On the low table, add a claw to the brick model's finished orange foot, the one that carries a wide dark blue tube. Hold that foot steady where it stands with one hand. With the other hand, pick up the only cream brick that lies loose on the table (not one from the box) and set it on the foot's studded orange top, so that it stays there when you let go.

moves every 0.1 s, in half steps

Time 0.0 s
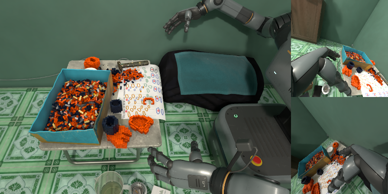C547 R537611466451550428431529566096t517487622i529606624m506607625r482607621e659617489 L520617311485555582597492523096t517513622i529394624m506393625r482393621e630626256

hold
hold
Lr501511502
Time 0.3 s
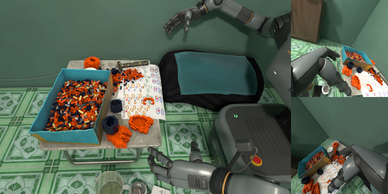C547 R537611466451550428431529566096t517487622i529606624m506607625r482607621e659617489 L520617311485555582597492523096t517513622i529394624m506393625r482393621e630626256

Lr504542495
Lr505563468
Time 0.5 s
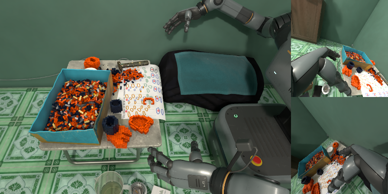C547 R537611466451550428431529566096t517487622i529606624m506607625r482607621e659617489 L520617311485555582597492523096t517513622i529394624m506393625r485424620e630626256

Lr503550450
Lr501522458
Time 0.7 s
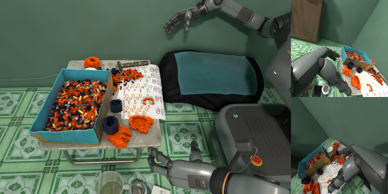C547 R537611466451550428431529566096t517487622i529606624m506607625r482607621e659617489 L520617311485555582597492523096t517513622i529394624m506393625r487460582e630626256

hold
Lr500501493
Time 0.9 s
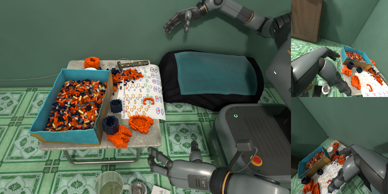C547 R537611466451550428431529566096t517487622i529606624m506607625r482607621e659617489 L520617311485555582597492523096t517513622i529394624m506393625r487460572e630626256

Lr500500495
Rt507504501i500503499m500501500 Lr500499496
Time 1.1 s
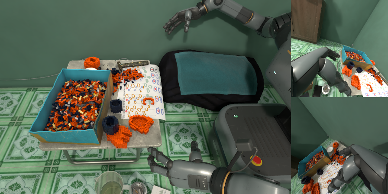C547 R537611466451550428431529566096t517487622i529606624m506607625r482607621e659617489 L520617311485555582597492523096t517513622i529394624m506393625r487461569e630626256

Rt537526501i501512494m500509498r500504499
Rt558556488i503527483m500525493r499513495
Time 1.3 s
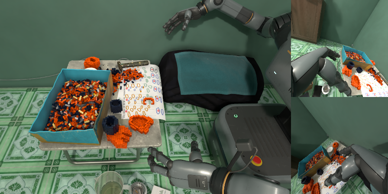C547 R537611466451550428431529566095t542502624i530612621m506613624r482609620e659617489 L520617311485555582597492523096t517513622i529394624m506393625r487460567e630626256

Rt549581467i504531477m500533487r497527485
Rt510587454i503523481m500529484r497530480
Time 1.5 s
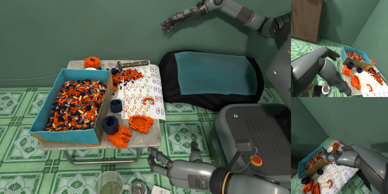C547 R537611466451550428431529566063t583555602i532633607m506637615r480628611e659617489 L520617311485555582597492523096t517513622i529394624m506393625r487460567e630626256

Rt482563464m500520484
Rt481529484m500509491
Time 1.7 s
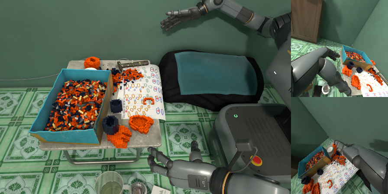C547 R537611466451550428431529566030t568597577i533637603m506649605r478641601e659617489 L520617311485555582597492523096t517513622i529394624m506393625r487460567e630626256

Rt492507498i500502498m500502498
Rt496493507i498480515m500479515r501491507
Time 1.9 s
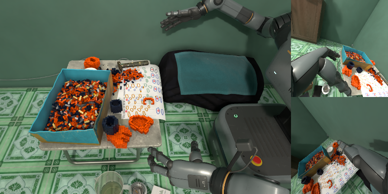C547 R537611466451550428431529566028t564599577i533636604m506649605r478642600e659617489 L520617311485555582597492523096t517513622i529394624m506393625r487460567e630626256

Rt491479512i494446525m500426517r505446520
Rt479467510i492424519m500401482r508409497
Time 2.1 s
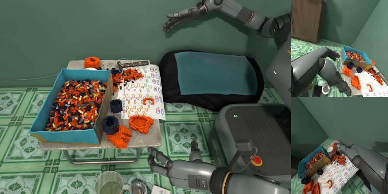C547 R537611466451550428431529566000t560588588i528598626m506597624r482605618e659617489 L520617311485555582597492523096t517513622i529394624m506393625r487460567e630626256

Rt465459499i494439504m500426458r507418462
Rt469461490i497467497m500470458r503456450
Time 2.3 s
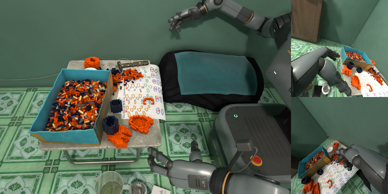C547 R537611466451550428431529566000t545575605i525562628m506547588r487544587e659617489 L520617311485555582597492523096t517513622i529394624m506393625r487460567e630626256

Rt478467481m500494481
Rt483472476i499491497m500498493
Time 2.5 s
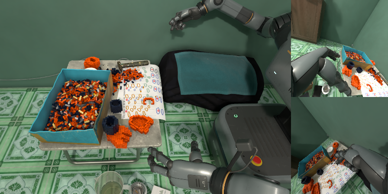C547 R537611466451550428431529566000t543572609i525560627m506544577r487540569e659617489 L520617311485555582597492523096t517513622i529394624m506393625r487460567e630626256

Rt483473476i499492497m500499497r500500496 Lt500499500
R496504499502498501500t484462477i500496497 L497506505498500500500t500494502i499506501m500506500
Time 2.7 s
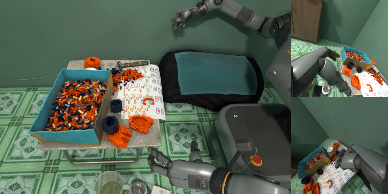C547 R537611466451550428431528566000t535571579i523535618m506544575r487540567e659617489 L520617312485555582597492523096t517513622i529394624m506393625r487460567e630626256

R488510495507496502500t490465500i500505500 L489514513497500503500t500493502i499511501m500511500
R477520489514492505500t492475507i501515506 L477530524493498506500t500493501i499507500m500505500
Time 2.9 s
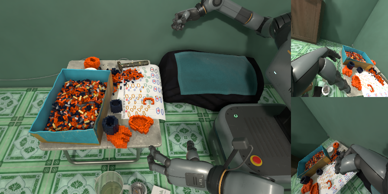C547 R535613466452552429429525566000t535564578i522523608m506544575r487540567e659617489 L518619313484556581597494523088t517507624i528403625m506401625r487460567e629626256

R466528486520488507500t492478506i502525511 L468546537487496507500i500504500m500505500
R456536482527486508500t492478507 L460558547484496510500t500499500m500501500
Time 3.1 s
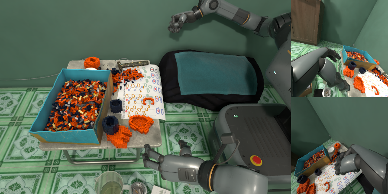C547 R532615464454555430426520564000t535564578i522520604m506544575r487540567e656617490 L515624316482559579597497525085t517504624i528404624m506401625r487460567e626627257

R452542481529484509500t493478508i502528515 L455564552484496512500t500495501i500504501m500505500r500500499
R452542479529484509500i502530517 L454568555484496512500t500498500i500500501m500502500r500500499e464524529
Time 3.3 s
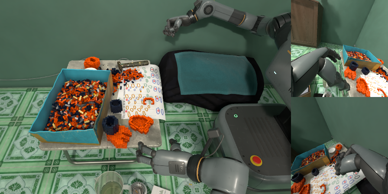C547 R526621462457562435421508560000t535564579i521519601m506544575r487540567e652617491 L509633323477564574596504526081t517502624i528406625m506405625r487460566e623629260

R452542479529484509500t493477509i502525514 L452568555483494513500t500496500i500501500e462526536
R451542477530484511500t493477508 L452566555482494511500t500493501i500503500m500503500r500500497e461526541
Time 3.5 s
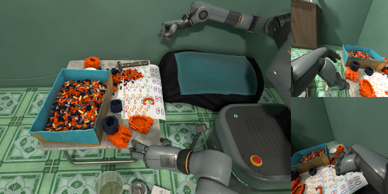C547 R522625460458567438418501557000t535564579i521518598m506544575r487540567e647616492 L504639328474566570596509527080t517501624i528406625m506405625r487460566e619632264

R449542478530484511500t493477509i502528518 L454566555482494511500t500491501i500505500m500504500e462528545
R450544479529484509500i502531521 L455566552483496513500t500503499i500497499m500499500r500500501e464528546
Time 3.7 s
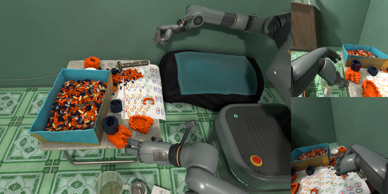C547 R515631458459573445414489550000t535564579i521517596m506544575r487540567e642616493 L498648335470571564595516528070t517495625i528409625m506408625r487460564e614635268

R452542479529484509500t493478508i502533522 L456562548483496513500r500500503e469526549
R451542477532484511500t493478509i502527519 L464550540486496510500
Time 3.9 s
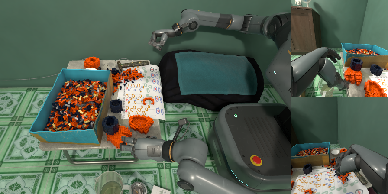C547 R510636456460577451412481543000t535564579i521517596m506544575r487540567e637616493 L493654340466573559594522527079t517501624i528405624m506405625r487460566e611637273

R451542477532482511500i502529520 L476534529491496506500i500499500
R451544477530482511500t493478508i502531521 L487520514
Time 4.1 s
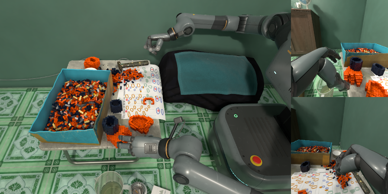C547 R504641453460581458410473534000t535564579i521517596m506544575r487540567e631616493 L491657343464574557593524528081t517502623i528404624m506405625r487460567e608639277

R451544477530484511500t493478509i502532522 L495508505498498500500
R453544477529484509500t493478508i502527519e451520483
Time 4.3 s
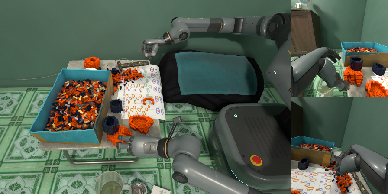C547 R500645452459583463409467527000t535564579i521517596m506544575r487540567e626617492 L491658343464574556593524528081t517502623i528405625m506405625r487460567e608639278

R453542477529484509500t493478509i502529520
R453544475530484511500t493478508i502531521e447504486
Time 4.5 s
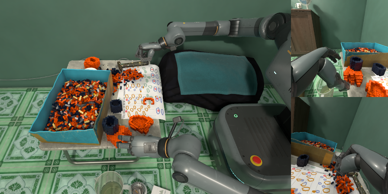C547 R494651449458586471409461515000t535564579i521517596m506544575r487540567e620620490 L491658343463574556593524528081t517502623i528405625m506405625r487460567e608640278

R451544475530482511500t492478509i502527519e445484493
R453542477529484509500t493478508i502529520e441476494
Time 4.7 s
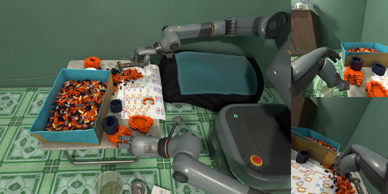C547 R488656447456587479410456504000t535564579i521517595m506544575r487540567e614618489 L491658343463574556593524528081t517502623i528405625m506405625r487460567e608640278

R458538480527486510500t492478509i502531521e445474493
R465530484520488507500t493478508i502527520e455480493
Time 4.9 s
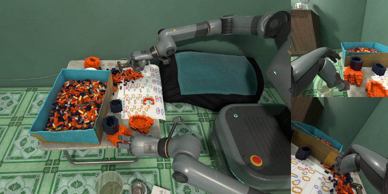C547 R485659445455588484411454497000t535564579i521517595m506544575r487540567e608615488 L491658343463574556593524528081t517502623i528405625m506405625r487460567e608640278

R477522489514492505500t492478509i502529521e469490491
R488512493509494502500t492478508i502531521
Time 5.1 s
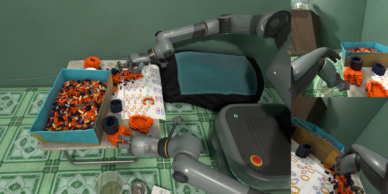C547 R482662444454588487413452491000t535563579i521517595m506544575r487540567e604614487 L491658343464574556593524528081t517502623i528405625m506405625r487460567e608640278

R495504497502498501500t492478509i502527519
Ri502528520
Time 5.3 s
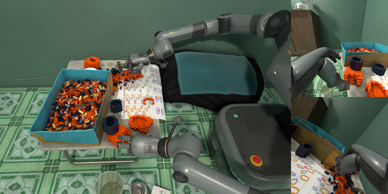C547 R481662444453587488413452490000t535563579i521517594m506544575r487540567e603614487 L491658343463574556593524528081t517502623i528405625m506405625r487460567e608640278

Ri502531522
Ri502526520 Lt500499500i500501500m500501500
R500500500i502528520 L500502500
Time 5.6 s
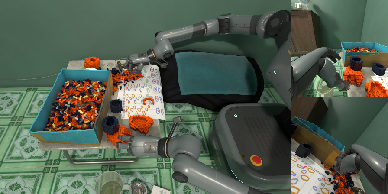C547 R481663444453587488413452490000t535563579i521517595m506544575r487540567e604614487 L491658343464574556593524528081t517502623i528405625m506405625r487460567e608640278

R496504501i502531521e492492500 L497506503
R492508500i502526520e487490499 L491514506
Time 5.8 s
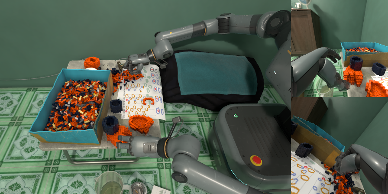C547 R481663444453587488413452490000t535563579i521517594m506544575r487540567e603613487 L491659343464574556593524528079t517501623i528405625m506405625r487460567e608640279

R487512499i502528521e484492496 L486520512
R485514498i502531522 L481528515
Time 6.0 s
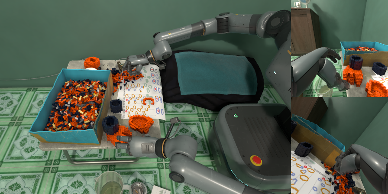C547 R479665444453587488413452490000t535563579i521517595m506544575r487540567e601612487 L489662345464574556593524528079t517501623i528405625m506405625r487460567e607640280

R483516498i502526519 L478534518
R483518498t492479508i502528520 L476538520
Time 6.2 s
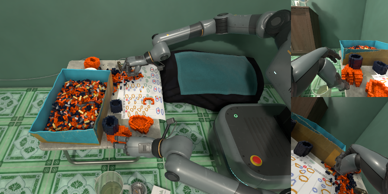C547 R477667444453587488413452490000t535563579i521517595m506544575r487540567e599613485 L486666347464574556593524528079t517501623i528405625m506406625r487460567e605640282

R483518498t492478509i502531521 L474538521
R483518498i502526519e477492489 L476538520
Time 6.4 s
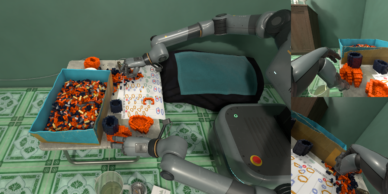C547 R475669444453587488413452490000t535563579i521517595m506544575r487540567e597613484 L483670349464574556593524528079t517501623i528405625m506406625r487460567e602640285

R481518497t492479508i502528520 L480536517t500498500i500502500
R481518498t492478509i502530521 L483532515t500497500m500501500
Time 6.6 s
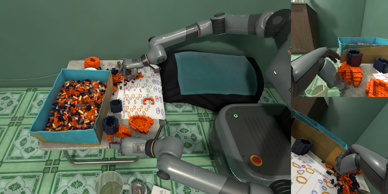C547 R473671443453587488413452490000t535563579i521517595m506544575r487540567e594612483 L481674351464574556593524528078t517500623i528407624m506406625r487460567e600640288

R483520498i502532522 L489526513t500493501i500504501m500503500r500500499
R484518500t492479508i502527520e474486488 L494520510t500499500i500502500r500501500
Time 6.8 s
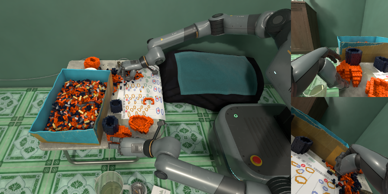C547 R471673443453587488413452490000t535563579i521517595m506544575r487540567e592612481 L480677352464574556593524528072t517497624i528409625m506407625r487460566e598640289

R483516498t492478509i502530521e472484486 L498518507r500500501
R483516498i502532522e476490485 L501516504r500500501
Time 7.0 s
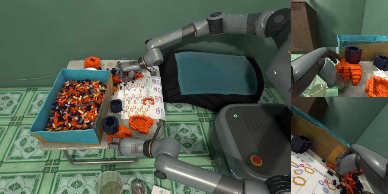C547 R469675443453587487413452490000t535563579i521517595m506544575r487540567e589610480 L480679353464574556593524528073t517498623i528409625m506408625r487460567e598640291

R485516498t492479508i502527520e478494485 L500512502
R488512501t492478509i502529520e483494488 L500510500
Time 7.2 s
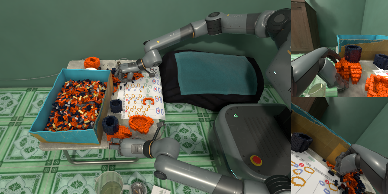C547 R468676443453587488413452490000t535563579i521517596m506544575r487540567e586609478 L480680353464574556593524528073t517498623i528409625m506408625r487460567e598641291

R492508500i502532521e487496491 L500504502
R496506499t492479508i502527519e492500494 L502504501
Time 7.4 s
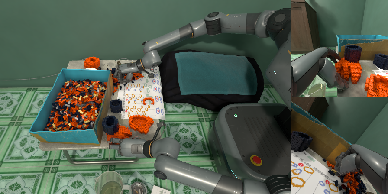C547 R467677443453587487413452490000t535563579i521517595m506544575r487540567e585608477 L480680353463574556593525528074t517498623i528409624m506408625r487460567e598641291

Ri502529521e498498499
Rt492478509i502532522e500500500 L500504500
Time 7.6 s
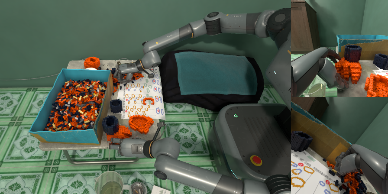C547 R467677443453587487413452490000t535563579i521517595m506544575r487540567e584608477 L480680353463574556593525528074t517498623i528408624m506408625r487460567e598641291

Ri502527520e500502500 Lt500498500i500502501
Rt492479508i502530521 Lt500494500i499507500m500506500
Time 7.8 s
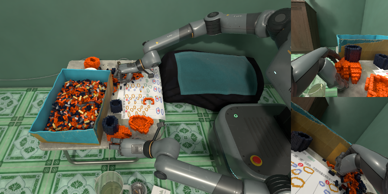C547 R467677443453587488413452490000t535563579i521517595m506544575r487540567e585608477 L480680353463574556593525528072t517497623i528409625m506408625r487460567e598641291

R500500500t492478509i502526519 Lt500494500m500511500
Rt492479508i502528520 Lt500494500i500505500m500499500
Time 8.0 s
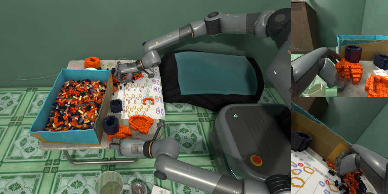C547 R467677443453587488413452490000t535563579i521517594m506544575r487540567e585608477 L480680353463574556593525528064t517493623i527412624m506414625r487460567e598641291

Rt492478509i502531522 Lt500495500i500499500m500496500
Rt492479508i502527520 Lt500499500i500502500m500501499
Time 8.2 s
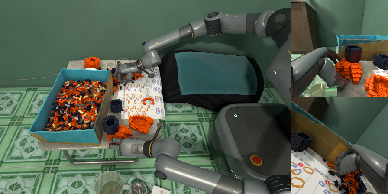C547 R467677443453587488413452490000t535563579i521517595m506544575r487540567e585608477 L480680353463574556593525528064t517491623i527411624m506410625r487460567e598641291

Rt492478509i502529521 Lt500496500i500505500m500506499r500500499
Rt492479508i502531522 Lt500494500m500507499r500500497
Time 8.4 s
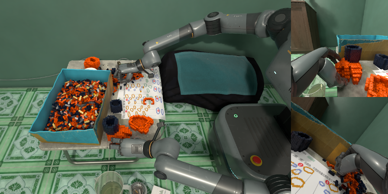C547 R467677443453587488413452490000t535563579i521517595m506544575r487540567e585608477 L480680353463574556593525528062t517491623i527411624m506413624r487460567e598641291

Rt492478509i502527520 Li499506500m500505500
Rt492479508i502529520 Lt500494500r500500497
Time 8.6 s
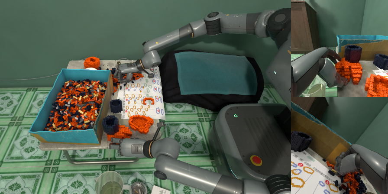C547 R467677443453587488413452490000t535563579i521517595m506544575r487540567e585608477 L480680353463574556593525528061t517490623i527411624m506414624r487460564e598641291

Rt492478509i502532521 Li499506501r500500497
Ri502527520
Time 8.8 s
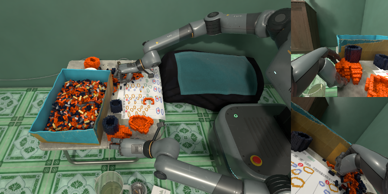C547 R467677443453587488413452490000t535563579i521517595m506544575r487540567e585608477 L480680353463574556593525528061t517490623i527411624m506414624r487460563e598641291

Rt492479508i502530522 Lr500499498
Rt492478509i502526520
Ri502528520
Ri502530520
Ri502526519
Rt492479508i502528520
Rt492478509i502531521
Rt492479508i502527519
Rt492478509i502529520
Rt492479508i502532522
Rt492478509i502528521
Rt492479508i502530522
Ri502526520 Lt502495500r500500499
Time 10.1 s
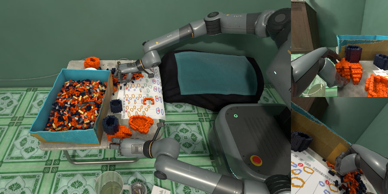C547 R467677443453587488413452490000t535563579i521517595m506544575r487540567e585608477 L480680353463574556593525528061t516490623i527412625m506414624r487459561e598641291

R502500500501500496500t492478509i502528520e498496500
R506498501502502491500t492479508i502531521
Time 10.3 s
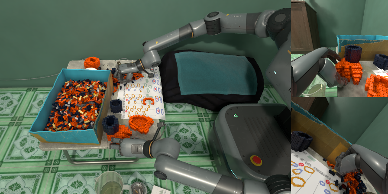C547 R467677443455588488412454491000t535563579i521517595m506544575r487540567e584608477 L480680353463574556593525528060t517490623i527412625m506414624r487459560e598641291

R513496501504506483500t492478509i502526519
R520496497504508474500t492479508i502528520
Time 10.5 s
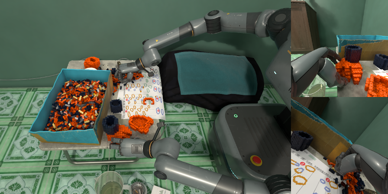C547 R469677443461592491408461492000t535563579i521517595m506544575r487540567e585607477 L480680353463574556593525528060t517490623i527412625m506414624r487459560e598641291

R522494499505508470500t492478509i502531521
R525496500505510470500t492479508i502527519
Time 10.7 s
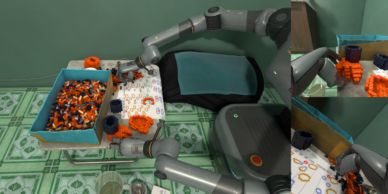C547 R471677443469595493405469494000t535563579i521517595m506544575r487540567e584603478 L480680353463574556593525528060t518490623i527412625m506414624r487459560e598641291

R524496498504510468500t492478509i502529520
R525496500504510468500t492479508i502532522
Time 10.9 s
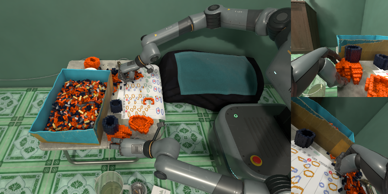C547 R475676443483598495401483499000t535563579i521517594m506544575r487540567e583601478 L480680353463574556593525528060t518490623i527412625m506414624r487459560e598641291

R523494501505510470500t492478509i502528521
R525496500505510470500t492479508i502530522
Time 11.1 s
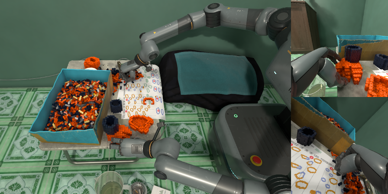C547 R477676443491600497400491501000t535563579i521517595m506544575r487540567e582599477 L480680353463574556593525528060t518490623i527412625m506414624r487459560e598641291

R520496499503508472500t492478509i502526520
R514498499503506479500t492479508i502528520
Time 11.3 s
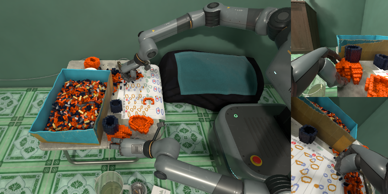C547 R480675443502600498400502504000t535563579i521517596m506544575r487540567e580598476 L480680353463574556593525528060t518490623i527412625m506414624r487459560e598641291

R508500500t492478509i502531521
R502498500501500496500t492479508i502526519
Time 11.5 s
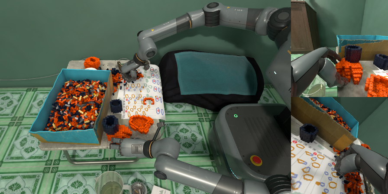C547 R482675443506600499400506506000t535563579i521517595m506544575r487540567e579597476 L480680353463574556593525528060t518490623i527412625m506414624r487459560e598641291

R500498500t492478509i502528520 Lt500495500
Rt492479508i502531521
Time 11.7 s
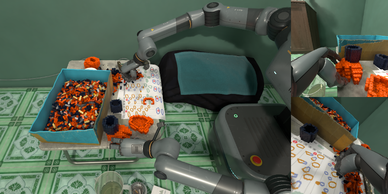C547 R482675443507600499400507506000t535563579i521517595m506544575r487540567e579597476 L480680353463574556593525528060t517490624i527412625m506414624r487459560e598641291

Rt495482508i502527519
Rt495484509i502530520
Rt495479524i504543525
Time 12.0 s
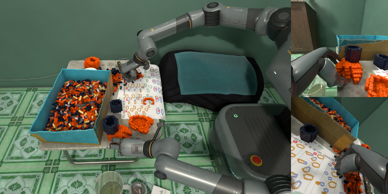C547 R482675443507600499400507506000t535565580i522519596m506544575r487540567e579597476 L480680353463574556593525528060t517490624i527412625m506414624r487459560e598641291

Rt493464544i506571527
Rt492439545i507580522
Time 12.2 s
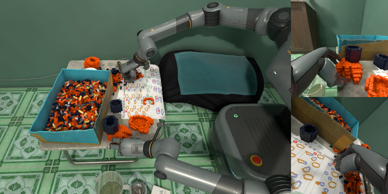C547 R482675443507600499400507506000t537564594i523533609m506544575r487540567e579597476 L480680353463574556593525528060t517490624i527412625m506414624r487459560e598641291

Rt486426527i507572509
Rt488452502i503531496
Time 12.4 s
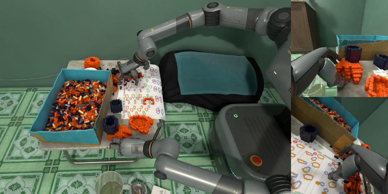C547 R482675443507600499400507506052t526503625i529600620m506544575r487540567e579597476 L480680353463574556593525528060t517490624i527412625m506414624r487459560e598641291

Rt491475495i501511499
Ri500503501
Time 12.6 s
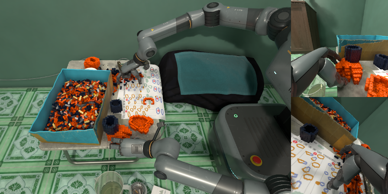C547 R482675443507600499400507506069t521490622i529606620m506544575r487540567e579597476 L480680353463574556593525528060t517490624i527412625m506414624r487459560e598641291

Rt497496498i500500502
Rt498499500i500499502
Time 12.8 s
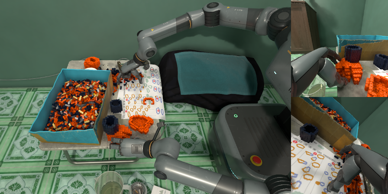C547 R482675443507600499400507506071t519488621i529606621m506544575r487540567e579597476 L480680353463574556593525528060t517490624i527412625m506414624r487459560e598641291

Rt499500500i500499502
Rt499501500
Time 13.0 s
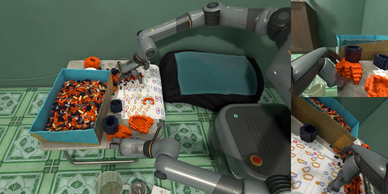C547 R482675443507600499400507506071t518488621i529606622m506544575r487540567e579597476 L480680353463574556593525528060t517490624i527412625m506414624r487459560e598641291

Rt499501501i500500501
hold
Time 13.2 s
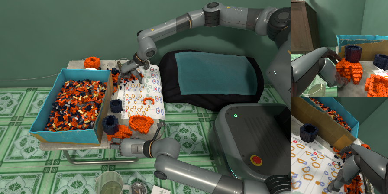C547 R482675443507600499400507506071t518488622i529606622m506544575r487540567e579597476 L480680353463574556593525528060t517490624i527412625m506414624r487459560e598641291

hold
Rt500499500
Ri500499501
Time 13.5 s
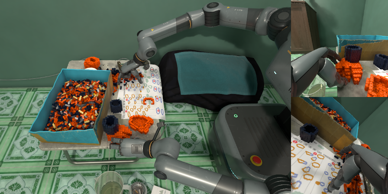C547 R482675443507600499400507506071t517488622i529606623m506544575r487540567e579597476 L480680353463574556593525528060t517490624i527412625m506414624r487459560e598641291

hold
hold
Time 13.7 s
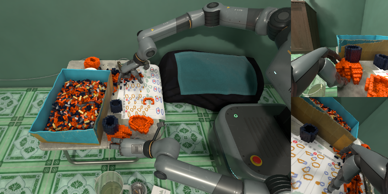C547 R482675443507600499400507506071t517487622i529606623m506544575r487540567e579597476 L480680353463574556593525528060t517490624i527412625m506414624r487459560e598641291

hold
R498510500
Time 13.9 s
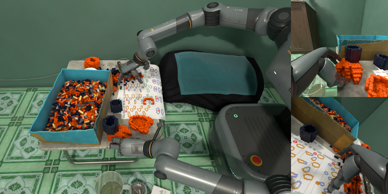C547 R481675443507600499400507506071t517487622i529605624m506544575r487540567e579597476 L480680353463574556593525528060t517490624i527412625m506414624r487459560e598641291

R497520503
R497522503
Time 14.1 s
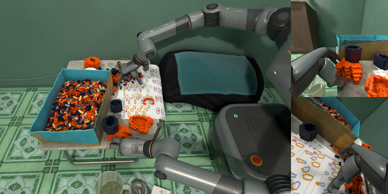C547 R481678444507600499400507505071t517487622i529605624m506544575r487540567e579598475 L480680353463574556593525528060t517490624i527412625m506414624r487459560e598641291

R499518502
R500514500
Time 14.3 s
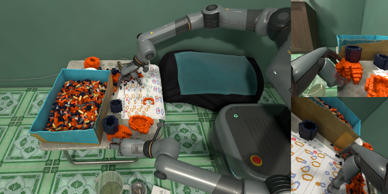C547 R481679444507600499400507505071t517487622i529605624m506544575r487540567e579599474 L480680353463574556593525528060t517490624i527412625m506414624r487459560e598641291

R500512500
hold
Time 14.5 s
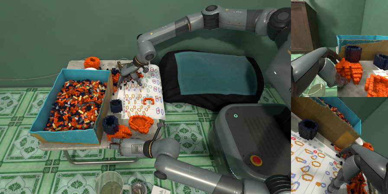C547 R481680444507600499400507506071t517487622i529605624m506544575r487540567e578600474 L480680353463574556593525528060t517490624i527412625m506414624r487459560e598641291

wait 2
Lt499495500i500505500
hold
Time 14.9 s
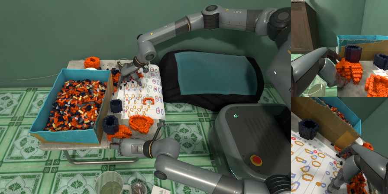C547 R481680444506600499400506506071t517487622i529606623m506544575r487540567e579600474 L480680353463574556593525528060t517489624i527412625m506414624r487459560e598641291

R501504498
R502504491
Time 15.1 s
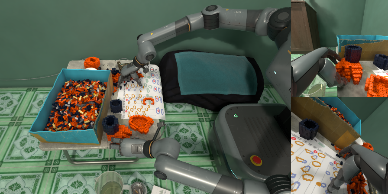C547 R481680443506600499400506506072t517487622i529606623m506544575r487540567e579600474 L480680353463574556593525528060t516489624i527412625m506414624r487459560e598641291

R502502485
R503502481i500499500
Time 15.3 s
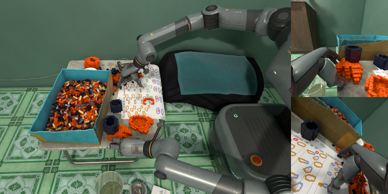C547 R481680442506600499400506506072t517487622i529606623m506544575r487540567e578600474 L480680353463574556593525528060t516489624i527412625m506414624r487459560e598641291

R502500485
R500496492
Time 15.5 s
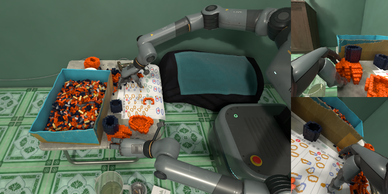C547 R482680440507600499400507506071t517487622i529605623m506544575r487540567e578600474 L480680353463574556593525528060t516489624i527412625m506414624r487459560e598641291

R500492498i500498500
R496484501i500497501
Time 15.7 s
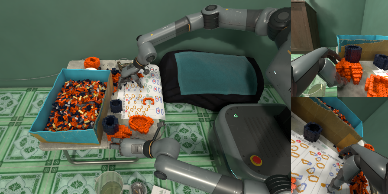C547 R482679440507600499400507505071t517487622i529604623m506544575r487540567e578599474 L480680353463574556593525528060t516489624i527412625m506414624r487459560e598641291

R497484503i500500501
R498492500i500502500
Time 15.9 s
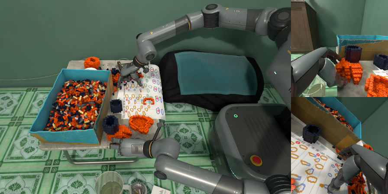C547 R481677440507600499400507506071t517487622i529604624m506544575r487540567e578598474 L480680353463574556593525528060t516489624i527412625m506414624r487459560e598641291

hold
hold
Lt501495500
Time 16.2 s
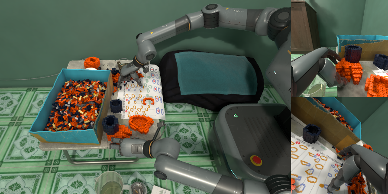C547 R481677440507600499400507505071t517487622i529605624m506544575r487540567e578598474 L480680353463574556593525528060t516489624i527412625m506414624r487459560e598641291

R499502502
R497508505
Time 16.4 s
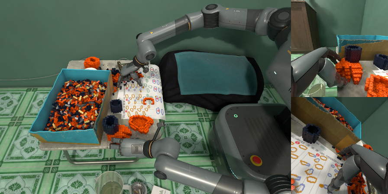C547 R481677440507600499400507506071t517487622i529605624m506544575r487540567e578598474 L480680353463574556593525528060t516489624i527412625m506414624r487459560e598641291

R497512505
R500514502
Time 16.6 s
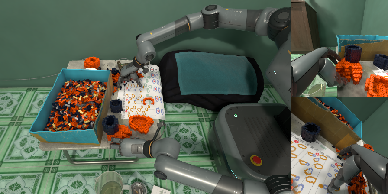C547 R481679441507600499400507505071t517487622i529605624m506544575r487540567e578599473 L480680353463574556593525528060t517489624i527412625m506414624r487459560e598641291

R500512502
R500508502
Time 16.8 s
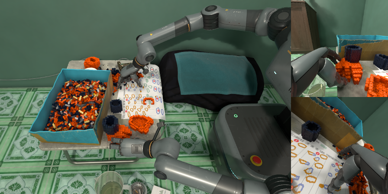C547 R481680441507600499400507505071t517487622i529605624m506544575r487540567e578600473 L480680353463574556593525528060t517489624i527412625m506414624r487459560e598641291

R500506498
R501504494
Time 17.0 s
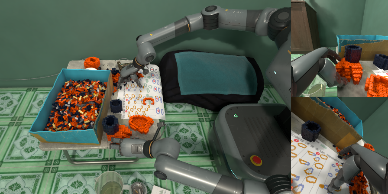C547 R481680441507600499400507506072t517487622i529606623m506544575r487540567e578600473 L480680353463574556593525528060t517489624i527412625m506414624r487459560e598641291

R501504487
R502504483
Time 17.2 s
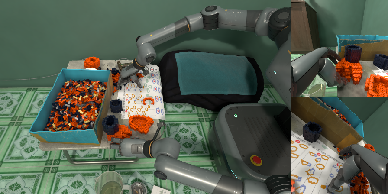C547 R481680439506600499400507506072t517487622i529606623m506544575r487540567e577600473 L480680353463574556593525528060t517489624i527412625m506414624r487459560e598641291

R503502479
R502502477i500498500
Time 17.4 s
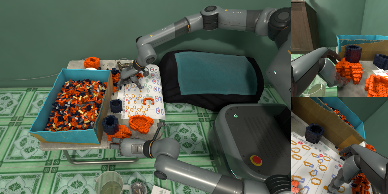C547 R481680437506600499400507506072t517487622i529606623m506544575r487540567e577600472 L480680353463574556593525528060t517489624i527412625m506414624r487459560e598641291

R506504476500496500500
R511504477500494500500
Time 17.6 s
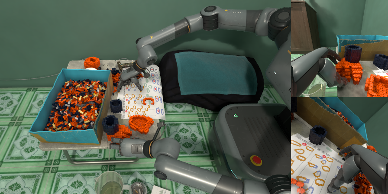C547 R482680434506600499400506504071t517487622i529605623m506544575r487540567e577600472 L480680353463574556593525528060t517489624i527412625m506414624r487459560e598641291

R516502482501494498500
R520502481501492498500
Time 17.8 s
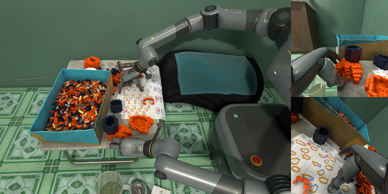C547 R484680432507600500400507502071t517487622i529605623m506544575r487540567e577600472 L480680353463574556593525528060t517489624i527412625m506414624r487459560e598641291

R522502482500490498500i500498501
R525502484500490498500i500496501
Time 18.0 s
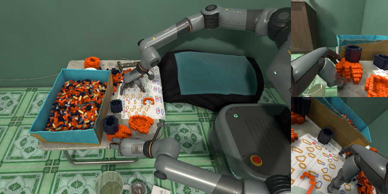C547 R486680430507600500400507498071t517487622i529605623m506544575r487540567e578599473 L480680353463574556593525528060t517489624i527412625m506414624r487459560e598641291

R525502484500490500500i499494502
R525502484500490500500i499493502 Lt502495500
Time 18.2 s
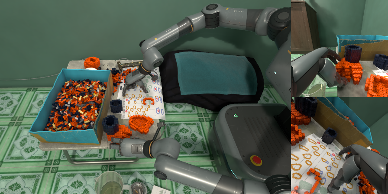C547 R488680429506600500400506495070t517487622i529603624m506544575r487540567e579599475 L480680353463574556593525528060t517489624i527412625m506414624r487459560e598641291

R519502487500492498500i499493502
R514504490500494498500i499493502
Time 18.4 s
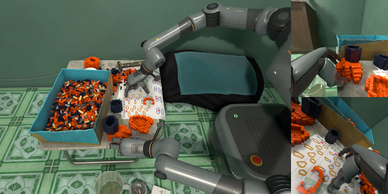C547 R491680427506600500401506491068t517487622i528599625m506544575r487540567e580598476 L480680353463574556593525528060t517489624i527412625m506415624r487459560e598641291

R509502494i499494501
hold
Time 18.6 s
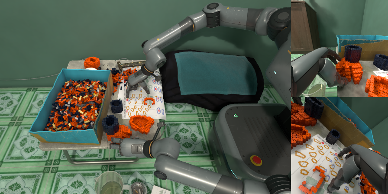C547 R492680426506600500401506490066t517487622i528595626m506544575r487540567e580598476 L480680353463574556593525528060t518489624i527412625m506415624r487459560e598641291

R500500500i500496501
R499494502
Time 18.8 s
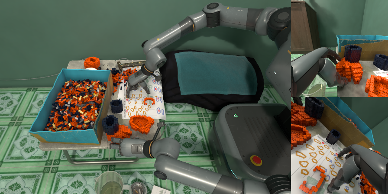C547 R492680426506600500401506490066t517487622i528594626m506544575r487540567e580598476 L480680353463574556593525528059t518489624i527412625m506415624r487459560e598641291

R499486502
R498476500i500501500
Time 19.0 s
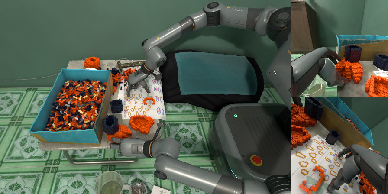C547 R492678427507600500401507490065t517487622i528593627m506544575r487540567e580597477 L480680353463574556593525528059t518489624i527412625m506415624r487459560e598641291

R500476500i501510498
R500488498i501511497
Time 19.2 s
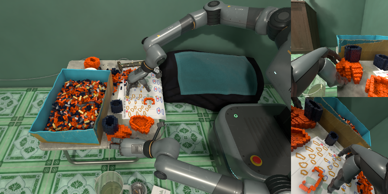C547 R492675426507600501401507490068t517487622i528599626m506544575r487540567e580596477 L480680353463574556593525528059t518489624i527412625m506415624r487459560e598641291

Ri501509498 Lt499495500i500506500
hold
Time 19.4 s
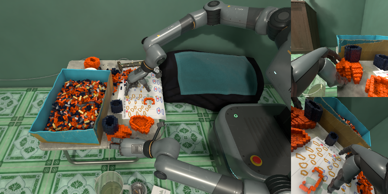C547 R492675426507600500401507490071t517487622i529604624m506544575r487540567e580596477 L480680353463574556593525528059t518489624i527412625m506415624r487459560e598641291

hold
R488512501
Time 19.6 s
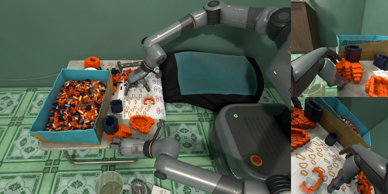C547 R492675426507600500401507490071t517487622i529605624m506544575r487540567e580596477 L480680353463574556593525528059t517489624i527412625m506415624r487459560e598641291

R478526501
R484530500
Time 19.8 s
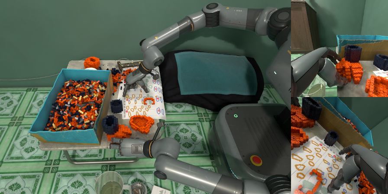C547 R489679427507600500401507490071t517487622i529605624m506544575r487540567e579598475 L480680353463574556593525528059t517489624i527412625m506415624r487459560e598641291

R496524501
R503514505
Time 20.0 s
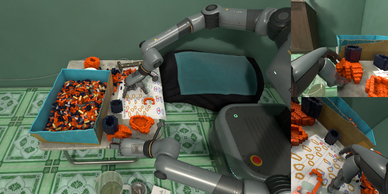C547 R489681427507600500401507490071t517487622i529605624m506544575r487540567e578599474 L480680353463574556593525528059t517489624i527412625m506415624r487459560e598641291

R508506506
R508502508
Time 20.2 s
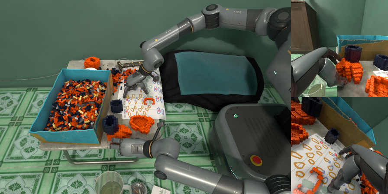C547 R490681427507600500401507490071t517487622i529605624m506544575r487540567e579599475 L480680353463574556593525528059t517489624i527412625m506415624r487459560e598641291

R508500508
R505498505
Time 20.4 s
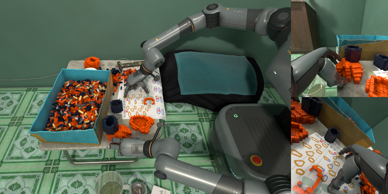C547 R490681428507600500401507490071t517487622i529605624m506544575r487540567e580599476 L480680353463574556593525528059t517489624i527412625m506415624r487459560e598641291

R502492500t499503501i499493501
R497480497t500508502i499487502
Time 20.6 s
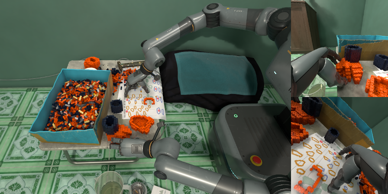C547 R491681428507600500401507490069t517487622i529603624m506544575r487540567e580598476 L480680353463574556593525528059t517489624i527412625m506415624r487459560e598641291

R495472497t500511502i499485499
R495482497t500510501i499488494
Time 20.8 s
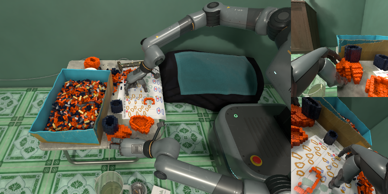C547 R490677428507600500401507490054t517496624i527589624m506544575r487540567e580597476 L480680353463574556593525528059t517489624i527412625m506415624r487459560e598641291

R493498498t499510498i499489488
R491504498500500502500t500510492i500489486
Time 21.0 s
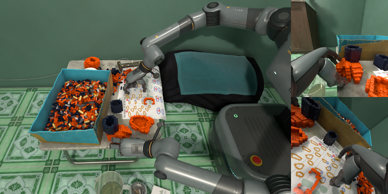C547 R489677428507600501401507490043t517503623i527582616m506544575r487540567e580597476 L480680353463574556593525528059t517489624i527412625m506415624r487459560e598641291

R491502498t500511487i499490490
R491502498500500502500t500511486i499490496
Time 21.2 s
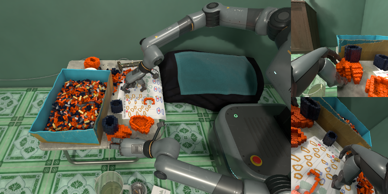C547 R488677427506600501401506491032t517511614i527575609m506544575r487540567e579597475 L480680353463574556593525528059t517489624i527412625m506415624r487459560e598641291

R491502498499500502500t500511491i499490499
R493502498t500511496i499490500
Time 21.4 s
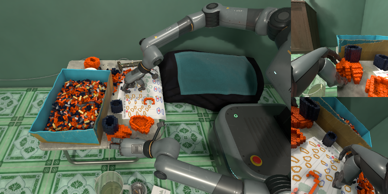C547 R488677427505600500401505490024t517516609i526570609m506544575r487540567e579598475 L480680353463574556593525528059t517489624i527412625m506415624r487459560e598641291

R493502498500500502500t500510499i499495500
R491502496t500510500i500496500
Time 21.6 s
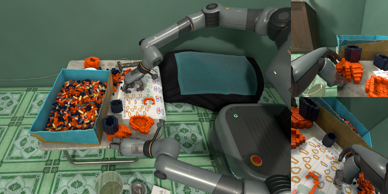C547 R487678427504600501401504490014t517524608i526565609m506544575r487540567e578598475 L480680353463574556593525528059t517489624i527412625m506415624r487459560e598641291

R491502498500502502500t500503500i500499500
R491504498499502502500t500497499i499496499m500500498r500500498
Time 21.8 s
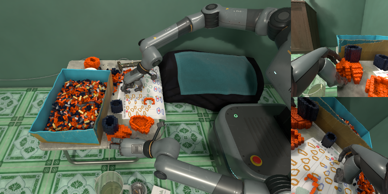C547 R486678427504600501400504491010t517527608i525564609m506544575r487540567e578598474 L480680353463574556593525528059t517489624i527412625m506415624r487459560e598641291

R493504498499500502500t500497500i500499500m500501500r500499500
R493504498t500503500r500500501
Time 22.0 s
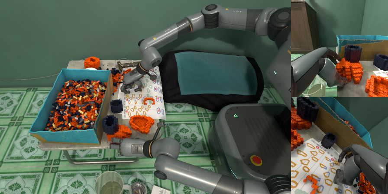C547 R485678426503600500400503491012t517524608i525562609m506544574r487540566e578599473 L480680353463574556593525528059t517489624i527412625m506415624r487459560e598641291

R491504498500500502500t500504500m500500501r500500501
R491504498t500505500i500501500
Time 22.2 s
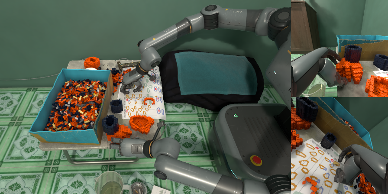C547 R484679426502600500400502491009t517528608i525562609m506544575r487540567e577599473 L480680353463574556593525528059t517489624i527412625m506415624r487459560e598641291

R491506498500500502500t500501499i500498499m500499499r500500499
R491506498t500501500i500501500m500499500r500500499
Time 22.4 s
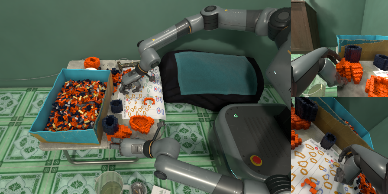C547 R483679426501600500400501491007t517529607i525562608m506544575r487540566e577600472 L480680353463574556593525528059t517489624i527412625m506415624r487459560e598641291

R493506498500500502500t500500499i500499499m500500499
R493506498t500501500i500501500m500501500r500500501
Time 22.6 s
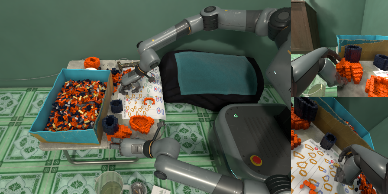C547 R482680426501600500400501491007t517529607i525562608m506544574r487540566e576600471 L480680353463574556593525528059t517489624i527412625m506415624r487459560e598641291

R491506498499500502500r500500501
R491506498i500501501m500500501
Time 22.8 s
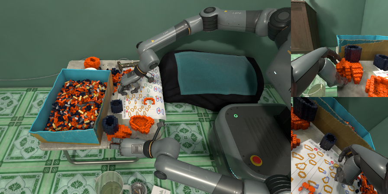C547 R481680426500600500400500491007t517529607i525563608m506544574r487540567e576601471 L480680353463574556593525528059t517489624i527412625m506415624r487459560e598641291

R491508498
R493508496
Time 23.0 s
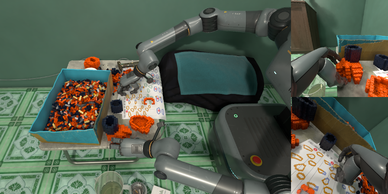C547 R480681425500600500400500491007t517529607i525563609m506544575r487540567e576601470 L480680353463574556593525528059t517489624i527412625m506415624r487459560e598641291

R493508498
R494508499
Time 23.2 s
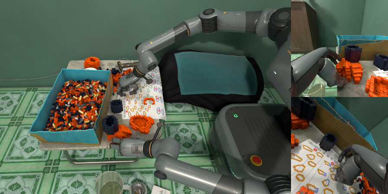C547 R479682425500600500400500491007t517529607i525563609m506544575r487540567e575602469 L480680353463574556593525528059t517489624i527412625m506415624r487459560e598641291

R496508499
R500510500
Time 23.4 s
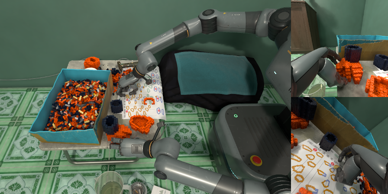C547 R479682425500600500400500491007t517529607i525563609m506544575r487540567e575602468 L480680353463574556593525528059t517489624i527412625m506415624r487459560e598641291

R500510500
R500506500
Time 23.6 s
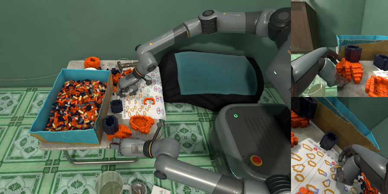C547 R479684425500600500400500491007t517529607i525563609m506544575r487540567e575603468 L480680353463574556593525528059t517489624i527412625m506415624r487459560e598641291

hold
hold
R500504502500492500500
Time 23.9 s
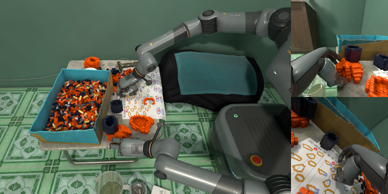C547 R479684425500600500400500491007t517529607i525563609m506544575r487540567e575603468 L480680353463574556593525528059t517489624i527412625m506415624r487459560e598641291

R502508501500484500500
R502512501500486500500
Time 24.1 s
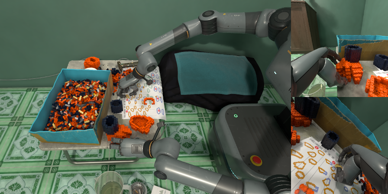C547 R479684425500600500401500485007t517529607i525563609m506544575r487540567e575604468 L480680353463574556593525528059t517489624i527412625m506415624r487459560e598641291

R500512500500490500500
R500512500
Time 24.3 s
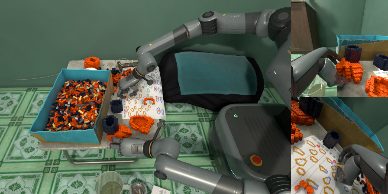C547 R480685425500600500402500482007t517529607i525563609m506544575r487540567e575605468 L480680353463574556593525528059t517489624i527412625m506415624r487459560e598641291

R500510500
hold
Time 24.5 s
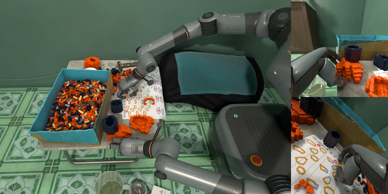C547 R479686425499600500402499481007t517529607i525563609m506544575r487540567e575605468 L480680353463574556593525528059t517489624i527412625m506415624r487459560e598641291

hold
hold
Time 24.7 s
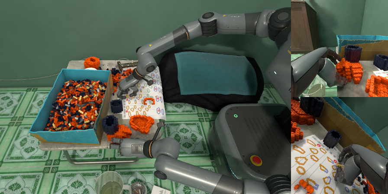C547 R479686425499600500402499481007t517529607i525563609m506544575r487540567e575605468 L480680353463574556593525528059t517489624i527412625m506415624r487459560e598641291

hold
R502502500t500503500i500498500
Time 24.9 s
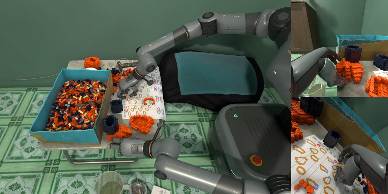C547 R479686425499600500402499481007t517529607i525563609m506544575r487540567e575605468 L480680353463574556593525528059t517489624i527412625m506415624r487459560e598641291

Rt500505500i500495500
R500502500
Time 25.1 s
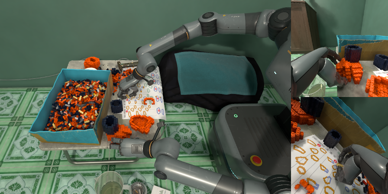C547 R480686425499600500402499481003t517532607i525560609m506544575r487540567e576605468 L480680353463574556593525528059t517489624i527412625m506415624r487459560e598641291

Ri499495500
Rt500502500i499495500
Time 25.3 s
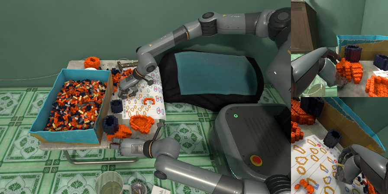C547 R479686425499600500402499481000t517534607i525557609m506544575r487540567e575605468 L480680353463574556593525528059t517489624i527412625m506415624r487459560e598641291

Rt500502500i500495500
Rt500503500i500495500
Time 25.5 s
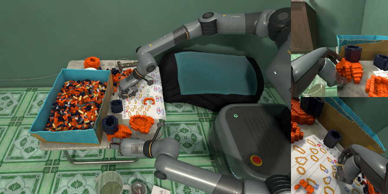C547 R479686425499600500402499481000t517534608i525555609m506544575r487540567e575605468 L480680353463574556593525528059t517489624i527412625m506415624r487459560e598641291

Rt500500499i500499500
Rt501503499i500497498m500500498r500500498
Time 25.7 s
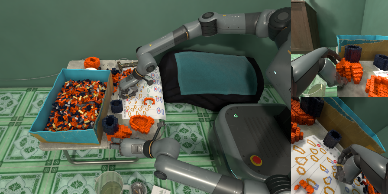C547 R479686425499600500402499481000t517534608i525554610m506544575r487540567e575605468 L480680353463574556593525528059t517489624i527412625m506415624r487459560e598641291

Rt501505498i500496497m500500497r500500497
Rm500500497r500500497
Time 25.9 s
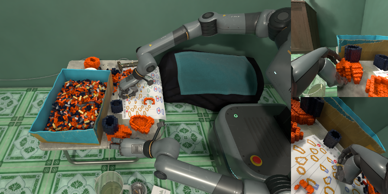C547 R479686425499600500402499481000t517535607i525554609m506544573r487540565e575605468 L480680353463574556593525528059t517489624i527412625m506415624r487459560e598641291

R500494500m500500497r500500497
R500486500m500500497r500500497
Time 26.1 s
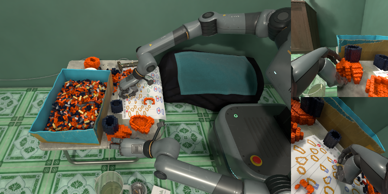C547 R480686425500600500402500481000t517535607i525554609m506544572r487540563e576605468 L480680353463574556593525528059t517489624i527412625m506415624r487459560e598641291

R498482500m500500497r500500497
R498482500m500500497r500500497
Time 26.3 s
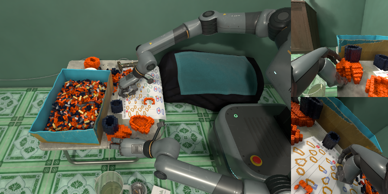C547 R479683425500600500402500481000t517535607i525554609m506544569r487540561e576604469 L480680353463574556593525528059t517489624i527412625m506415624r487459560e598641291

R500480500
R500478500m500500497r500501498
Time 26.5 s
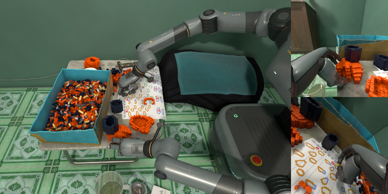C547 R479681425499600500402499481000t517535607i525554609m506544568r487540560e576603470 L480680353463574556593525528059t517489624i527412625m506415624r487459560e598641291

R500474500
R500472500
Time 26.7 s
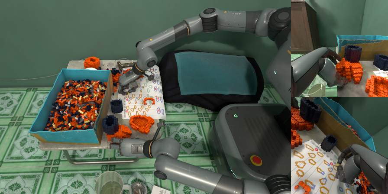C547 R480679425500600500402500481000t517535607i525554609m506544566r487541559e576602470 L480680353463574556593525528059t517489624i527412625m506415624r487459560e598641291

R500482500
R500494500
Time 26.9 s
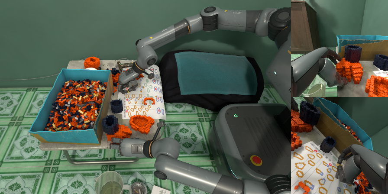C547 R480676425499600500402499481000t517535607i525554609m506544566r487541559e576600471 L480680353463574556593525528059t517489624i527412625m506415624r487459560e598641291

hold
hold
R502498493502496500500
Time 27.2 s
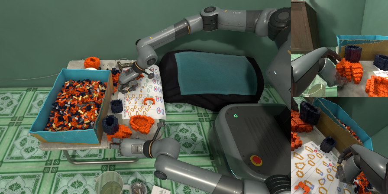C547 R479676425500600500402499481000t517535607i525554609m506544566r487541559e576600471 L480680353463574556593525528059t517489624i527412625m506415624r487459560e598641291

R507492486503492503500
R510484475504486507500
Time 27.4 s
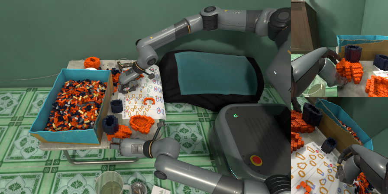C547 R480675424499600501402499478000t517535607i525554609m506544566r487541559e576600471 L480680353463574556593525528059t517489624i527412625m506415624r487459560e598641291

R515480468505482511500
R518474456507476513500
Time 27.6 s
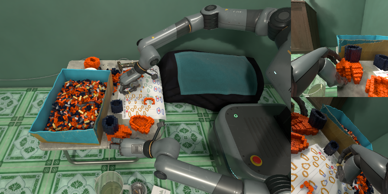C547 R482673420494600502404495472000t517535607i525554609m506544566r487541559e577599472 L480680353463574556593525528059t517489624i527412625m506415624r487459560e598641291

R519470450508472515500
R517472444508470517500
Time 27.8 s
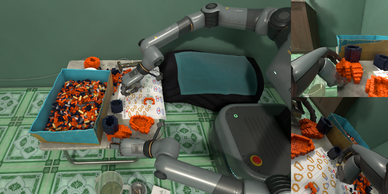C547 R483670415488599505408491461000t517535607i525554609m506544566r487541559e577597473 L480680353463574556593525528059t517489624i527412625m506415624r487459560e598641291

R515478443508470517500
R510486442508470517500
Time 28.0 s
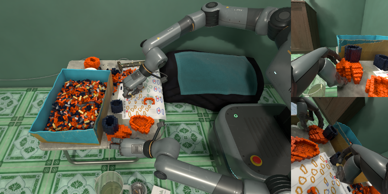C547 R485667409481598506414487451000t517535607i525554609m506544566r487541559e577596473 L480680353463574556593525528059t517489624i527412625m506415624r487459560e598641291

R506492441508470517500
R504496439508470517500e481486480
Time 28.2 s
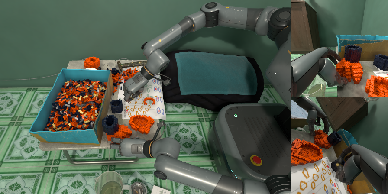C547 R485666402474596507421483441000t517535607i525554609m506544566r487541559e576596472 L480680353463574556593525528059t517489624i527412625m506415624r487459560e598641291

R502498440508470517500e475474475
R500500440508470517500e469466466
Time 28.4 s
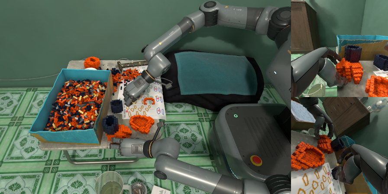C547 R485666396467594507430480432000t517535607i525554609m506544566r487541559e573593469 L480680353463574556593525528059t517489624i527412625m506415624r487459560e598641291

R500502440508470515500e468456463
R500498442508470517500e466454455
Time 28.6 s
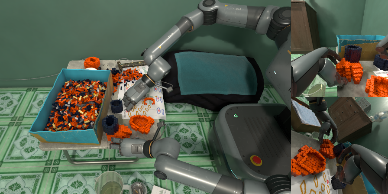C547 R485666389461592506439479424000t517535607i525554609m506544566r487541559e569589465 L480680353463574556593525528059t517489624i527412625m506415624r487459560e598641291

R500500442508470517500e470458452
R498504443508470515500e470464446
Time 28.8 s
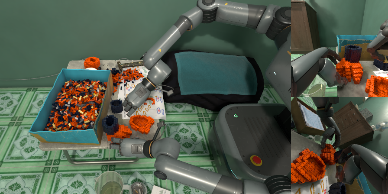C547 R485666382454589504450478416000t517535607i525554609m506544566r487541559e566584460 L480680353463574556593525528058t517489624i527412625m506415624r487459560e598641291

R494510442508470517500e472468437
R488514443508470517500
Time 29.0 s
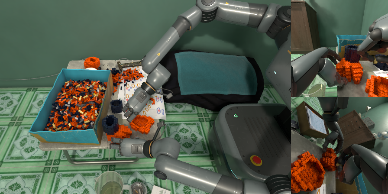C547 R484666376449586501461478411000t517535607i525554609m506544566r487541559e563581453 L480680353463574556593525528059t517489624i527412625m506415624r487459560e598641291

R484516444508472515500
R482516451507476513500
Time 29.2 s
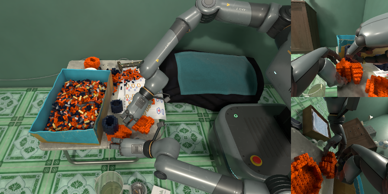C547 R482668370444583498472478406000t517535607i525554609m506544566r487541559e560578444 L480680353463574556593525528059t517489624i527412625m506415624r487459560e598641291

R484518459507480511500e489506445
R489514472504486509500e495516470
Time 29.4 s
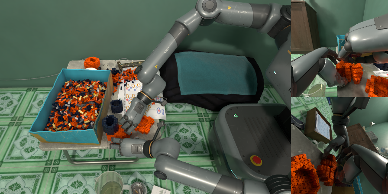C547 R480670365441580495481480404000t517535607i525554609m506544566r487541559e558578437 L480680353463574556593525528059t517489624i527412625m506415624r487459560e598641291

R491508482501492506500e499508480
Re497504488
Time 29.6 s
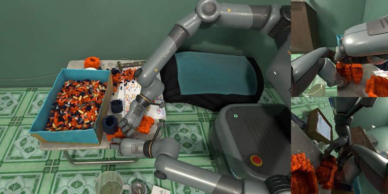C547 R479671363439579494484481403000t517535607i525554609m506544566r487541559e558579435 L480680353463574556593525528059t517489624i527412625m506415624r487459560e598641291

R499502496
R500502500500500500500
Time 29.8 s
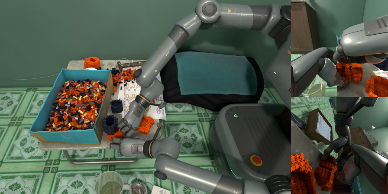C547 R479671362439579493485480403000t517535607i525554609m506544566r487541559e558580434 L480680353463574556593525528058t517489624i527412625m506415624r487459560e598641291

hold
hold
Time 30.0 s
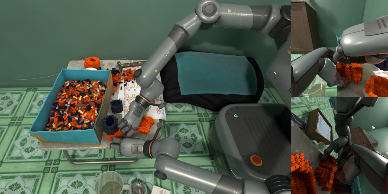C547 R479671362439579493485480403000t517535607i525554609m506544566r487541559e558580434 L480680353463574556593525528058t517489624i527412625m506415624r487459560e598641291

R498506500
R496510499
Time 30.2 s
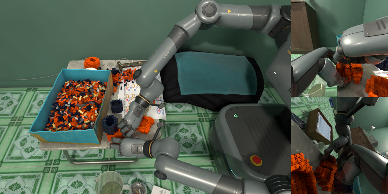C547 R479671362439579493485480403000t517535607i525554609m506544566r487541559e558580434 L480680353463574556593525528058t517489624i527412625m506415624r487459560e598641291

R491514498
R489516499
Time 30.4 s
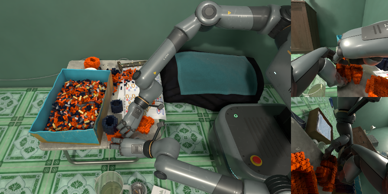C547 R477673362439579493485481403000t517535607i525554609m506544566r487541559e558581432 L480680353463574556593525528058t517489624i527412625m506415624r487459560e598641291

R494516499
R496514501
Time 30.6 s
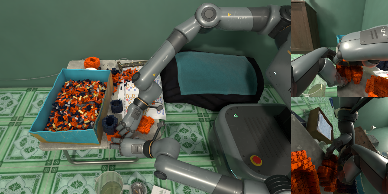C547 R477674362439579493485481403000t517535607i525554609m506544566r487541559e558582431 L480680353463574556593525528058t517489624i527412625m506415624r487459560e598641291

R496512501
R498510499
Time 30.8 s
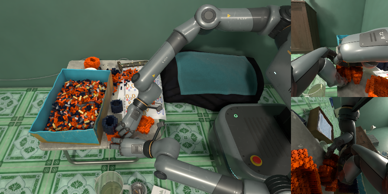C547 R476676362439579493485480403000t517535607i525554609m506544566r487541559e558583431 L480680353463574556593525528058t517489624i527412625m506415624r487459560e598641291

R500510498
R500508500
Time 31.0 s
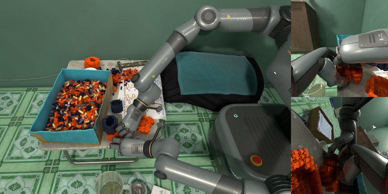C547 R476676362439579493485480403000t517535607i525554608m506544566r487541559e558584430 L480680353463574556593525528058t517489624i527412625m506415624r487459560e598641291

hold
hold
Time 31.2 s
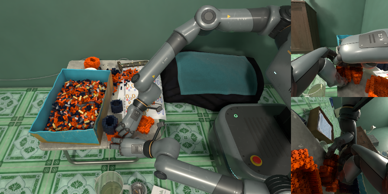C547 R476676362439579493485480403000t517535607i525554608m506544566r487541559e558584430 L480680353463574556593525528058t517489624i527412625m506415624r487459560e598641291

R500504500
R500502500t501503499i500497499r500501499
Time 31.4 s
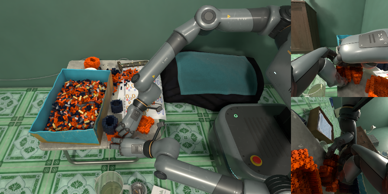C547 R476676362439579493485480403000t517535607i525554608m506544566r487541559e558584430 L480680353463574556593525528058t517489624i527412625m506415624r487459560e598641291

Rt500501500i500499500r500501500
Rt500499500i500501500r500499500
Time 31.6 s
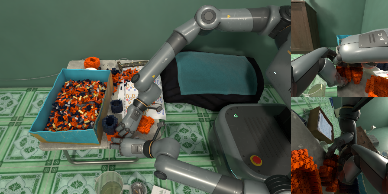C547 R477676362439579493485480403000t516535608i525554608m506544566r487542558e558584430 L480680353463574556593525528058t517489624i527412625m506415624r487459560e598641291

Rt500498500i500502500r500499501
Rt500498500i500503500
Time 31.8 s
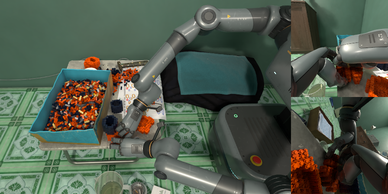C547 R477676362439579493485480403000t516534608i525555608m506544566r487541559e558584430 L480680353463574556593525528058t517489624i527412625m506415624r487459560e598641291

Rt500497500i500503500
Rt500496500i500505501
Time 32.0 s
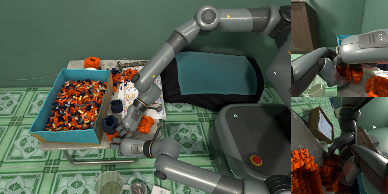C547 R477676362439579493485480403001t516533608i525556608m506544566r487541559e558584430 L480680353463574556593525528058t517489624i527412625m506415624r487459560e598641291

Rt500498500i500505501
hold
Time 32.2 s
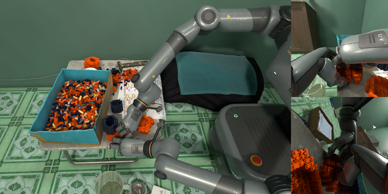C547 R477676362439579493485480403004t516531607i525560608m506544566r487541559e558584430 L480680353463574556593525528058t517489624i527412625m506415624r487459560e598641291

Ri500503500
hold
R500498502t501499500i500501500
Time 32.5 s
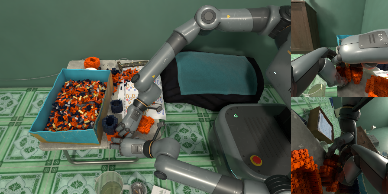C547 R477676362439579493485480403005t516531607i525561608m506544566r487541559e558584430 L480680353463574556593525528058t517489624i527412625m506415624r487459560e598641291

R502494501i500499500 Li500504500m500502500
R504488501i500499500m500500501r500500501 Lt500499500i500501500m500501500
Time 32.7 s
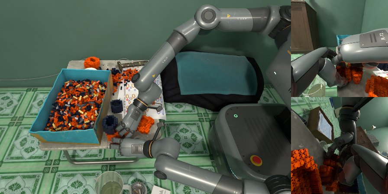C547 R477676362439579493485481403006t517531607i525562608m506544566r487541559e558583431 L480680353463574556593525528058t517489624i527412625m506415624r487459560e598641291

R509482502i500500501m500500505r500499504 Lt500501500i500499500m500499500
R515474509m500500506r500499505 L502504500t500502500i500499500m500498500
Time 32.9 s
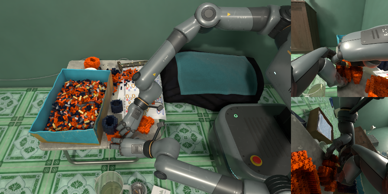C547 R478674363439579493485480403006t517530607i525561609m506544567r487541560e558582433 L480680353463574556593525528060t517489624i527412624m506415624r487459560e598641291

R522470515t500501500m500500506r500500505 L501502498t500502500i500498500m500498500
R529464524m500500504r500500504 L500500498t500503500i500497500m500498500
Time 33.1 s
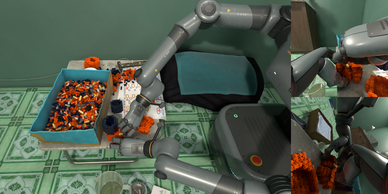C547 R480670364439579493485480403006t517530607i525561609m506544572r487540564e558579437 L480680353463574556593525528062t517490624i527411624m506413624r487459560e598641291

R535462533m500500503 L499496496t500504500i500495500m500496500
R538460546 L501488494m500497500
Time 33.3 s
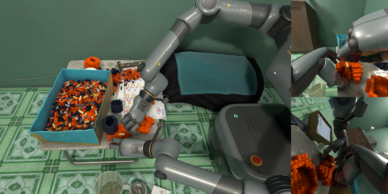C547 R483667366439579493485480403005t517531607i525561609m506544574r487540566e560576444 L480680353463574556593525528064t517492624i528409625m506412624r487459560e598641291

R538460554 L502480491t500503500
R537460557 L504470484t500503500i500502500r500501503
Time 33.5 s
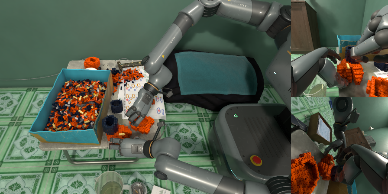C547 R488661374439579493485480403005t517531607i525561609m506544575r487540566e563573453 L480677352463574556593524528070t517494624i528406625m506410624r487459560e599641290

R534464553 L509464477i500503500r500501505
R525474543502500500500 L515454468i500503500e520496472
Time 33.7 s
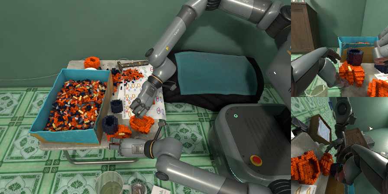C547 R492657379439579493485480403005t517531607i525561609m506544575r487540566e567569459 L481674349463574556593524528070t517496624i528408624m506410624r487460563e600640287

R515484529 L519446462t500501500r500500503e524494465
R507492513 L523448459r500500502
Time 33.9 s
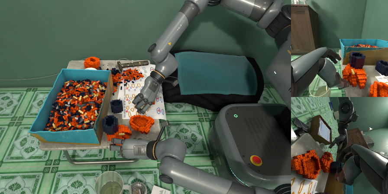C547 R494655383438579494485481403005t517531607i525561609m506544575r487540566e569566462 L483668345463574556593524528070t517496624i528409624m506410624r487460565e602639283

R503498503 L521452462
L518464473
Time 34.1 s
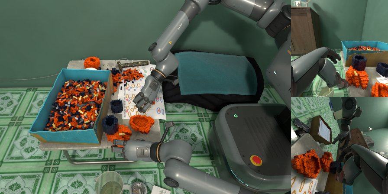C547 R494655383439579494485481403005t517531607i525561609m506544575r487540566e569566462 L486662341463574556593524529070t517496624i528409624m506410624r487460566e605638279

L510476483
L504488493
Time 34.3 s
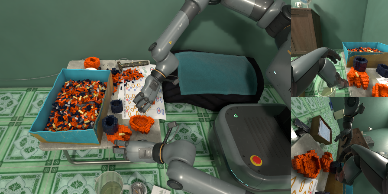C547 R494655383439579494485481403005t517531607i525561609m506544575r487540566e569566462 L487660339463574556593524529070t517496624i528409624m506410624r487460566e606637277

hold
hold
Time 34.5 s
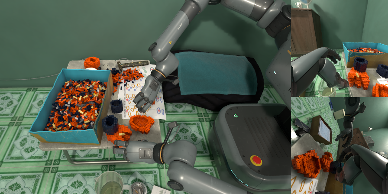C547 R494655383439579494485481403005t517531607i525561609m506544575r487540566e569566462 L487659338463574556593524528070t517496624i528409624m506410624r487460566e606637276

L500500500
hold
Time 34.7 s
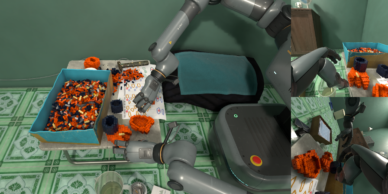C547 R494655383439579494485481403005t517531607i525561609m506544575r487540566e569566462 L487659339463574556593524528070t517496624i528409624m506410624r487460566e606637276

hold
hold
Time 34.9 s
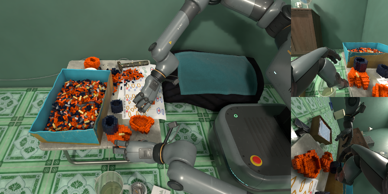C547 R494655383439579494485481403005t517531607i525561609m506544575r487540566e569566462 L487659338463574556593524528070t517496624i528409624m506410624r487460566e606637276

hold
hold
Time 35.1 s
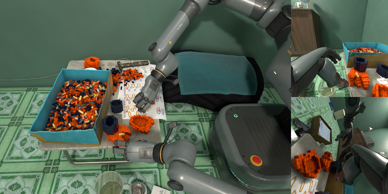C547 R494655383439579494485481403005t517531607i525561609m506544575r487540566e569566462 L487659338463574556593524528070t517496624i528409624m506410624r487460566e606637276

done
